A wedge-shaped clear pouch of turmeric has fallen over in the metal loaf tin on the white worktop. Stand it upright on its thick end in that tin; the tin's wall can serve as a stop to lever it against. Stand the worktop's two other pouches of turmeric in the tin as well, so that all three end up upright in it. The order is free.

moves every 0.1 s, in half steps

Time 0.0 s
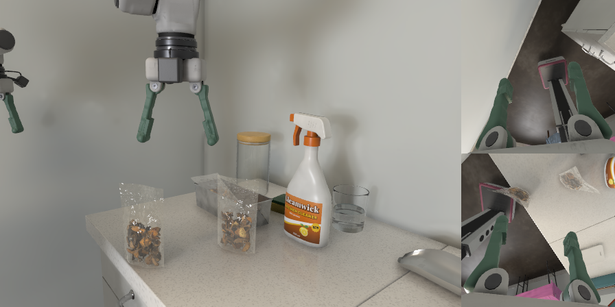C512 R480525387500600500599500487100e483442331 L353534465500600500599500487100e337494409

R500500500500500500460
R502498510504500498460
R509496530510498494460
R514496552516498490500
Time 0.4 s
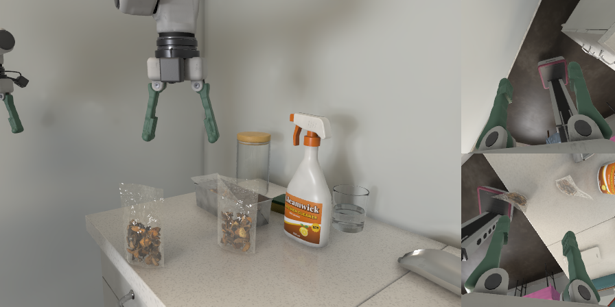C512 R481524390502600503599498488094e483448329 L353534465500600500599500487100e337494409

R518496573522498485460
R519494591523500481460
R515492604521500479460
R511492608519500475500
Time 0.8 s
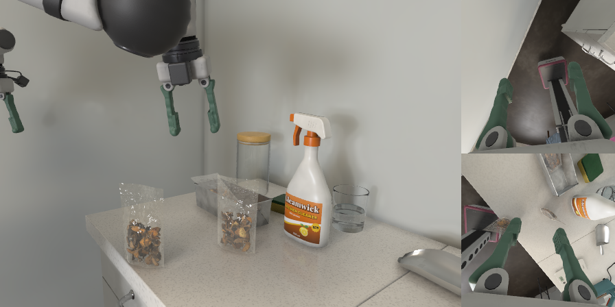C512 R486522411516596521598487487055e480482337 L354534465500600500599500487100e338494409

R505490608517502473500
R499484606515504474500
R495482602511506474500
R489478598507508472500
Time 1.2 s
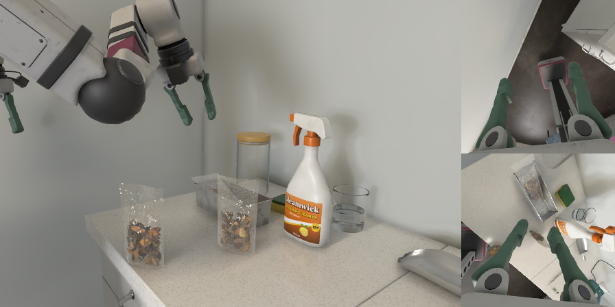C512 R485519434534590529594471482038e462503365 L353534465500600500599500487100e337494409

R481472597505508468500
R475468595501508466500
R471464591499510466500
R467462589497510464500
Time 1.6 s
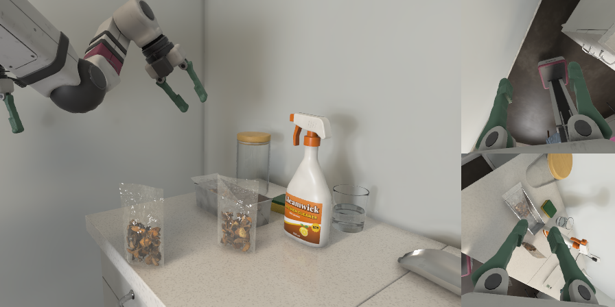C512 R480512455555580525583450476038e440502389 L354534466500600500599500487100e337494409

R465460585495508464500
R464458579495506464500
R466460571497506466500
R472466557499504472500
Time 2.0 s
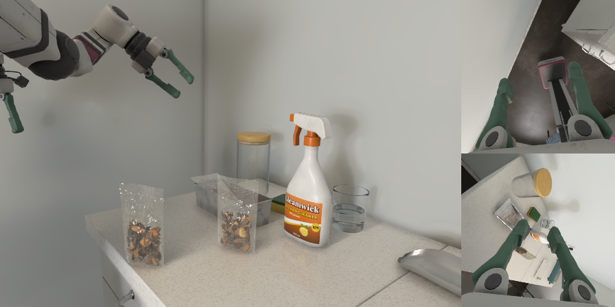C512 R472504471574564518567430474038e423490404 L353534466500600500599500487100e338494409

R477474541499500478500
R489486522500500488500
R496496508502500496500
hold
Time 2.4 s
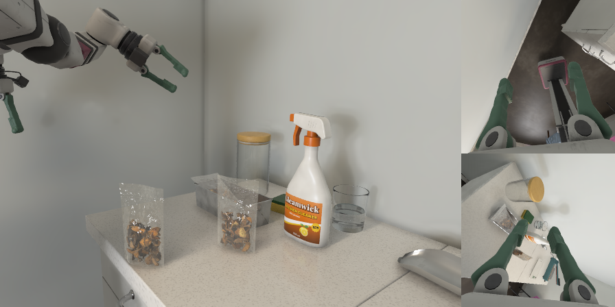C512 R469501476579558518561425474038e418483408 L353534465500600500599500487100e337494409

hold
hold
hold
R500500500
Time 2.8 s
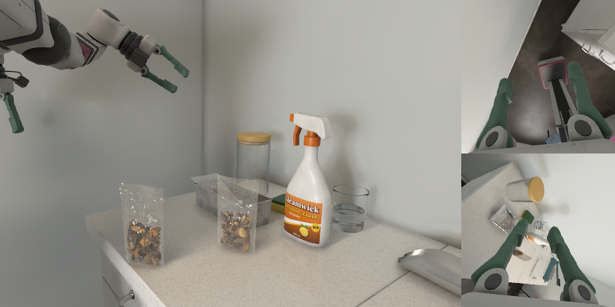C512 R469501476579558518561425474038e418483408 L354534465500600500599500487100e338494409

R500504500 L498506500
R502514500e500514500 L500514498e500516500
R500524500e500528500 L500524498e500528500
R500532500e500536500 L500532500e500536500
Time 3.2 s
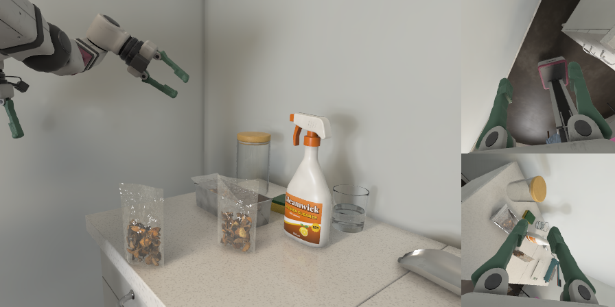C512 R469505476579558518561425474038e418486408 L353539465500600500599500487100e337498409

R500540500e500540500 L500540502e500538500
R500550500e500544498 L500548502e500542498
R500550500e500544498 L500550500e500544498
R500546500e500542500 L500546498e500544498
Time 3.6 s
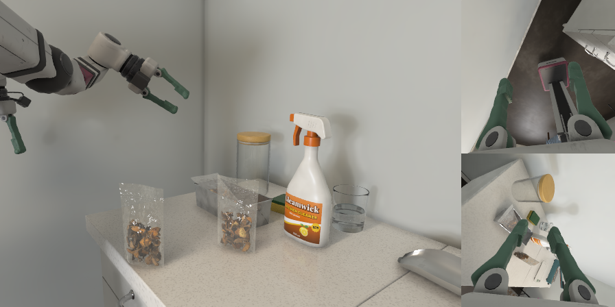C512 R469516476579559518561425474038e418496408 L353549466500600500599500487100e337506408

R500540500e500542500 L500542498e500542500
R500538500e500542500 L500540500e500542500
R500540500e500542500 L500540500e500542500
R500542500e500542500 L500542500e500542500
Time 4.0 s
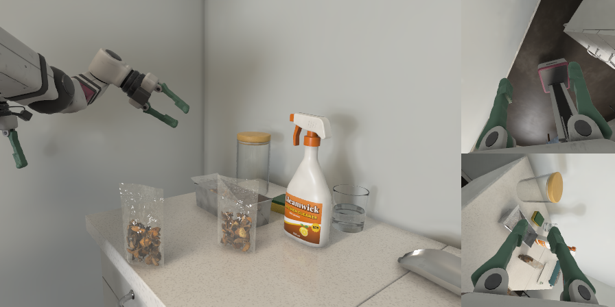C512 R469525476579558518561425474038e418505408 L353558465500600500599500487100e337516408

R500542500e500542500 L500542500e500542500
R500542500e500544500 L500544500e500542500
R500544498e500544500 L500544500e500544500
R500540498e500542500 L500540500e500542500
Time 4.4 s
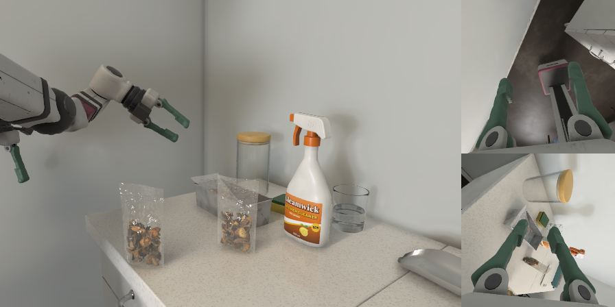C512 R469535476579558518561425474038e418515408 L353568466500600500599500487100e337525408

R498540500e500540500 L500540498e500542500
R500540500e500540500 L500540498e500542500
R500542500e500542500 L500542500e500542500
R500540500e500542500 L500540500e500542500
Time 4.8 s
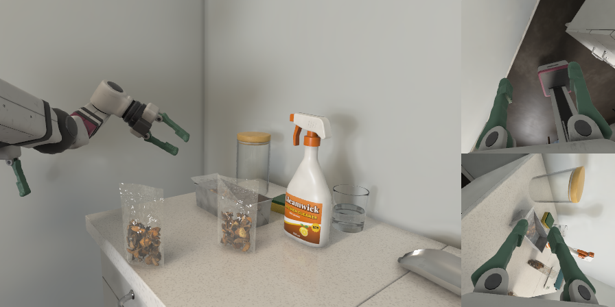C512 R469544476579558518561425474038e418524408 L354577465500600500599500487100e337535408

R500540500e500542500 L500538500e500542500
R500540500e500542500 L498540500e500542500
R500542498e500542500 L498544500e500542500
R500540500e500540500 L500542500e500540500
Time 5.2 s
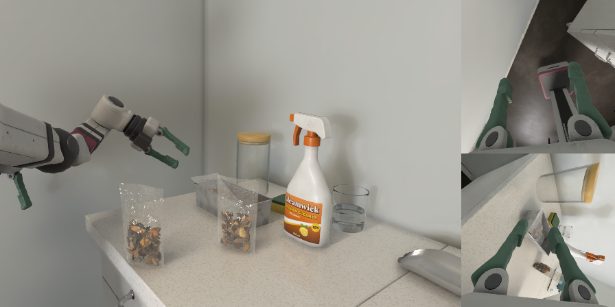C512 R469553476579558518561425474038e418533408 L353586465500600500599500487100e337544408

R500540500e500540500 L500540500e500540500
R500538500e500540500 L500538500e500540500
R500534498e500540500 L500534498e500540500
R500524500e500534502 L500524500e500536502
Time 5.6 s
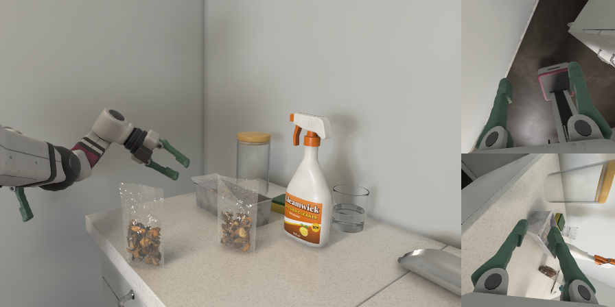C512 R469561476579558518561425474038e418542408 L353594465500600500599500487100e337553408

R500516500e500522502 L500514500e500522502
L500506500
hold
hold
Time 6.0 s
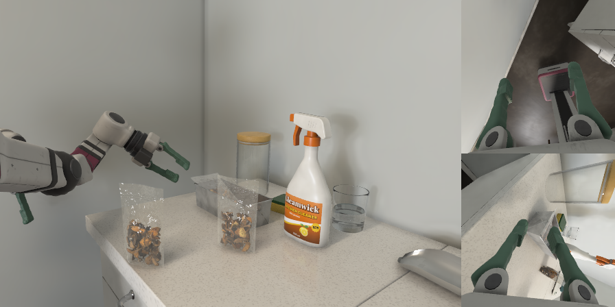C512 R469562476579558518561425474038e418544408 L353595465500600500599500487100e337556409

hold
hold
R514506502
R528508501
R540510501
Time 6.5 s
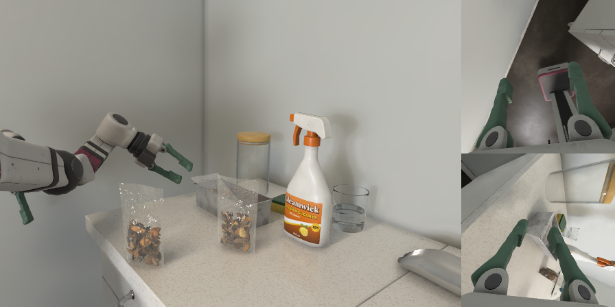C512 R472563476579558518561425474038e420544408 L353596465500600500599500487100e337556409

R548512503
R548512505
R544510503
R536508503
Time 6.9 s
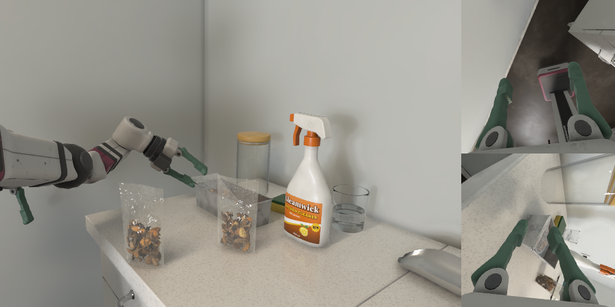C512 R481566477579559518561425474038e424540409 L354596465500600500599500487100e337556409

R528506501
R516504502
hold
hold
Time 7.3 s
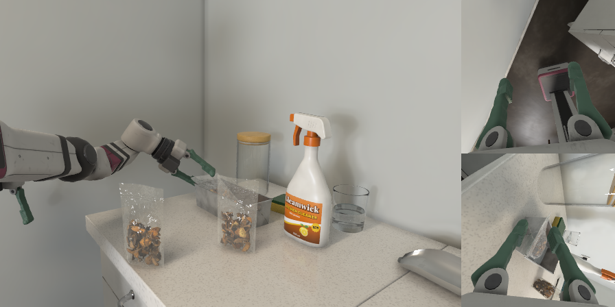C512 R487567477579559518561425474038e426538409 L354596465500600500599500487100e337556409

hold
hold
R500500498498500500462
hold
hold
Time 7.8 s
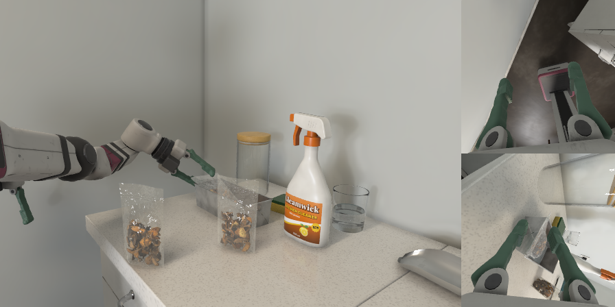C512 R487567477579559518561425475038e426537410 L353596465500600500599500487100e337556409

hold
hold
hold
hold
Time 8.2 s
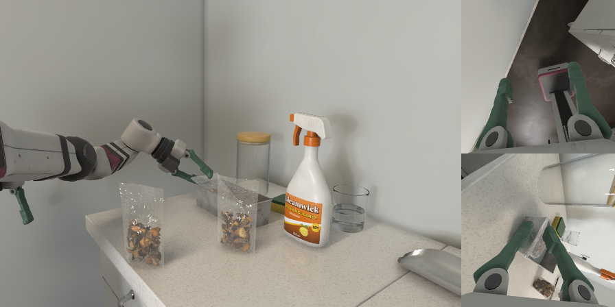C512 R487567477579559518561425475020e426537410 L353596465500600500599500487100e337556409

hold
hold
hold
hold
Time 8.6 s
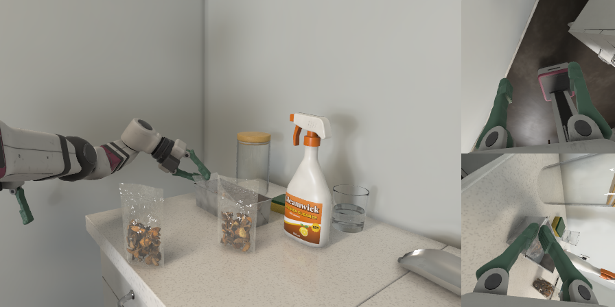C512 R487566477579559518561425475001e426537410 L353596465500600500599500487100e337556409

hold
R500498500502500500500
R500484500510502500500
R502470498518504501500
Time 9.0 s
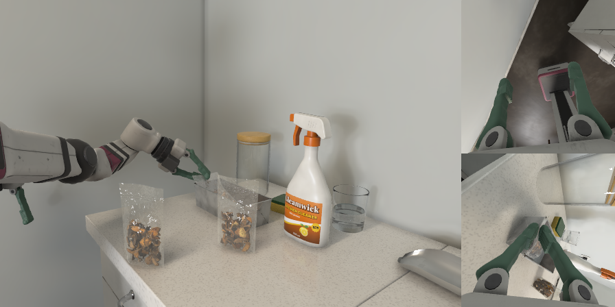C512 R487565477579558519561426472001e426539409 L353596465500600500599500487100e337556409

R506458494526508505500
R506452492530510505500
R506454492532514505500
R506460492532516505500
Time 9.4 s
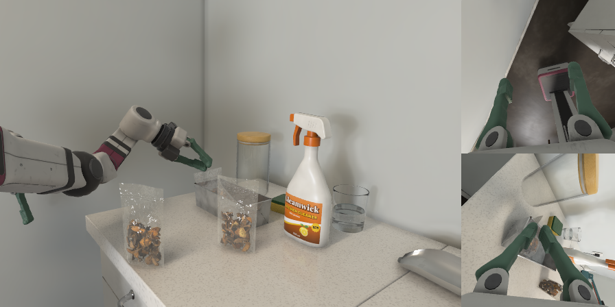C512 R488556475579556526561437452005e430544406 L353596465500600500599500487100e337556409

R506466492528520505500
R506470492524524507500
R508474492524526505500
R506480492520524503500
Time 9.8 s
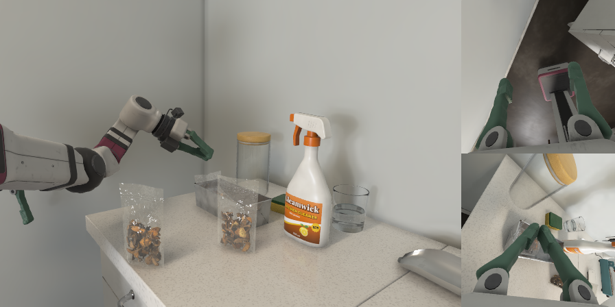C512 R489549474581554524553451431000e431542407 L353596465500600500599500487100e337556409

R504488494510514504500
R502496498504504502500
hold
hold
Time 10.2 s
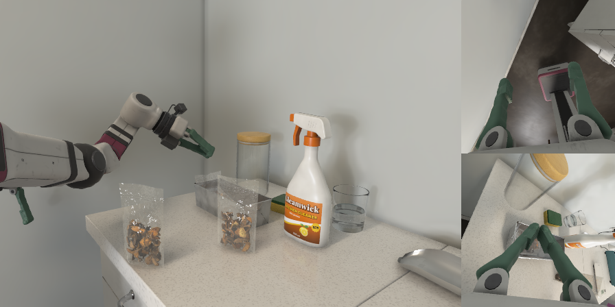C512 R490548473581554522549456425000e431540407 L353596465500600500599500487100e337556409

R498500500
R500502500500500504528
R500508500502500516500
R498514502503500526500
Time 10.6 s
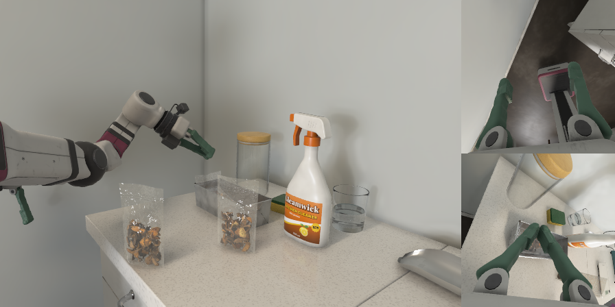C512 R490549473577560522553461425000e432539407 L353596465500600500599500487100e337556409

R498518502503498530500
R498518502505498532500
R496520502505500534500
R496518502505500534500
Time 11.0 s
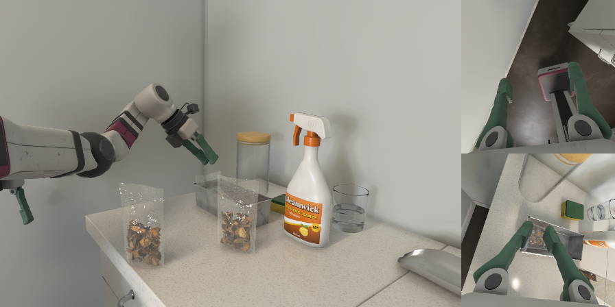C512 R489553474560576525561477424025e435535408 L353596465500600500599500487100e337556409

R496518502505498534500
R496518502503498534500
R496520502503498534500
R496524502505498530500
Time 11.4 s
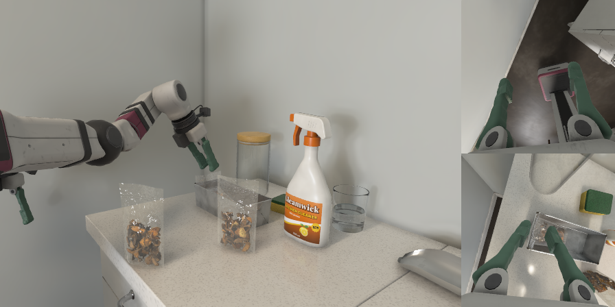C512 R488558474539588528565495424028e440529407 L353596465500600500599500487100e337556409

R498532502505500520500
R498536502502500510500
R500534500500500504500
R500526500
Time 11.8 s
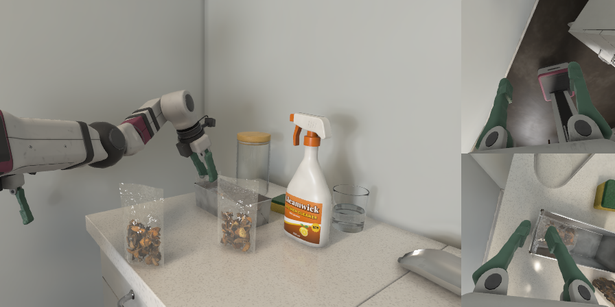C512 R488565475532590529565501424028e441530407 L353596465500600500599500487100e337556409

hold
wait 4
R500500500500500500472
hold
hold
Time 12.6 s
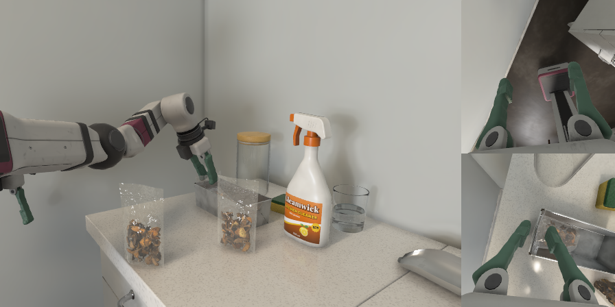C512 R488566475532590529565501424028e441530406 L353596465500600500599500487100e337556409

hold
hold
hold
hold
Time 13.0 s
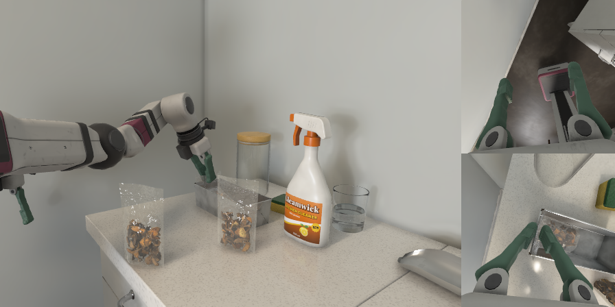C512 R488566475532590529565501424006e441530406 L353596465500600500599500487100e337556409

hold
hold
hold
hold
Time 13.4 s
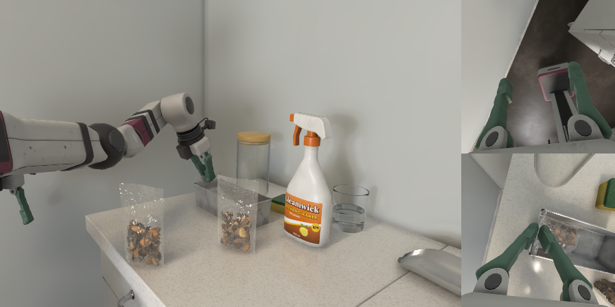C512 R488566475532590529565501424001e441530406 L353596465500600500599500487100e337556409

hold
R500494498
R500482496
R502472496
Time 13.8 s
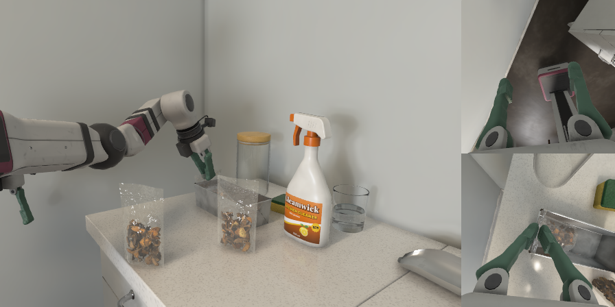C512 R488564474532590529565501424001e442530406 L353596465500600500599500487100e337556409

R504466496498502500500
R504466494498502498500
R502466494
R502468494500502500500
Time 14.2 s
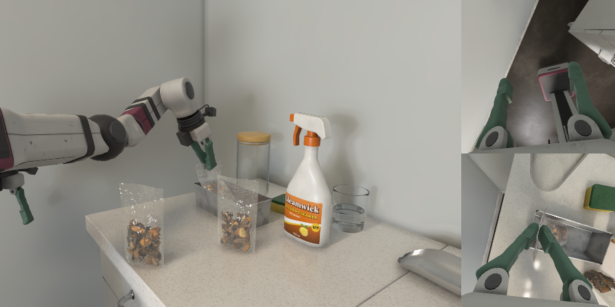C512 R489556473534590528565500424001e442526407 L353596465500600500599500487100e337556409

R504468494500504500500
R506466494498504498500
R506466492
R506468492500504500500
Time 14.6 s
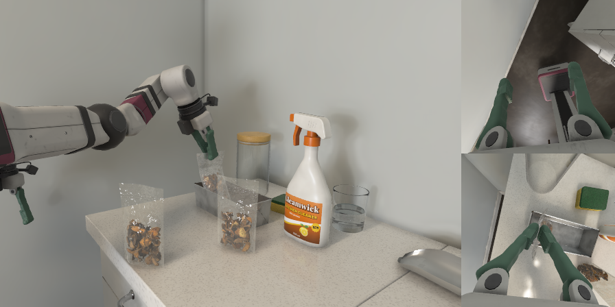C512 R490550472535590527563499422001e442521408 L353596465500600500599500487100e337556409

R508472488500504500500
R508482490500504500500
R504502494
R500512498502500502500
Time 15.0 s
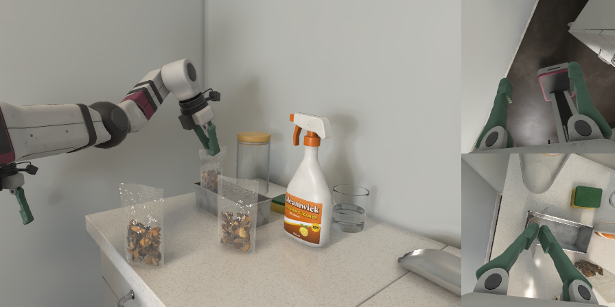C512 R491547470535590526561499421001e443520407 L353596465500600500599500487100e337556409

R500510500
R500504500500500500500
hold
hold
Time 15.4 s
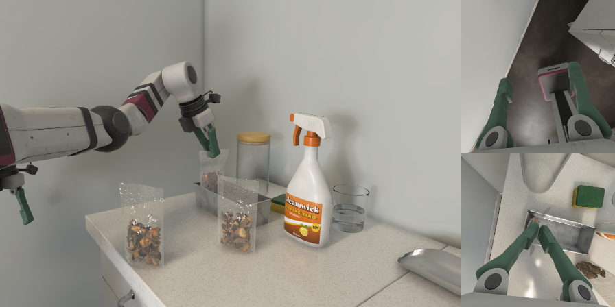C512 R491548470535590527561500421001e444522407 L353596465500600500599500487100e337556409

hold
hold
hold
hold
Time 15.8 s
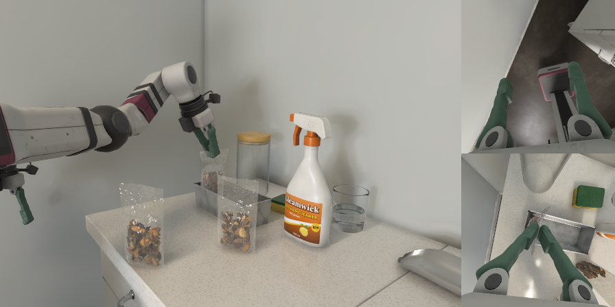C512 R491548470535590527561500421001e444522407 L354596465500600500599500487100e337556409

hold
hold
hold
hold
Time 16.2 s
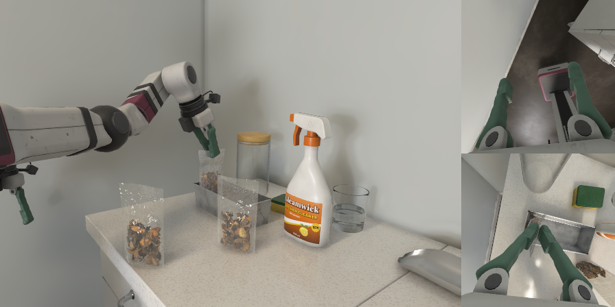C512 R491548470535590527561500421001e444522407 L353596465500600500599500487100e337556409

hold
hold
hold
hold
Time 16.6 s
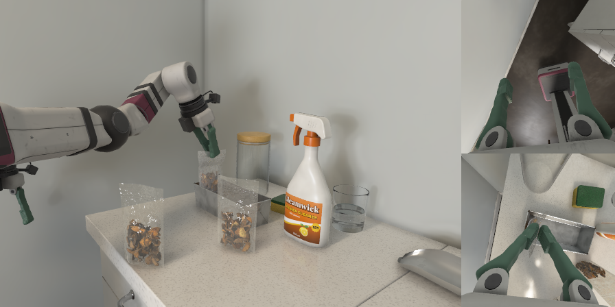C512 R491548470535590527561500421001e444522407 L353596465500600500599500487100e337556409

hold
hold
hold
hold
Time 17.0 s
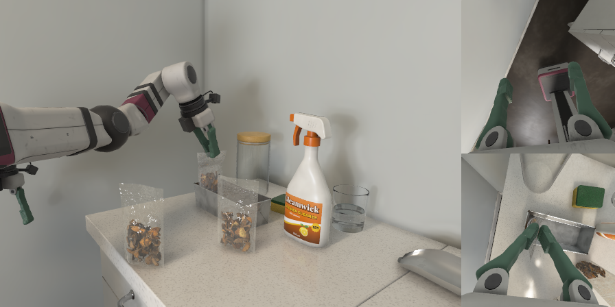C512 R491548470535590527561500421001e444522407 L353596465500600500599500487100e337556409

hold
hold
hold
hold
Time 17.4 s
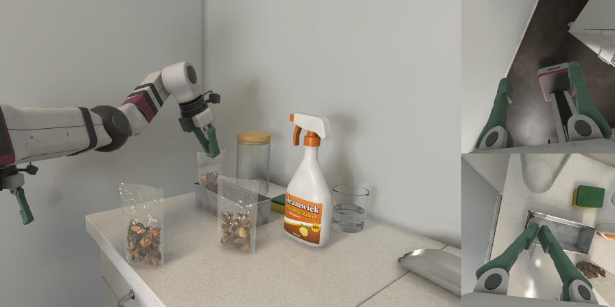C512 R491548470535590527561500421001e444522407 L353596465500600500599500487100e337556409

hold
hold
hold
hold
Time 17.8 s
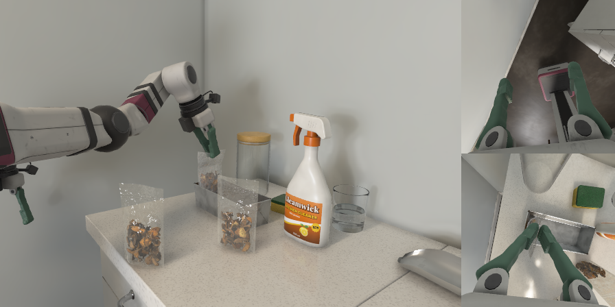C512 R491548470535590527561500421001e444522407 L353596465500600500599500487100e337556409

hold
hold
hold
hold
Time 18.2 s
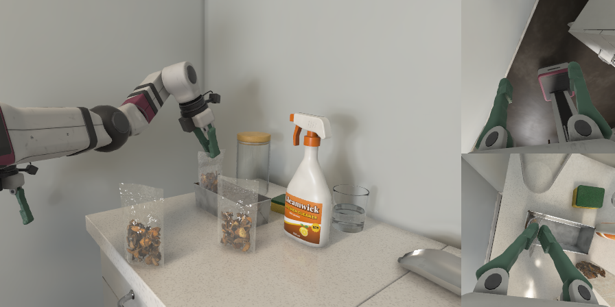C512 R491548470535590527561500421001e444522407 L353596465500600500599500487100e337556409

hold
hold
hold
hold
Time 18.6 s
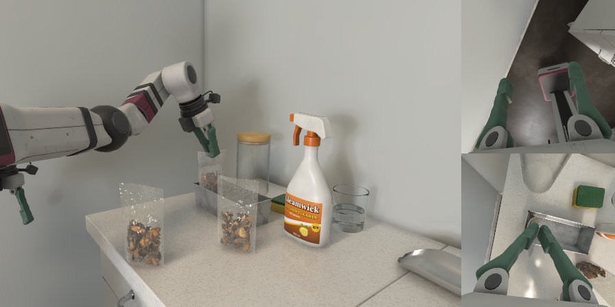C512 R491548470535590527561500421001e444522407 L353596465500600500599500487100e337556409

hold
hold
R500498500500500500524
hold
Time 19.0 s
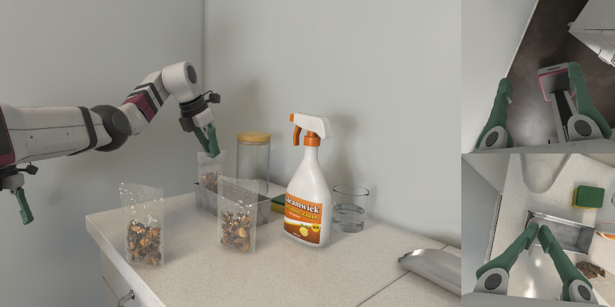C512 R491548470535590527561500421001e444522407 L353596465500600500599500487100e337556409

R500500498
hold
hold
hold
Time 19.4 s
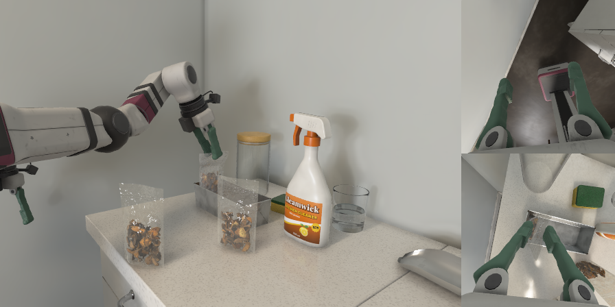C512 R491548470535590527561500421020e444522407 L353596465500600500599500487100e337556409

hold
hold
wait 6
R500496500 L500498500
R500490500e500490500 L500490500e500490500
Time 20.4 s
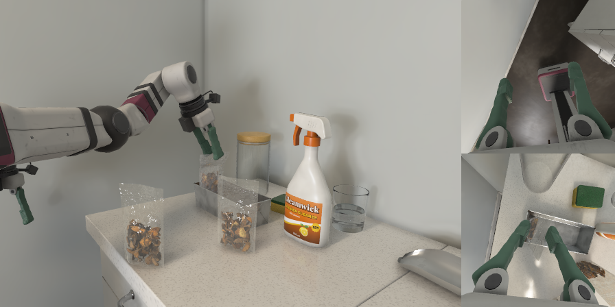C512 R491548470535590527561500421030e444522407 L353596465500600500599500487100e337556409

R500480500e500480500 L500478500e500478500
R500470500e500470500 L500468500e500468500
R498458498e500460500 L500460498e500462500
R498450498e500452500 L498452498e500458500
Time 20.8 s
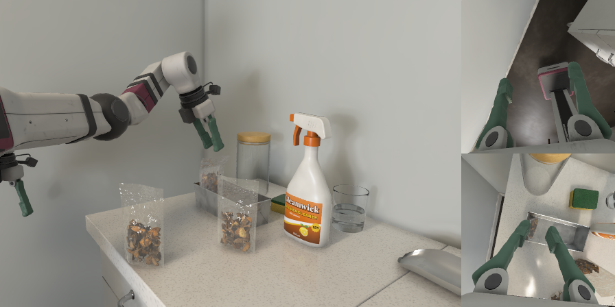C512 R491541470535590527561500421030e444515407 L354589466500600500599500487100e338549409

R500448500e500450500 L498450498e500456502
R500452500e500452500 L500452500e500456502
R500458500e500458500 L500456500e500458502
R500462500e500462500 L500462500e500460500
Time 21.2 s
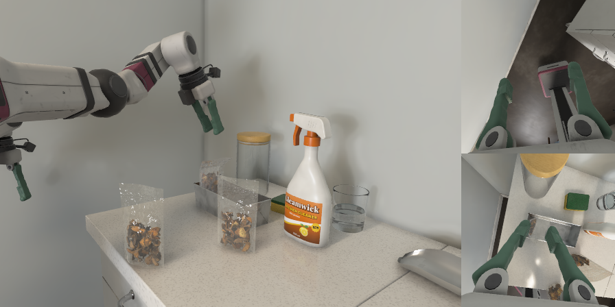C512 R491530470535590527561500421030e444505407 L353578465500600500599500487100e338539409

R500462500e500462500 L500462500e500460500
R500458500e500460500 L500460498e500460500
R500460500e500462500 L500460498e500460500
R500460500e500460500 L500460500e500460500
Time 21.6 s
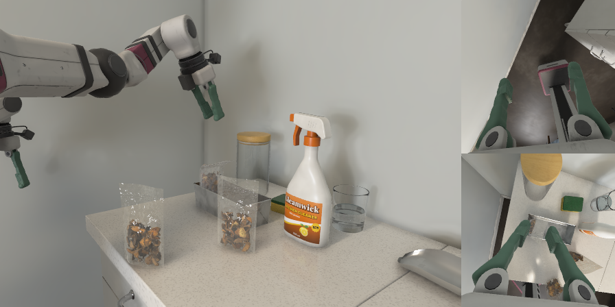C512 R491522470535590527561500421030e444496407 L354569465500600500599500487100e338531409

R500462500e500464500 L500462500e500460500
R500460500e500462500 L500462500e500460500
R500460500e500462500 L500462500e500460500
R500458500e500460500 L500460500e500460500
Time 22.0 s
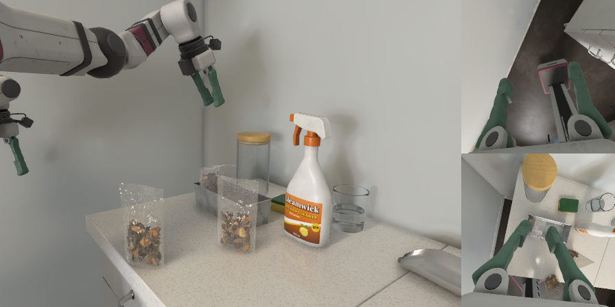C512 R491513470535590527561500421030e444487407 L354561465500600500599500487100e338522409

R500462498e500462500 L498460500e500460500
R500460498e500462500 L498460498e500460500
R498460500e500460500 L500460498e500460500
R498460500e500462500 L500460500e500460500
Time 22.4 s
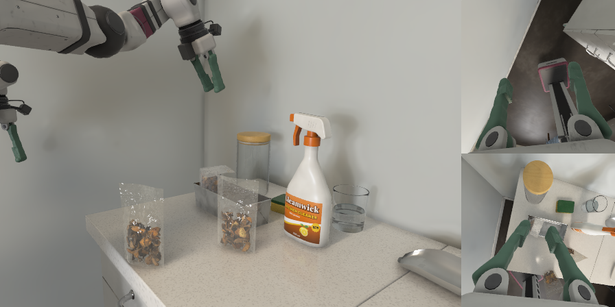C512 R491504470535590527561500421030e444478407 L353552465500600500599500487100e337513409

R500468500e502468498 L500466500e500462500
R500478500e502476498 L500478500e500468498
R500490500 L500490500
hold
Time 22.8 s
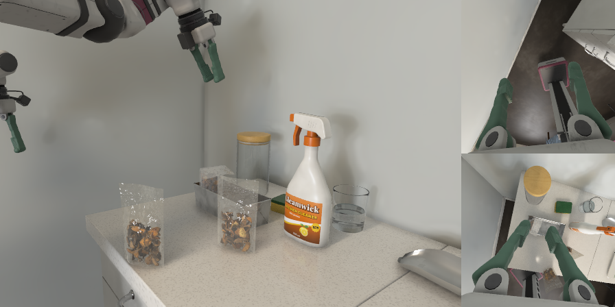C512 R491499470535590527561500421030e444473407 L353547465500600500599500487100e337507409

hold
hold
hold
hold
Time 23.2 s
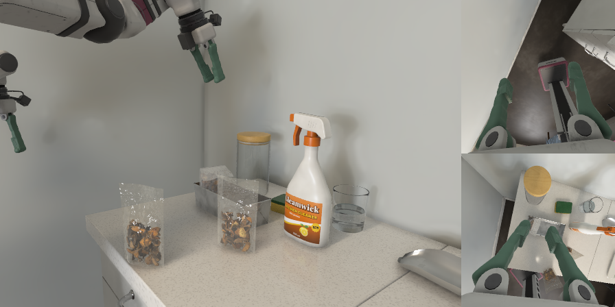C512 R491499470535590527561500421030e444473407 L353547466500600500599500487100e337507409

hold
hold
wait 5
R500512486502506506500
R499528472504512514500
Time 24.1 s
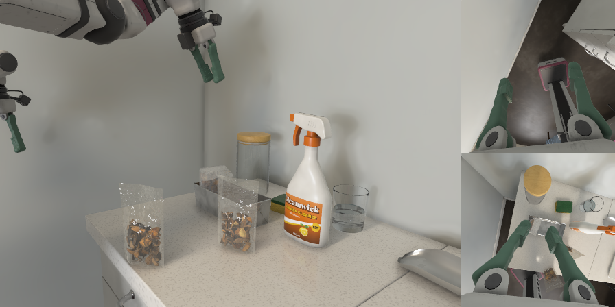C512 R491499470534590527561500421030e445475406 L353547465500600500599500487100e337507409

R501542456507518522500
R500550444509520526500
R498554436507522526500
R494556430507524528500
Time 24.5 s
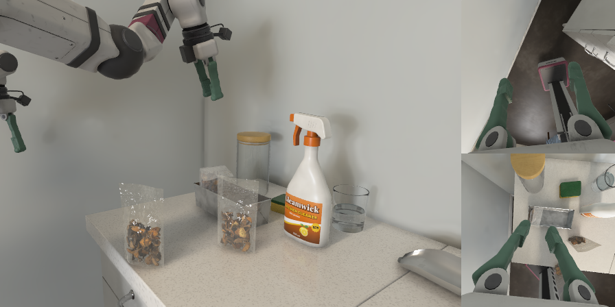C512 R491510458522593528546515412030e455490395 L354547466500600500599500487100e337507409

R488554426507524528500
R482550421503526526500
R475546415499528526500
R471544411497528526500
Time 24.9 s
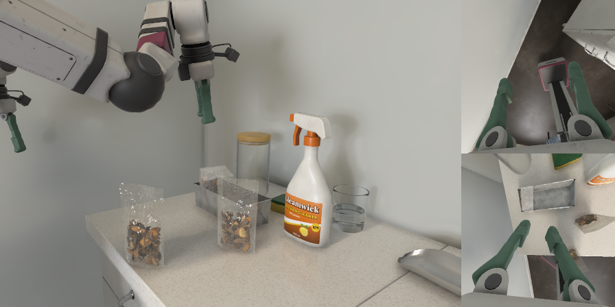C512 R487522441510595528524525406030e468501374 L354547466500600500599500487100e337507409

R465540409493528524500
R463536409489528524500
R459534409487528522500
R457532409487528522500
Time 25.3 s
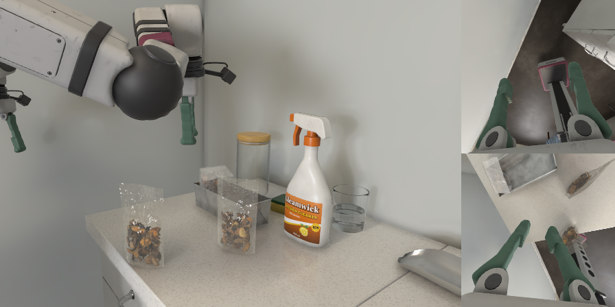C512 R479530421500598521500521402030e477499352 L354547465500600500599500487100e337507409

R455530411487528520500
R455530413485528520500
R458528419485528520500
R460524427484526516500
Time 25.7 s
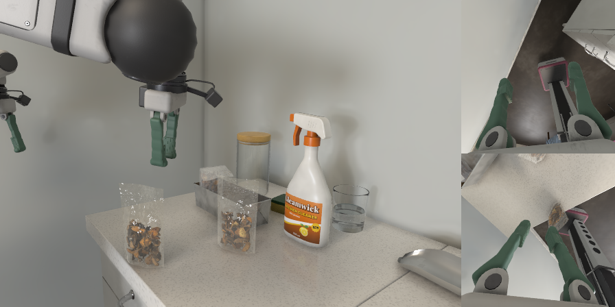C512 R470537402490599511477509403030e482487334 L353547465500600500599500487100e337507409

R468516443488520512500
R477510463490514510500
R487506482
R496502496498502502500
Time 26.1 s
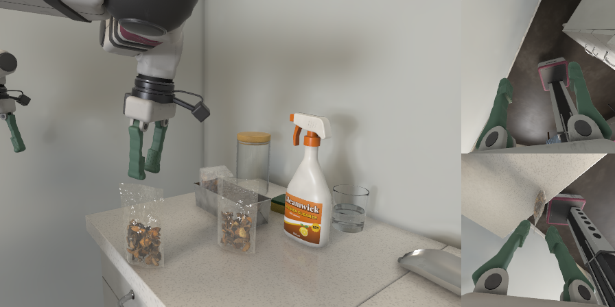C512 R464539393484598506467500406030e484478329 L353547465500600500599500487100e337507409

hold
hold
R498516500
R496534500
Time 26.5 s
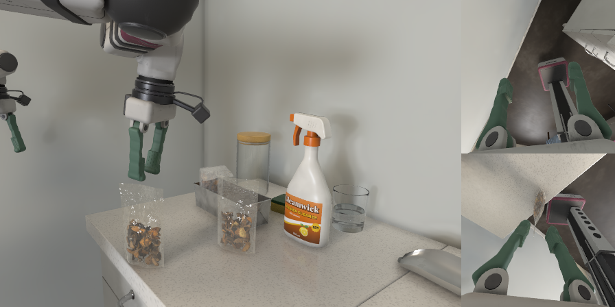C512 R464540393484599506466500406030e483481329 L353547466500600500599500487100e337507409

R496544500502498500500
R494548502
R492544502
R492534502
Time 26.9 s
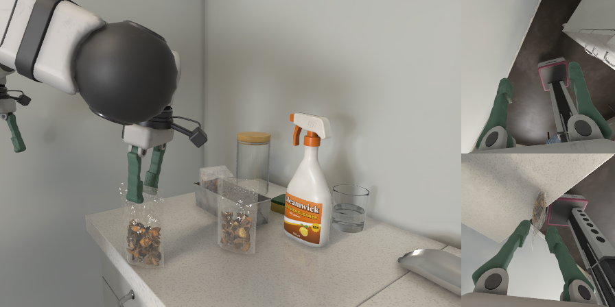C512 R463551394483598506467501406030e477500328 L354547465500600500599500487100e337507409

R496518500
hold
hold
R500500500498500500470
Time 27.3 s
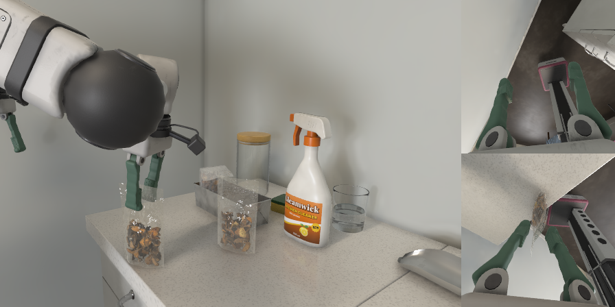C512 R462553394484598506467501406030e475504328 L353547465500600500599500487100e337507409

hold
R498500500500500500500
hold
hold
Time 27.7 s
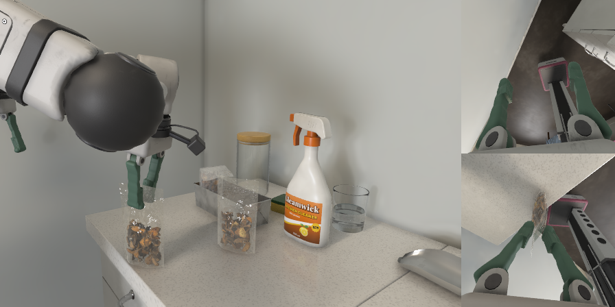C512 R462553394483598506467500406013e475504328 L354547466500600500599500487100e337507409

hold
hold
hold
hold
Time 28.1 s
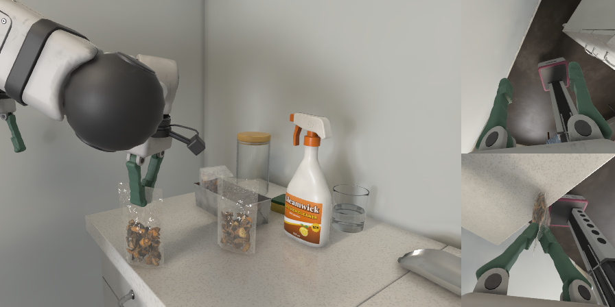C512 R462553394483598506467500406001e475504328 L354547465500600500599500487100e337507409

hold
R500498500
R502492502
R504486506502502500500
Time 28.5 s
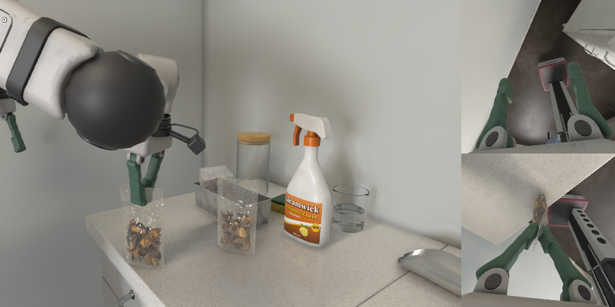C512 R462553394483598506467500406001e476503329 L353547465500600500599500487100e337507409

R509480518504504498500
R513474530508506496500
R523468545512510496500
R532462559514512494500
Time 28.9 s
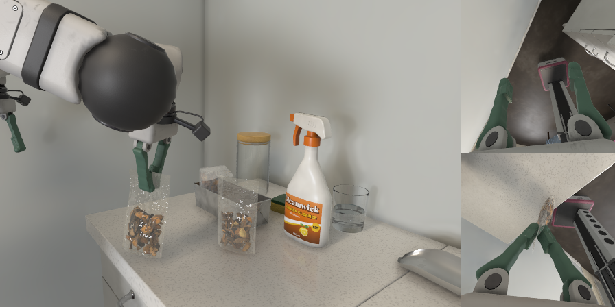C512 R465548399486598511464505407001e478499332 L353547465500600500599500487100e337507409

R540462573514516492500
R547466583516520492500
R553470584516520492500
R557472582514522492500
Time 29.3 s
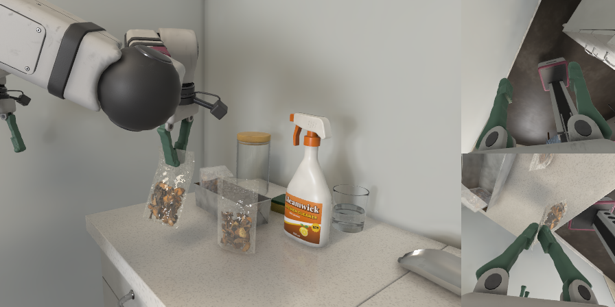C512 R476539417494597524452518414001e477502344 L353547465500600500599500487100e337507409

R560472580514524492500
R564474578514522490500
R570478574512524488500
R572482572512524488500
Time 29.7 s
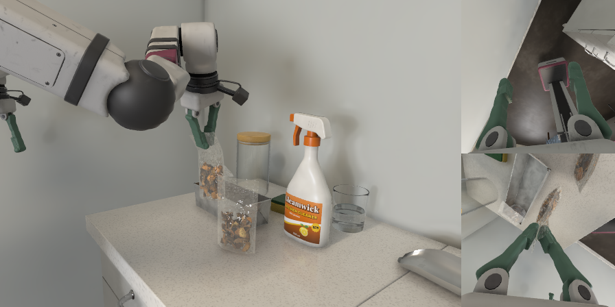C512 R490534434504595532439528426001e472504361 L353547465500600500599500487100e337507409

R572488568512524490500
R568492562510522490500
R558494550508520490500
R545496539506516490500
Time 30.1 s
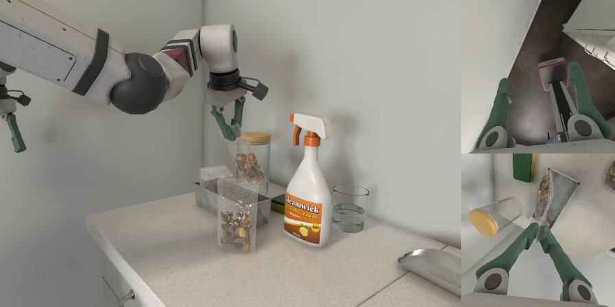C512 R503532447513592536431535437001e467500376 L354547466500600500599500487100e337507409

R533498525506510492500
R520500513504506494500
R510500506502504496500
hold
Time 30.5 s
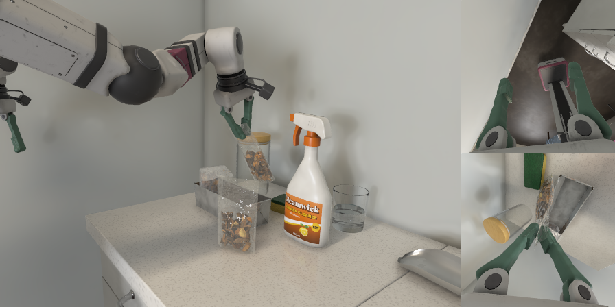C512 R510532452521590538428540443001e464498381 L354547465500600500599500487100e337507409

hold
hold
hold
hold
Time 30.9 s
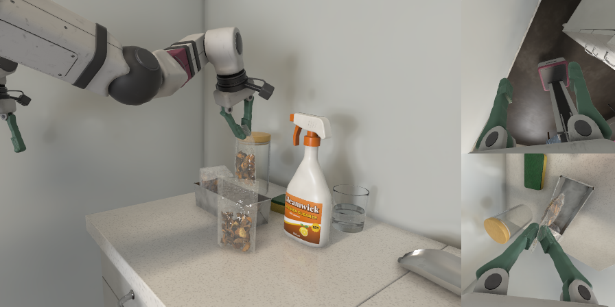C512 R510532452521590538428540444001e464498381 L354547466500600500599500487100e337507409

hold
hold
hold
hold
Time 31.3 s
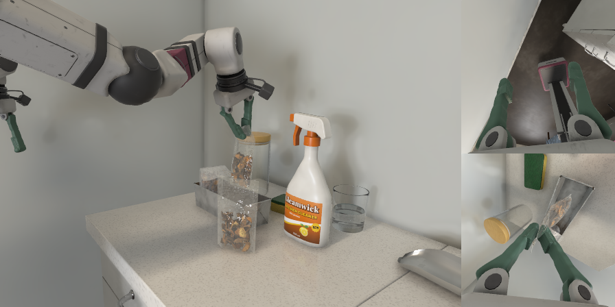C512 R510532452521590538428540443001e464498381 L354547465500600500599500487100e337507409

hold
hold
hold
hold
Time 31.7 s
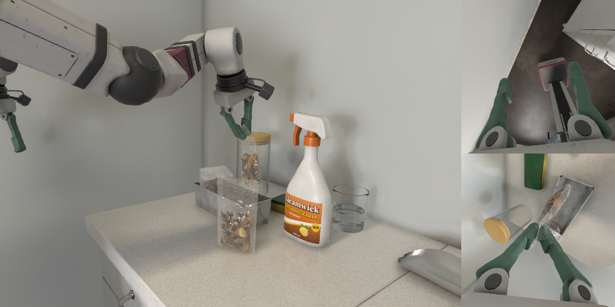C512 R510532452521590538428540443001e464498381 L354547466500600500599500487100e337507409

hold
hold
hold
hold
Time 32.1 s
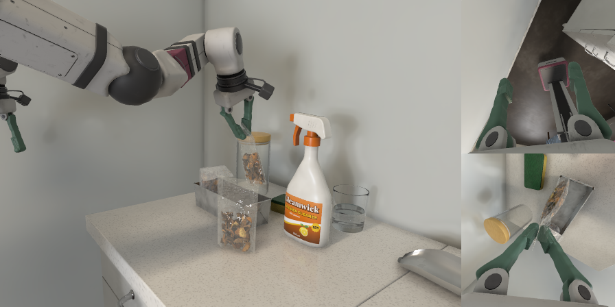C512 R510532452521590538428540443001e464498381 L354547465500600500599500487100e337507409

hold
hold
hold
hold
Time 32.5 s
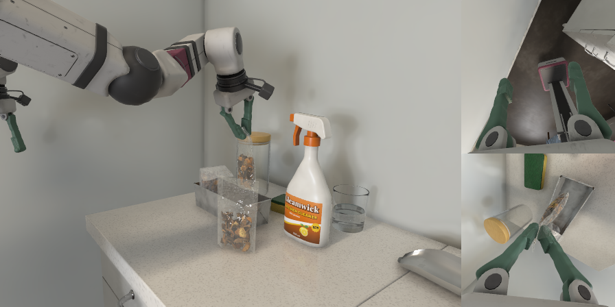C512 R510532452521590538428540443001e464498381 L354547465500600500599500487100e337507409

hold
hold
hold
hold
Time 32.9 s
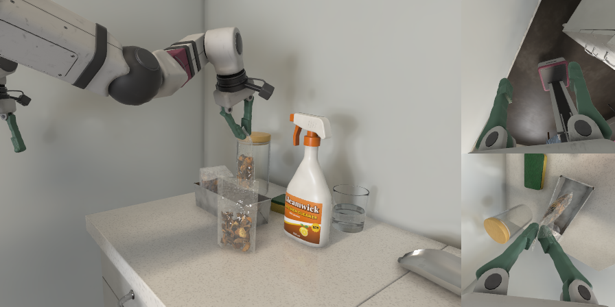C512 R510532452521590538428540443001e464498381 L354547465500600500599500487100e337507409

hold
hold
hold
hold
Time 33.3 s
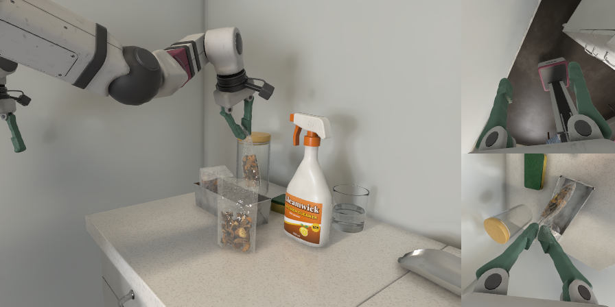C512 R510532452521590538428540443001e464498381 L354547465500600500599500487100e337507409

hold
hold
hold
hold
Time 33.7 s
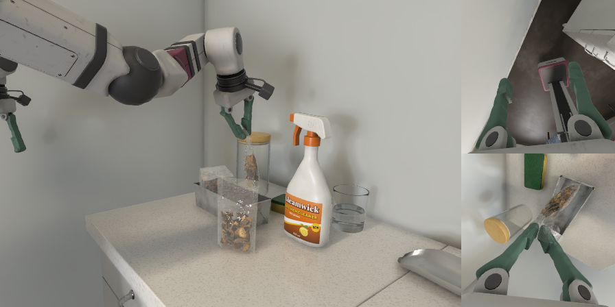C512 R510532452521590538428540443001e464498381 L354547465500600500599500487100e337507409

hold
hold
hold
hold
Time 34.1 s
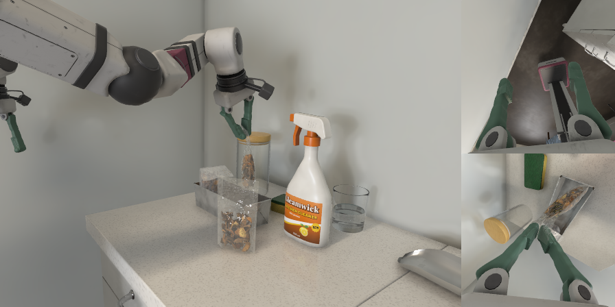C512 R510532452521590538428540444001e464498381 L354547465500600500599500487100e337507409

hold
hold
hold
hold
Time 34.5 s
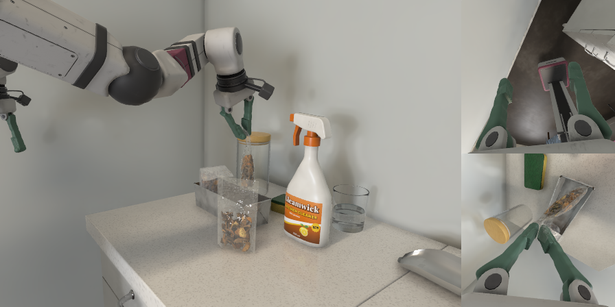C512 R510532452521590538428540443001e464498381 L354547465500600500599500487100e337507409

hold
hold
hold
hold
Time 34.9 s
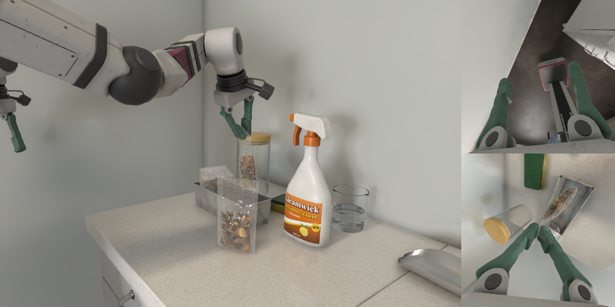C512 R510532452521590538428540443001e464498381 L354547465500600500599500487100e337507409

hold
hold
hold
hold
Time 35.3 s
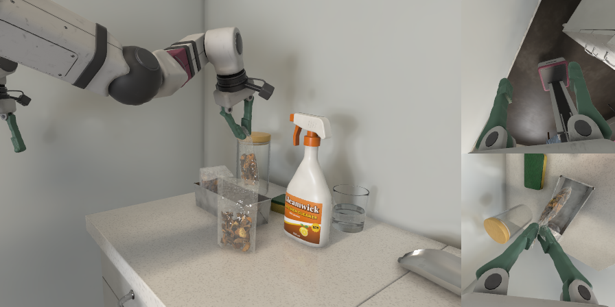C512 R510532452521590538428540443001e464498381 L354547465500600500599500487100e337507409

hold
hold
hold
hold
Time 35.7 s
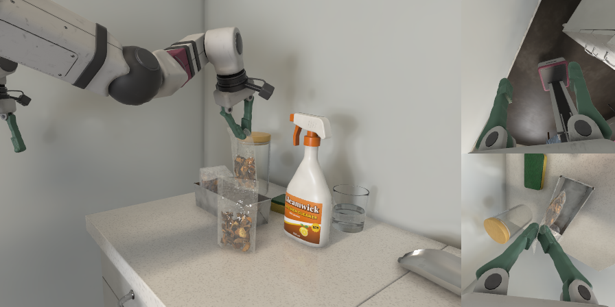C512 R510532452521590538428540443001e464498381 L354547465500600500599500487100e337507409

hold
hold
hold
hold
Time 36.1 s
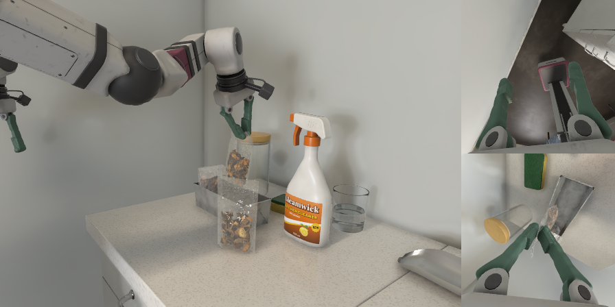C512 R510532452521590538428540443001e464498381 L354547466500600500599500487100e337507409

hold
hold
hold
hold
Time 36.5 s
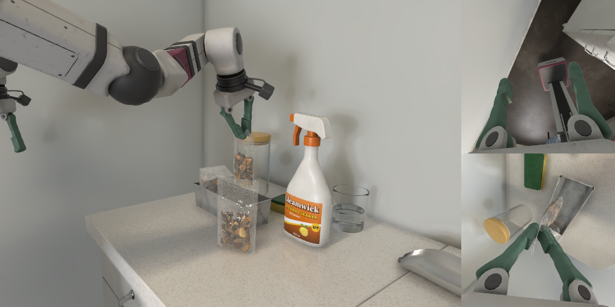C512 R510532452521590538428540444001e464498381 L354547465500600500599500487100e337507409

hold
hold
hold
hold
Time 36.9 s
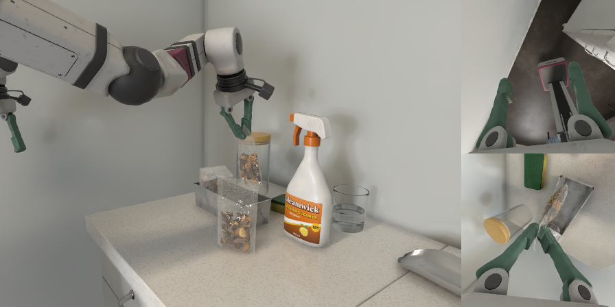C512 R510532452521590538428540444001e464498381 L354547465500600500599500487100e337507409

hold
hold
hold
hold
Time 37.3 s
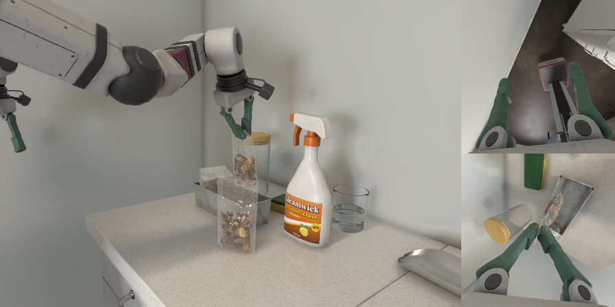C512 R510532452521590538428540443001e464498381 L354547465500600500599500487100e337507409

hold
hold
hold
hold
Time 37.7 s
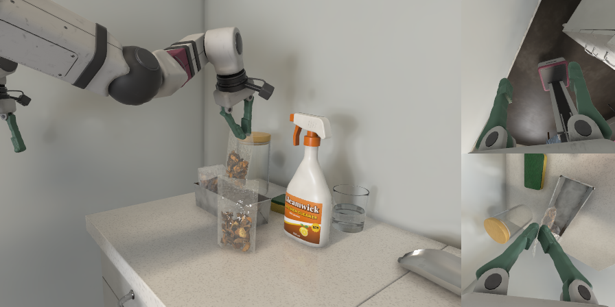C512 R510532452521590538428540444001e464498381 L354547466500600500599500487100e337507409

hold
hold
hold
hold
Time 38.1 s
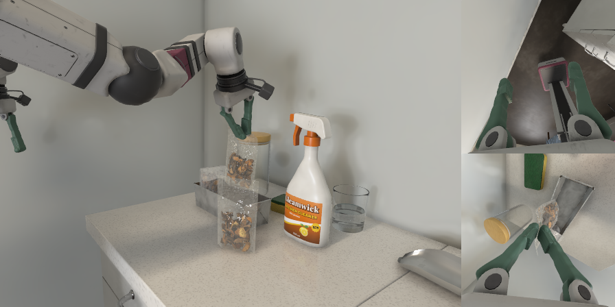C512 R510532452521590538428540444001e464498381 L354547465500600500599500487100e337507409

hold
hold
hold
hold
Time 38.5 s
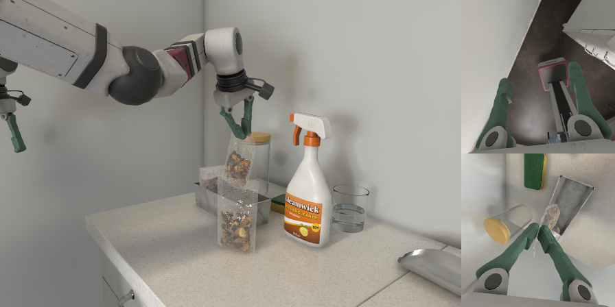C512 R510532452521590538428540443001e464498381 L354547465500600500599500487100e337507409

hold
hold
hold
hold
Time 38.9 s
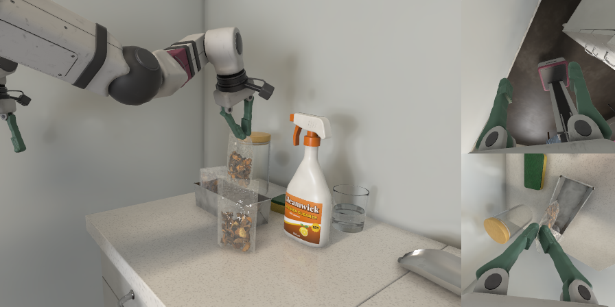C512 R510532452521590538428540443001e464498381 L354547465500600500599500487100e337507409

hold
hold
hold
hold
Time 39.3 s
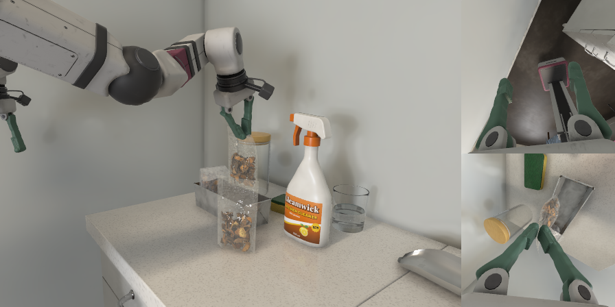C512 R510532452521590538428540443001e464498381 L354547465500600500599500487100e337507409

hold
hold
hold
hold
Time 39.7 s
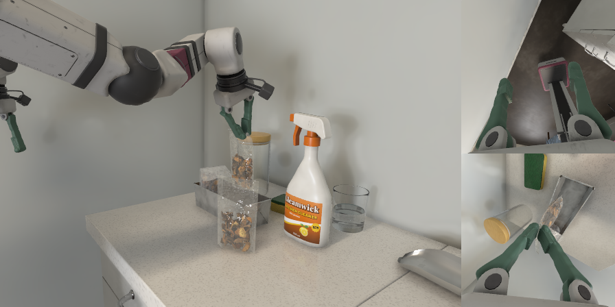C512 R510532452521590538428540443001e464498381 L354547465500600500599500487100e337507409

hold
hold
hold
hold
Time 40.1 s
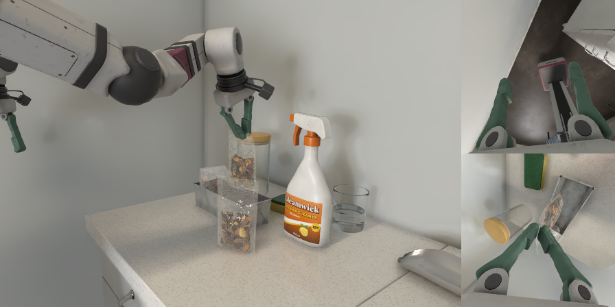C512 R510532452521590538428540444001e464498381 L354547465500600500599500487100e337507409

hold
hold
R494516506
R490532512
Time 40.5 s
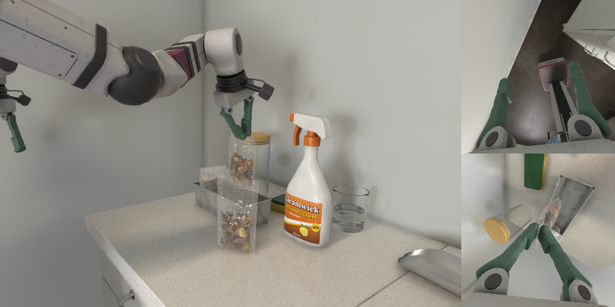C512 R509533452521590538428540443001e464498382 L354547465500600500599500487100e337507409

R494546508502500500500
R502552502
R508554496
R508552494
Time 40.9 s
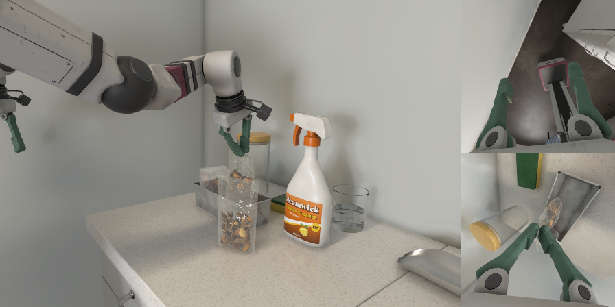C512 R509544453521590539428541444001e461502383 L353547466500600500599500487100e337507409

R504546496
R502536500
R500518502
hold
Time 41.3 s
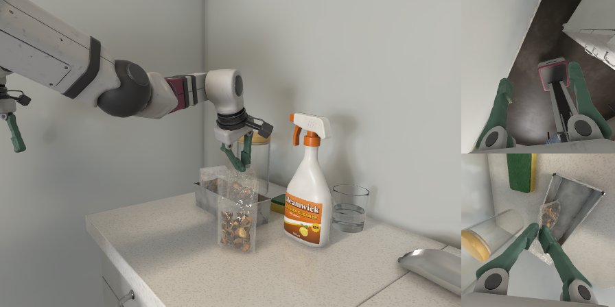C512 R510552453521590539428541444001e459503384 L354547466500600500599500487100e337507409

hold
R500500498
hold
hold
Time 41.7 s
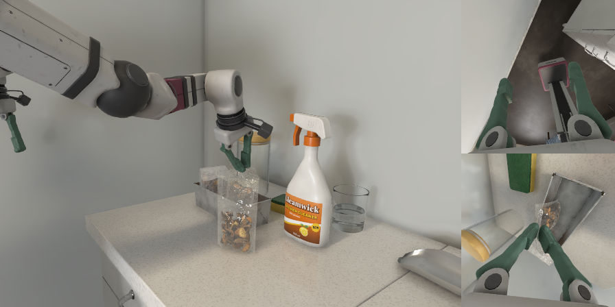C512 R510552453521590539428541444001e459503383 L354547465500600500599500487100e337507409

hold
hold
hold
hold
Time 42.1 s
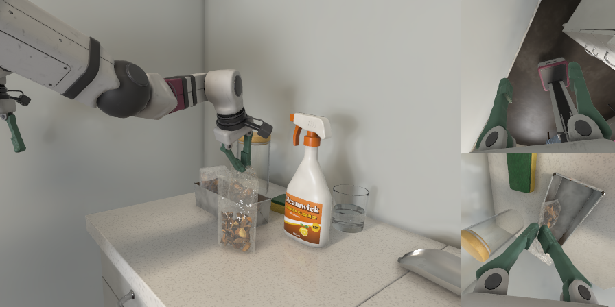C512 R510552453521590539428541444001e459503383 L353547465500600500599500487100e337507409

hold
R500500500500500500524
hold
hold
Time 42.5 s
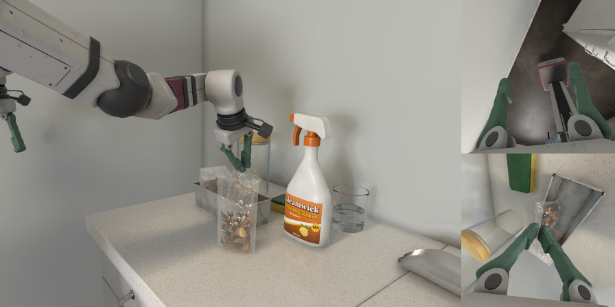C512 R510552453521590539428541444001e459503384 L353547465500600500599500487100e337507409

hold
hold
hold
hold
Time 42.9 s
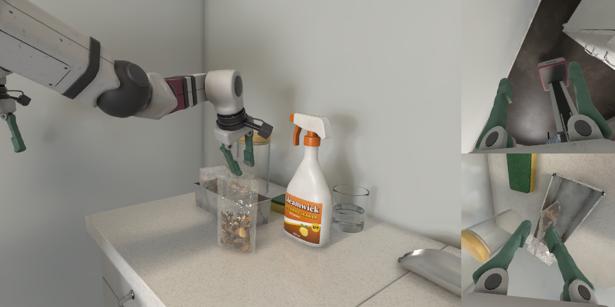C512 R510552453521590539428541444030e459503384 L353547465500600500599500487100e337507409

hold
hold
R500486498
R498468494498500500500
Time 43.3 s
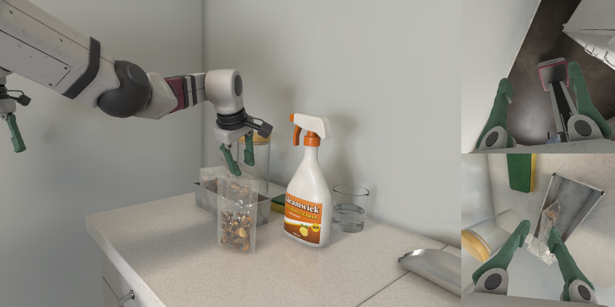C512 R510551453521590539428541444030e460503383 L353547466500600500599500487100e337507409

R498444490
R498426486498498500500
R497434462492492506500
R496458434484482512500
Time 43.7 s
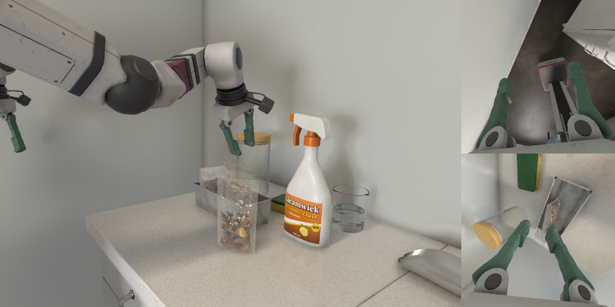C512 R509539450520591537429540442030e465501378 L353547466500600500599500487100e337507409

R497484416480476517500
R499500410481474519500
R497508408481474519500
R495512408479472519500
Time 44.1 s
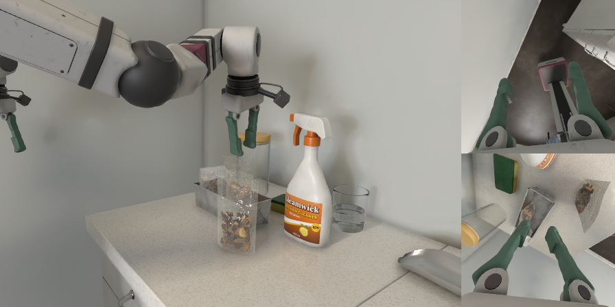C512 R509536430502597525438521424030e474497365 L354547465500600500599500487100e337507409

R495512410478474517500
R493510414482476517500
R494508428486480514500
R496506446488486510500
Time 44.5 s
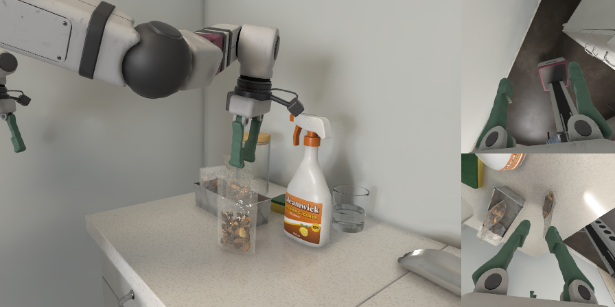C512 R508539412488599511451504413030e479493355 L353547465500600500599500487100e337507409

R499504470492492506500
hold
hold
hold
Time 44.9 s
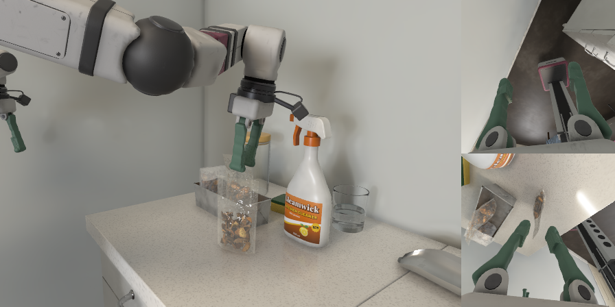C512 R508539408485599508454500411030e479493354 L354547465500600500599500487100e337507409

hold
hold
R500500498
hold
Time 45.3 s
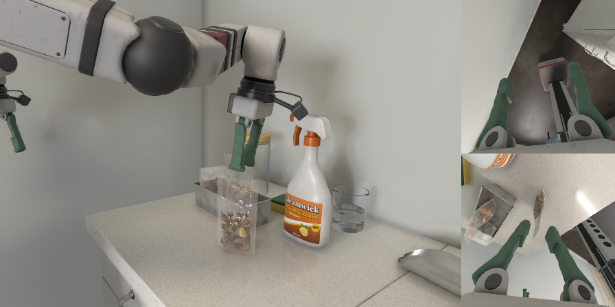C512 R507539408485599508454500411030e479493354 L353547465500600500599500487100e337507409

R496512500
R494528502
R492542502
R492550502
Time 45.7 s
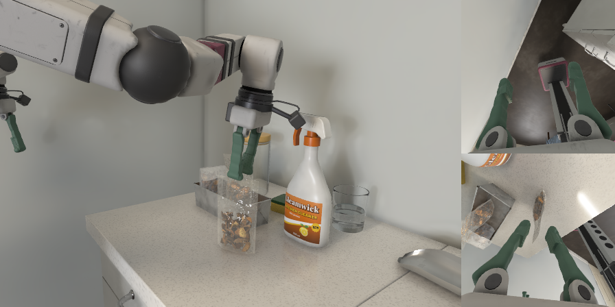C512 R507543408485599508454500411030e478496354 L353547465500600500599500487100e337507409

R492546502
R494538502
R496524502
hold
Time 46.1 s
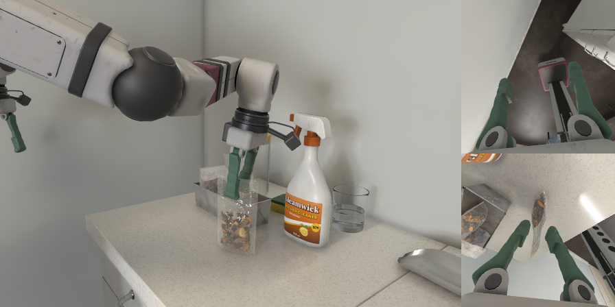C512 R505553409484598507454499411030e476501355 L354547465500600500599500487100e337507409

R498500500
hold
R500500500500500500470
hold
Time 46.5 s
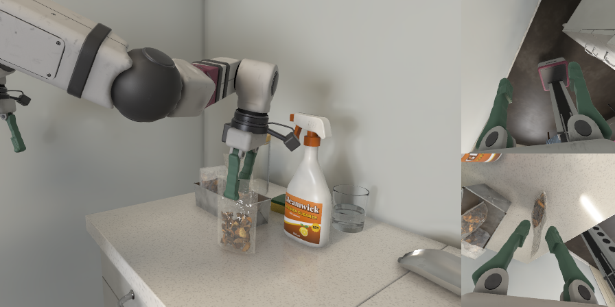C512 R505553409485599508454500411030e476501355 L354547465500600500599500487100e337507409

hold
hold
hold
hold
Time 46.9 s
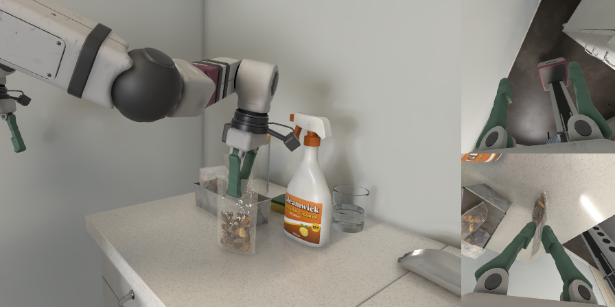C512 R505553409485599508454500411005e475501355 L353547465500600500599500487100e337507409

hold
hold
hold
hold
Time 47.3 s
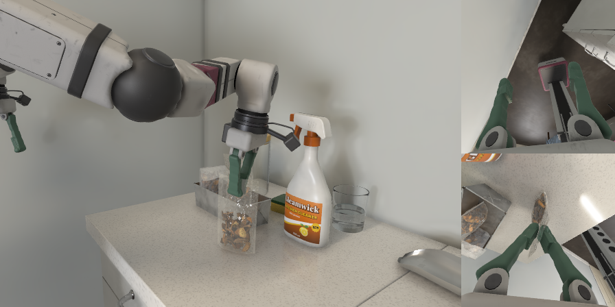C512 R505553409485599508454500411001e475501355 L354547465500600500599500487100e337507409

hold
R500494500
R498486502502500500500
R498474512504504498500
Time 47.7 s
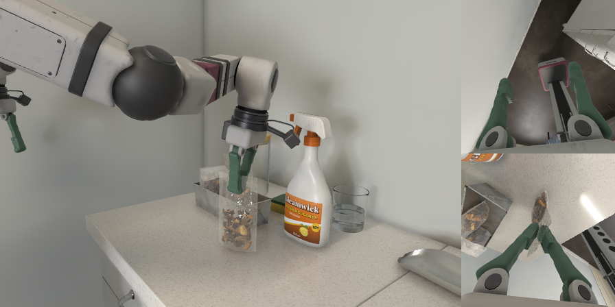C512 R505552409485598508454500411001e476500355 L354547466500600500599500487100e337507409

R499462522504508498500
R495448538506510496500
R494440554508514496500
R492442570510520494500
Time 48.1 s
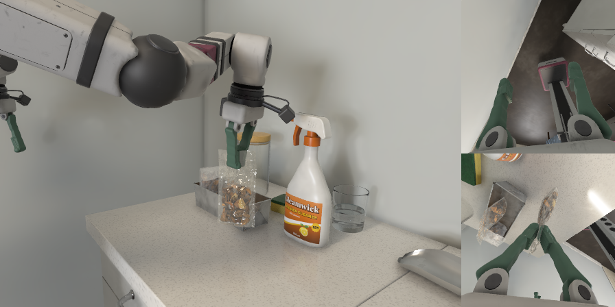C512 R504540419489598515445506417001e477497359 L354547465500600500599500487100e337507409

R491448584510526494500
R491458590510530492500
R493470590510530492500
R492482578508526492500
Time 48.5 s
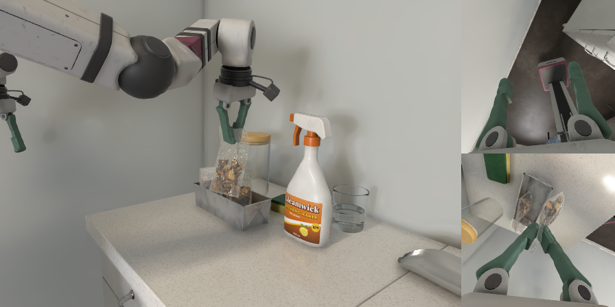C512 R503532436497598522431514429001e470495375 L353547465500600500599500487100e337507409

R494490564506522494500
R495496546506516494500
R497500530504510496500
R498502516502506498500
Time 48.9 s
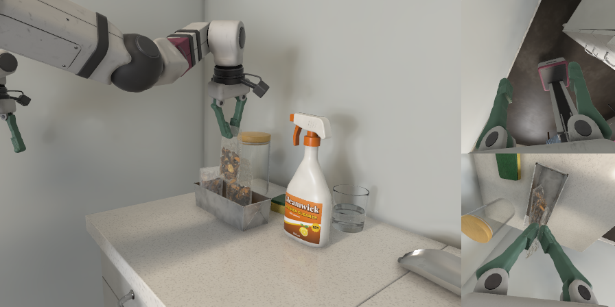C512 R502531447504597525423519439000e464493385 L353547466500600500599500487100e337507409

hold
hold
hold
hold
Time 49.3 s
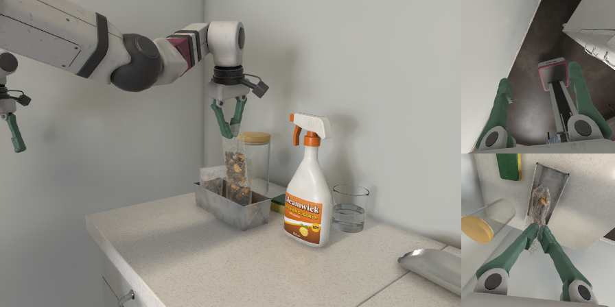C512 R502531448504597525423519440000e464493386 L354547465500600500599500487100e337507409

hold
hold
hold
hold
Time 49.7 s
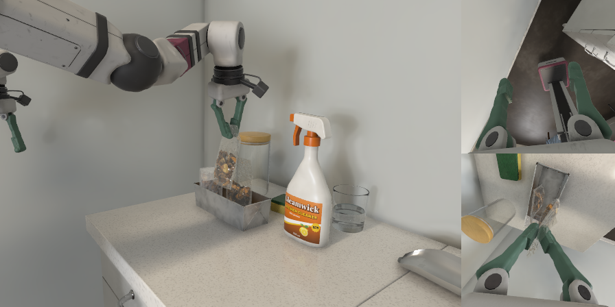C512 R502531448504597525423519440000e464493386 L354547466500600500599500487100e338507409

hold
hold
hold
hold
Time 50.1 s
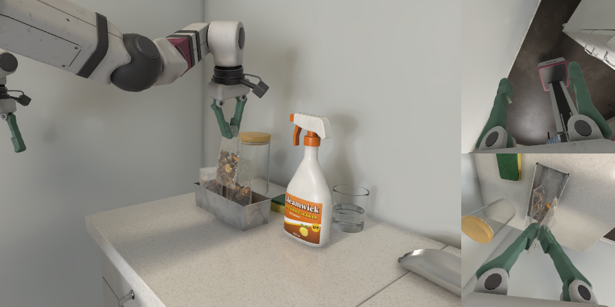C512 R502531448504597525423519440000e464493386 L354547465500600500599500487100e338507409

hold
hold
hold
hold
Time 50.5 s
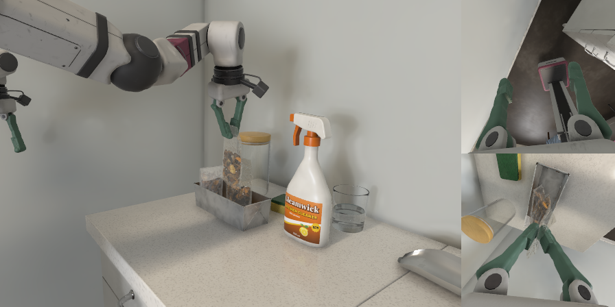C512 R502531448504597525423519440000e464493386 L354547466500600500599500487100e337507409

hold
hold
hold
hold
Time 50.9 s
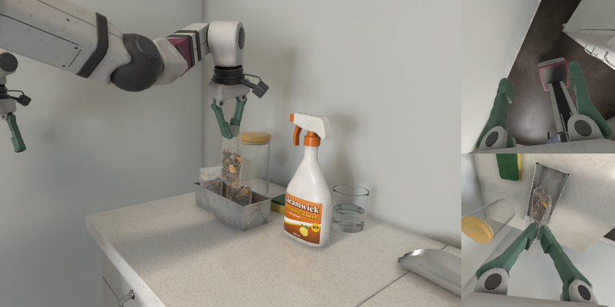C512 R502531448504597525423519440001e464493386 L354547465500600500599500487100e337507409

hold
hold
hold
hold
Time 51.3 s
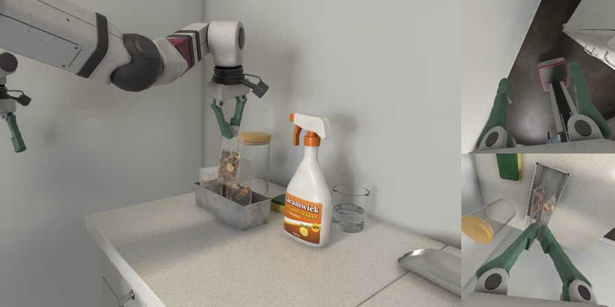C512 R502531448504597525423519440000e464493386 L354547465500600500599500487100e337507409

hold
hold
hold
hold
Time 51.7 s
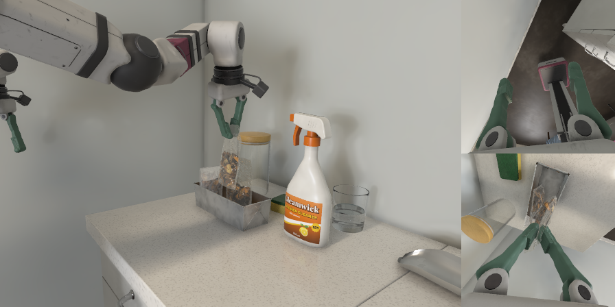C512 R502531448504597525423519440001e464493386 L354547465500600500599500487100e337507409

hold
hold
hold
hold
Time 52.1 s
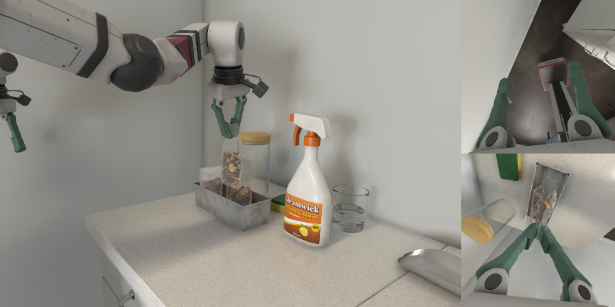C512 R502531448504597525423519440001e464493386 L354547465500600500599500487100e337507409

hold
hold
hold
hold
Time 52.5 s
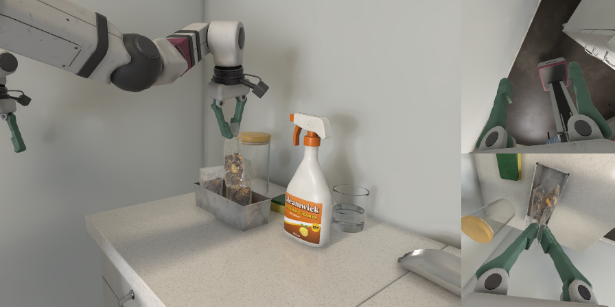C512 R502531448504597525423519440001e464493386 L354547465500600500599500487100e337507409

hold
hold
hold
hold
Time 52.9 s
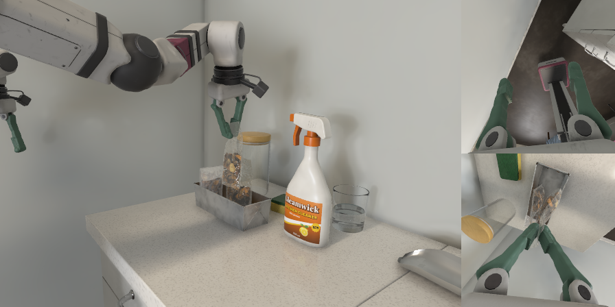C512 R502531448504597525423519440000e464493386 L354547465500600500599500487100e337507409

hold
hold
hold
hold
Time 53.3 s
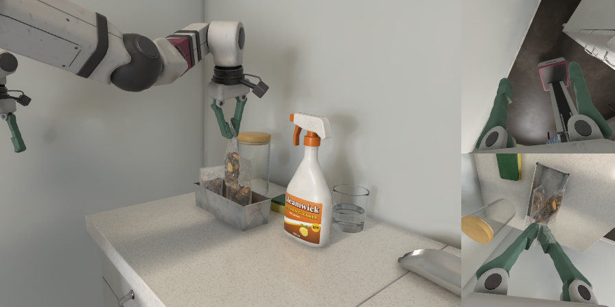C512 R502531448504597525423519440001e464493386 L354547465500600500599500487100e337507409

hold
hold
hold
hold
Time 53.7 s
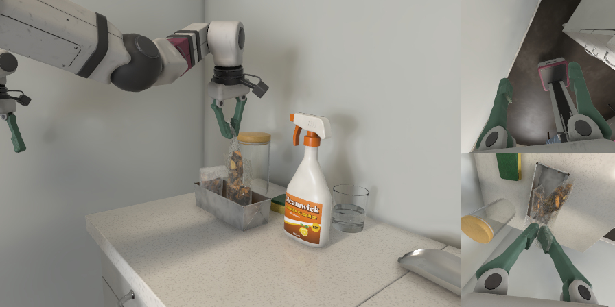C512 R502531448504597525423519440001e464493386 L354547465500600500599500487100e337507409

hold
hold
hold
hold
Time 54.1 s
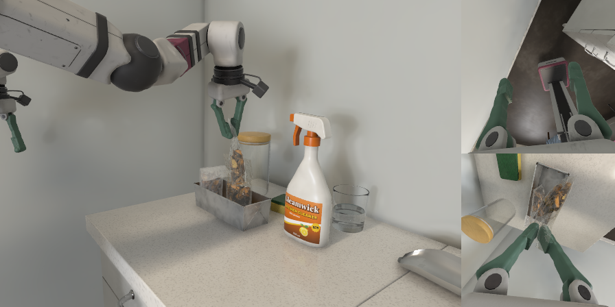C512 R502531448504597525423519440000e464493386 L354547465500600500599500487100e337507409

hold
hold
hold
hold
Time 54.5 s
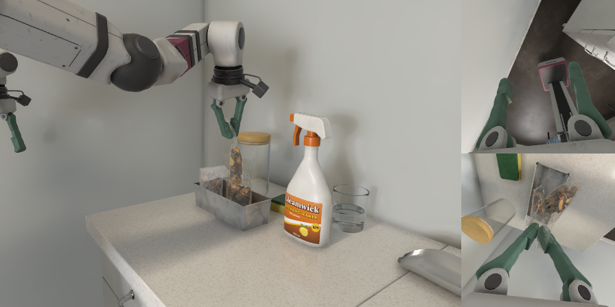C512 R502531448504597525423519440000e464493386 L354547465500600500599500487100e337507409

hold
hold
hold
hold
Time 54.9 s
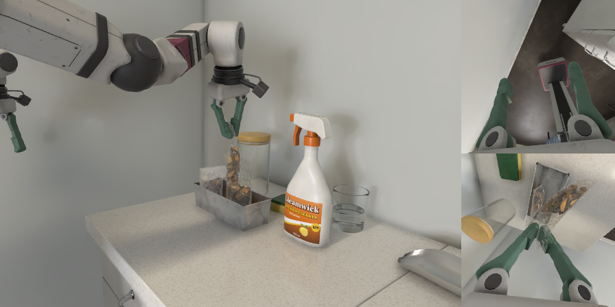C512 R502531448504597525423519440001e464493386 L354547465500600500599500487100e337507409

hold
hold
hold
hold
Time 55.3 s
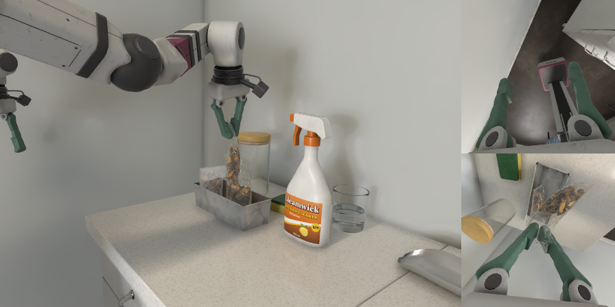C512 R502531448504597525423519440001e464493386 L354547465500600500599500487100e337507409

hold
hold
hold
hold
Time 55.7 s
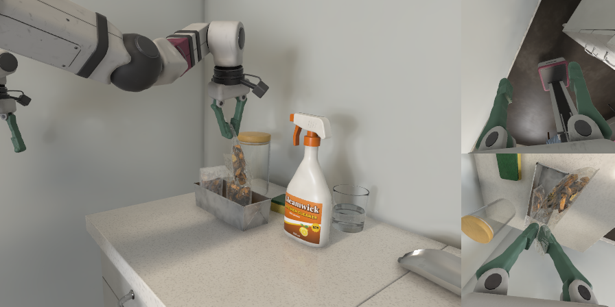C512 R502531448504597525423519440001e464493386 L354547465500600500599500487100e337507409

hold
hold
hold
hold
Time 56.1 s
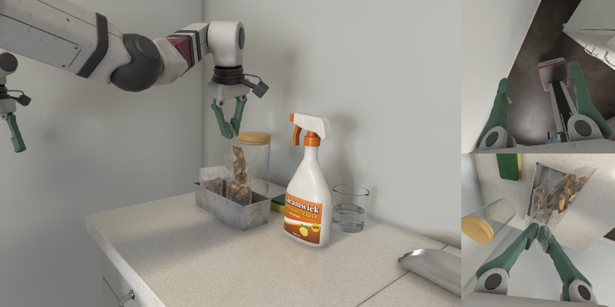C512 R502531448504597525423519440000e464493386 L354547465500600500599500487100e337507409

hold
hold
hold
hold
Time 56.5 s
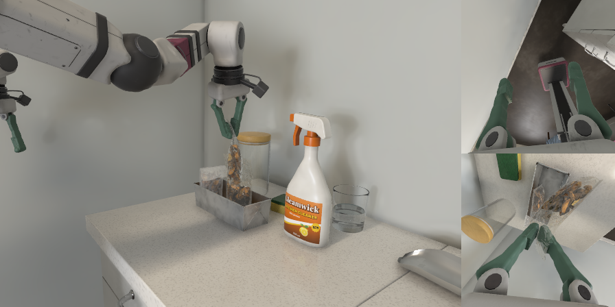C512 R502531448504597525423519440001e464493386 L354547465500600500599500487100e337507409

hold
hold
hold
hold
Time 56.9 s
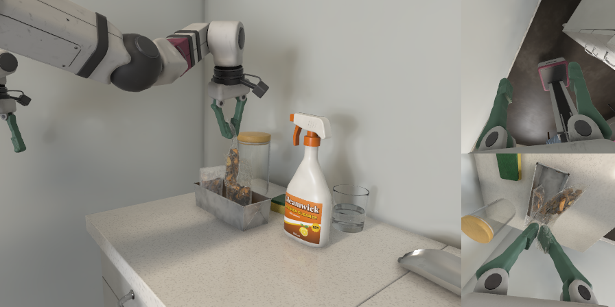C512 R502531448504597525423519440001e464493386 L354547465500600500599500487100e337507409

hold
hold
hold
hold
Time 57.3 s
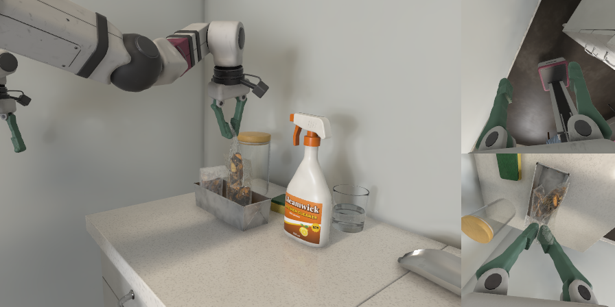C512 R502531448504597525423519440001e464493386 L354547465500600500599500487100e337507409

hold
hold
hold
hold
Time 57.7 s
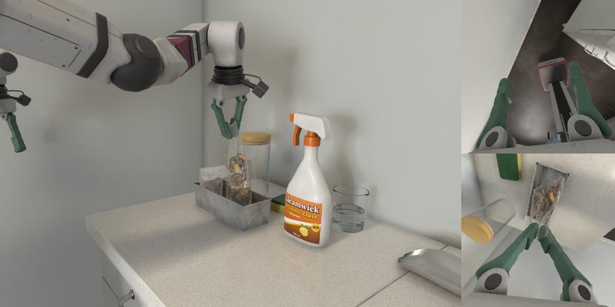C512 R502531448504597525423519440001e464493386 L354547465500600500599500487100e337507409

hold
hold
hold
hold
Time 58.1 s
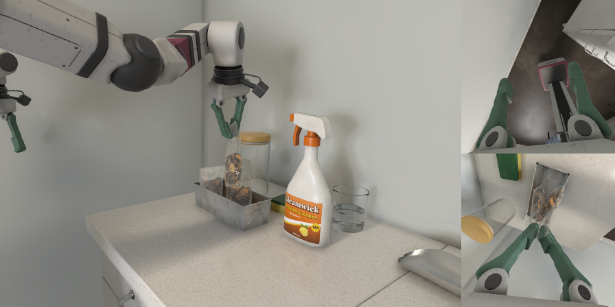C512 R502531448504597525423519440001e464493386 L354547465500600500599500487100e337507409

hold
hold
hold
hold
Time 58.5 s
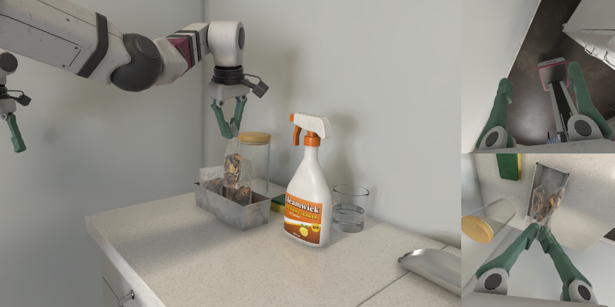C512 R502531448504597525423519440001e464493386 L354547465500600500599500487100e337507409

hold
hold
hold
hold
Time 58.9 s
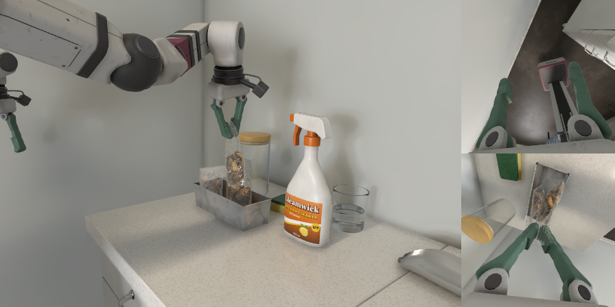C512 R502531448504597525423519440001e464493386 L354547465500600500599500487100e337507409

hold
hold
hold
hold
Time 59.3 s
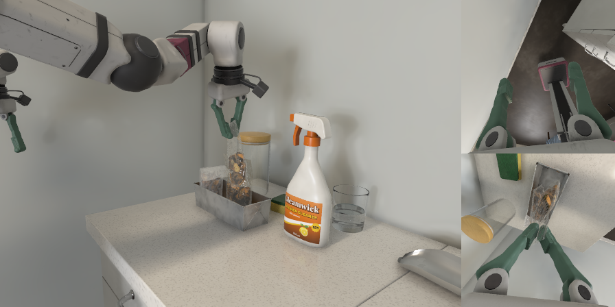C512 R502531448504597525423519440001e464493386 L354547465500600500599500487100e337507409

hold
hold
hold
hold
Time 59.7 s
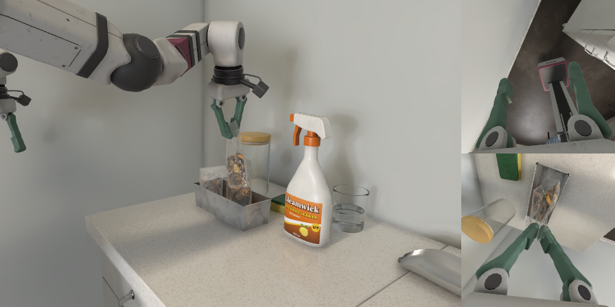C512 R502531448504597525423519440001e464493386 L354547465500600500599500487100e337507409

hold
hold
hold
hold
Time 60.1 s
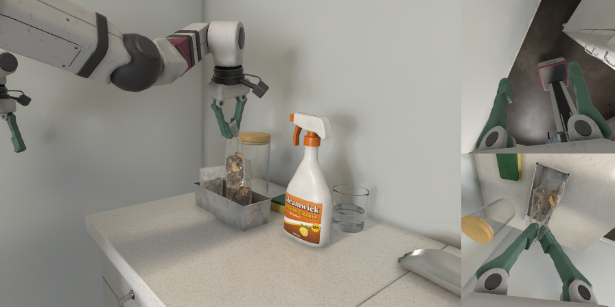C512 R502531448504597525423519440001e464493386 L354547465500600500599500487100e337507409

hold
hold
hold
hold
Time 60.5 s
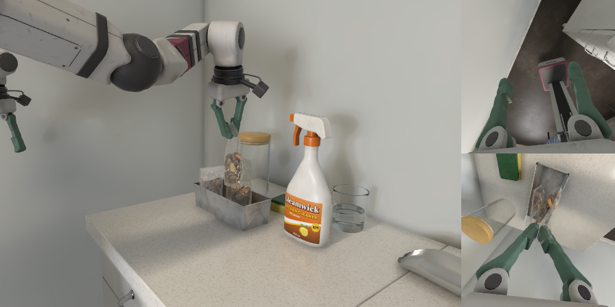C512 R502531448504597525423519440001e464493386 L354547465500600500599500487100e337507409

hold
hold
hold
hold
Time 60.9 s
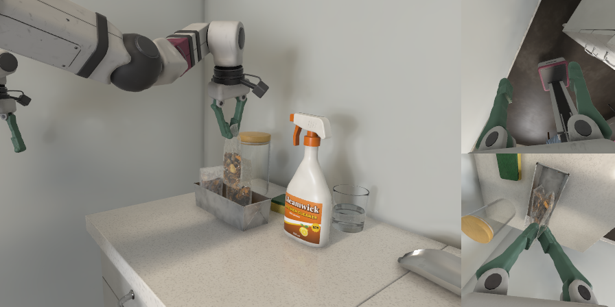C512 R502531448504597525423519440001e464493386 L354547465500600500599500487100e337507409

hold
hold
hold
hold
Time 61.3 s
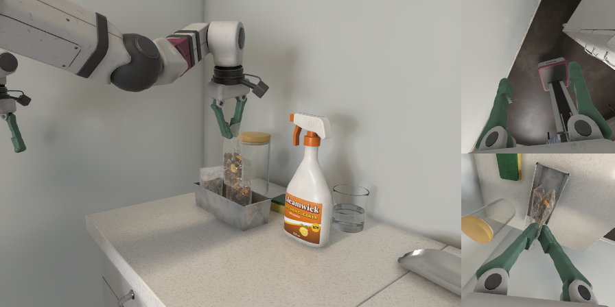C512 R502531448504597525423519440001e464493386 L354547465500600500599500487100e337507409

hold
hold
hold
hold
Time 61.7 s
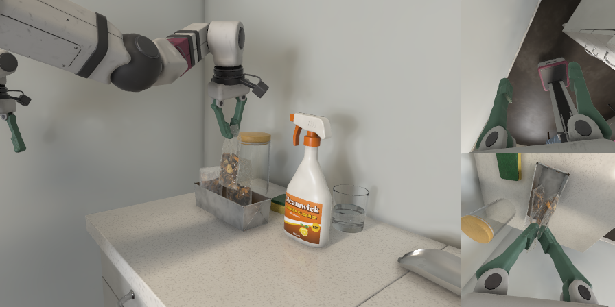C512 R502531448504597525423519440001e464493386 L354547465500600500599500487100e337507409

hold
hold
hold
hold
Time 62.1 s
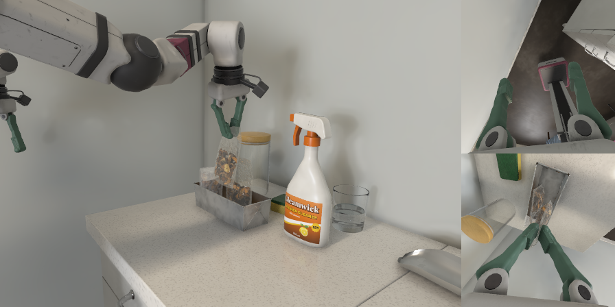C512 R502531448504597525423519440001e464493386 L354547465500600500599500487100e337507409

hold
hold
hold
hold
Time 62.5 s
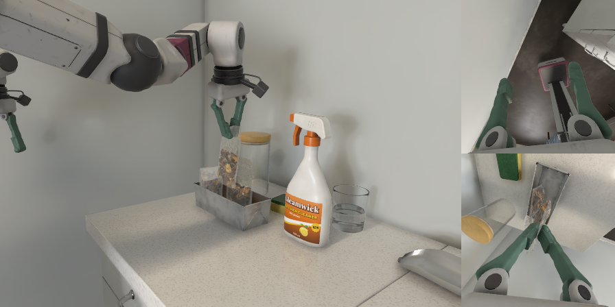C512 R502531448504597525423519440001e464493386 L354547465500600500599500487100e337507409

hold
hold
hold
hold
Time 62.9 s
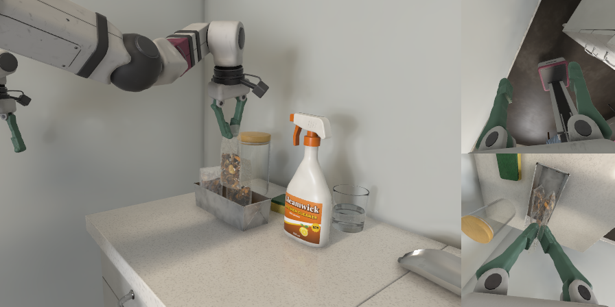C512 R502531448504597525423519440001e464493386 L354547465500600500599500487100e337507409

hold
hold
hold
hold
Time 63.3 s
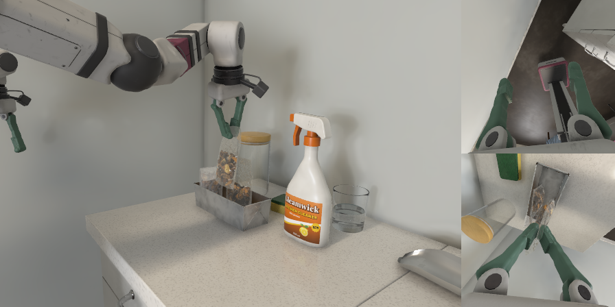C512 R502531448504597525423519440001e464493386 L354547465500600500599500487100e337507409

hold
hold
hold
hold
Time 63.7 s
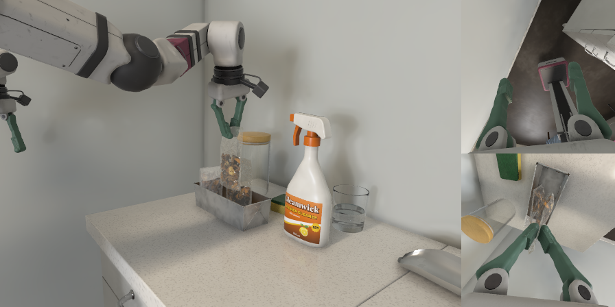C512 R502531448504597525423519440001e464493386 L354547465500600500599500487100e337507409

hold
hold
hold
hold
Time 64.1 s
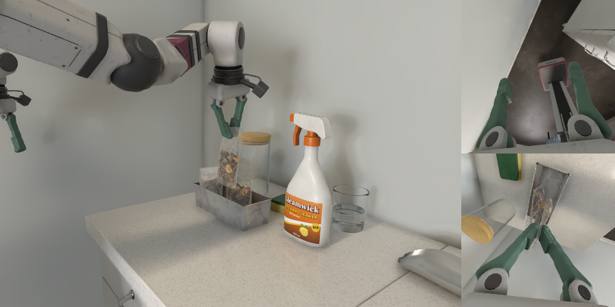C512 R502531448504597525423519440001e464493386 L354547465500600500599500487100e337507409

hold
hold
hold
hold
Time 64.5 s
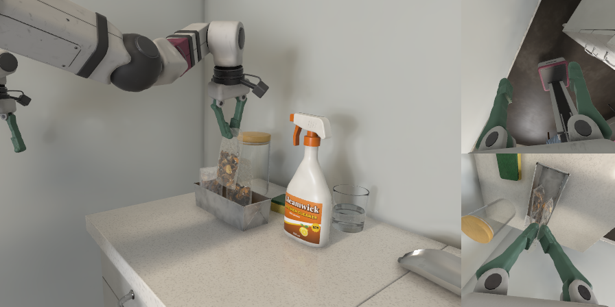C512 R502531448504597525423519440001e464493386 L354547465500600500599500487100e337507409

hold
hold
hold
hold
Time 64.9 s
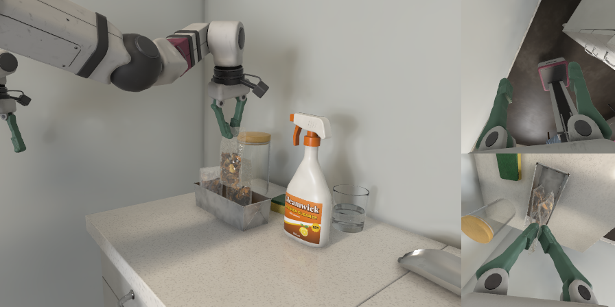C512 R502531448504597525423519439001e464493386 L354547465500600500599500487100e337507409

hold
hold
hold
hold
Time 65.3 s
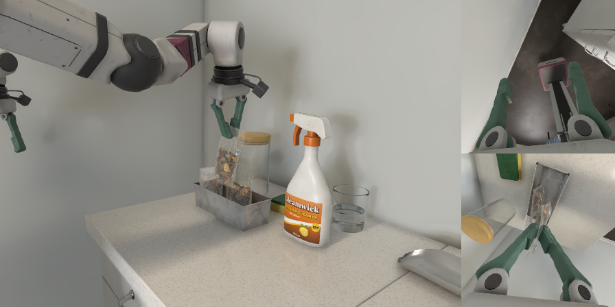C512 R502531448504597525423519440001e464493386 L354547465500600500599500487100e337507409

hold
hold
hold
hold
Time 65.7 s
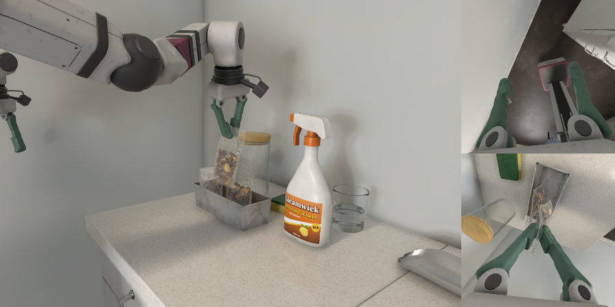C512 R502531448504597525423519440001e464493386 L354547465500600500599500487100e337507409

hold
hold
hold
hold
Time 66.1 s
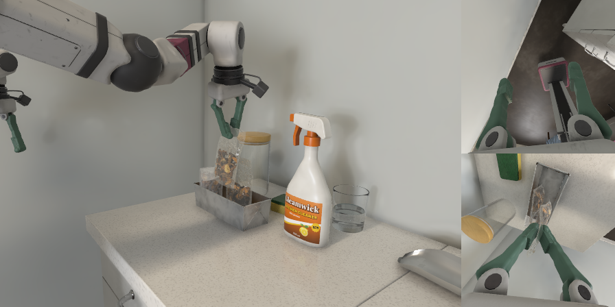C512 R502531448504597525423519440001e464493386 L354547465500600500599500487100e337507409

hold
hold
R500516500
R500536500
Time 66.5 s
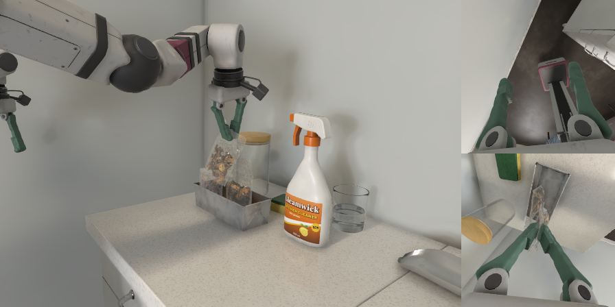C512 R502534448504597525423519440001e463494386 L353547465500600500599500487100e337507409

R502550498
R506554496
R506554494
R504550492
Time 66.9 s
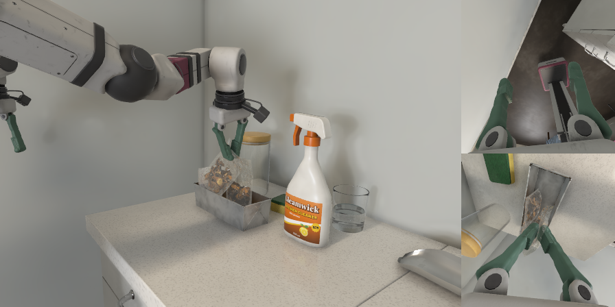C512 R503546447504597525423519439001e462497385 L354547466500600500599500487100e337507409

R502544494
R500534498
R500520500
hold
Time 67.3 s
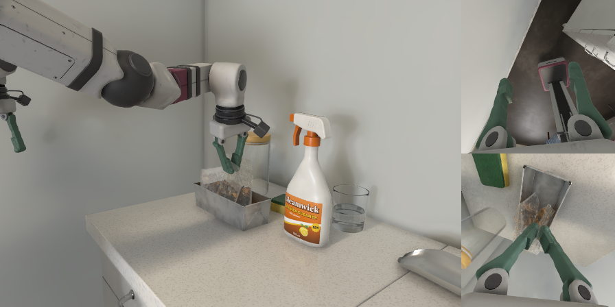C512 R503552446504597525423519440001e460499385 L353547466500600500599500487100e337507409

hold
hold
hold
hold
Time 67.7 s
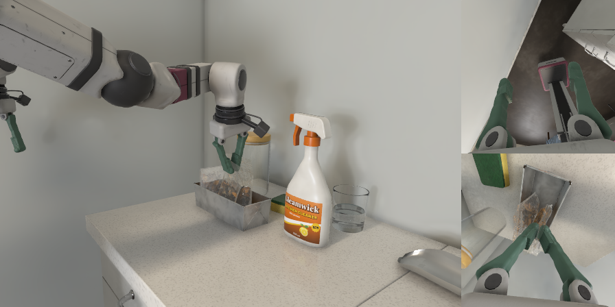C512 R503552446504597525423519440001e460499385 L353547465500600500599500487100e337507409

hold
hold
hold
R500500500500500500518
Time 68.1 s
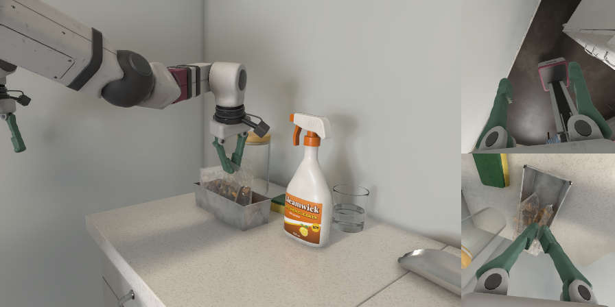C512 R503552446504597525423519440001e460499385 L353547466500600500599500487100e337507409

hold
hold
hold
hold
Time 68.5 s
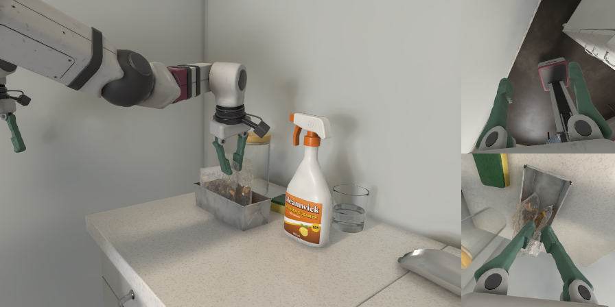C512 R503552446504597525423519440017e460499386 L353547465500600500599500487100e337507409

hold
hold
hold
R498494500
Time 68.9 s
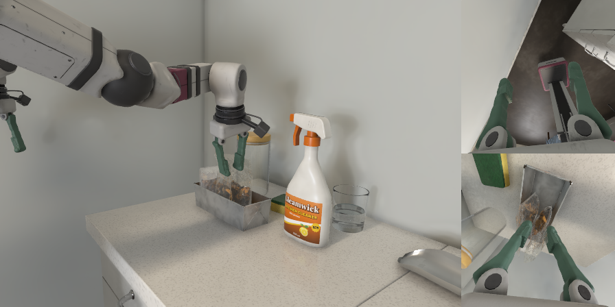C512 R503552446504597525423519440024e460499386 L353547465500600500599500487100e337507409

R498480500
R498464498502502500500
R498448494
R494438484
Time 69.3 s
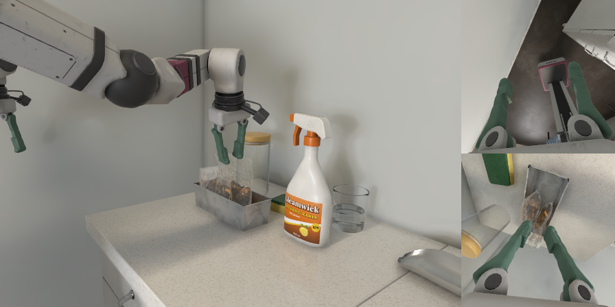C512 R502543446505596526422520441024e462499383 L353547466500600500599500487100e337507409

R479434467
R466440451
R464448445
R466458449
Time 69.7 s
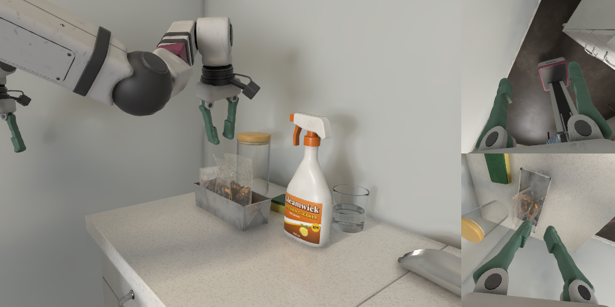C512 R496530436505596526422521441024e470501370 L354547465500600500599500487100e337507409

R473472461
R481482475
R492492490
hold
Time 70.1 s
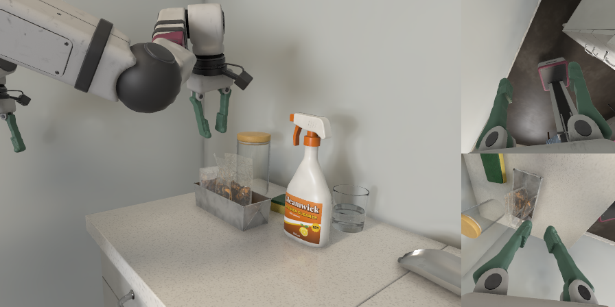C512 R493527431505596526422520440024e475499362 L353547465500600500599500487100e337507409

hold
hold
hold
hold
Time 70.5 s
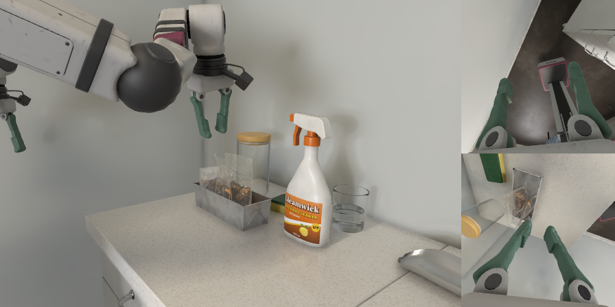C512 R493527431504596526422519440024e475499362 L353547465500600500599500487100e337507409

hold
hold
hold
hold
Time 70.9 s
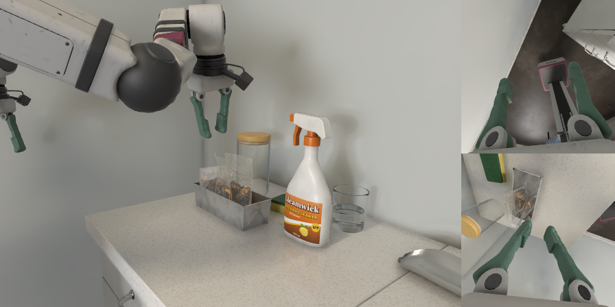C512 R493527431504596526422519440024e475499362 L353547465500600500599500487100e337507409

hold
hold
hold
hold
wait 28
done
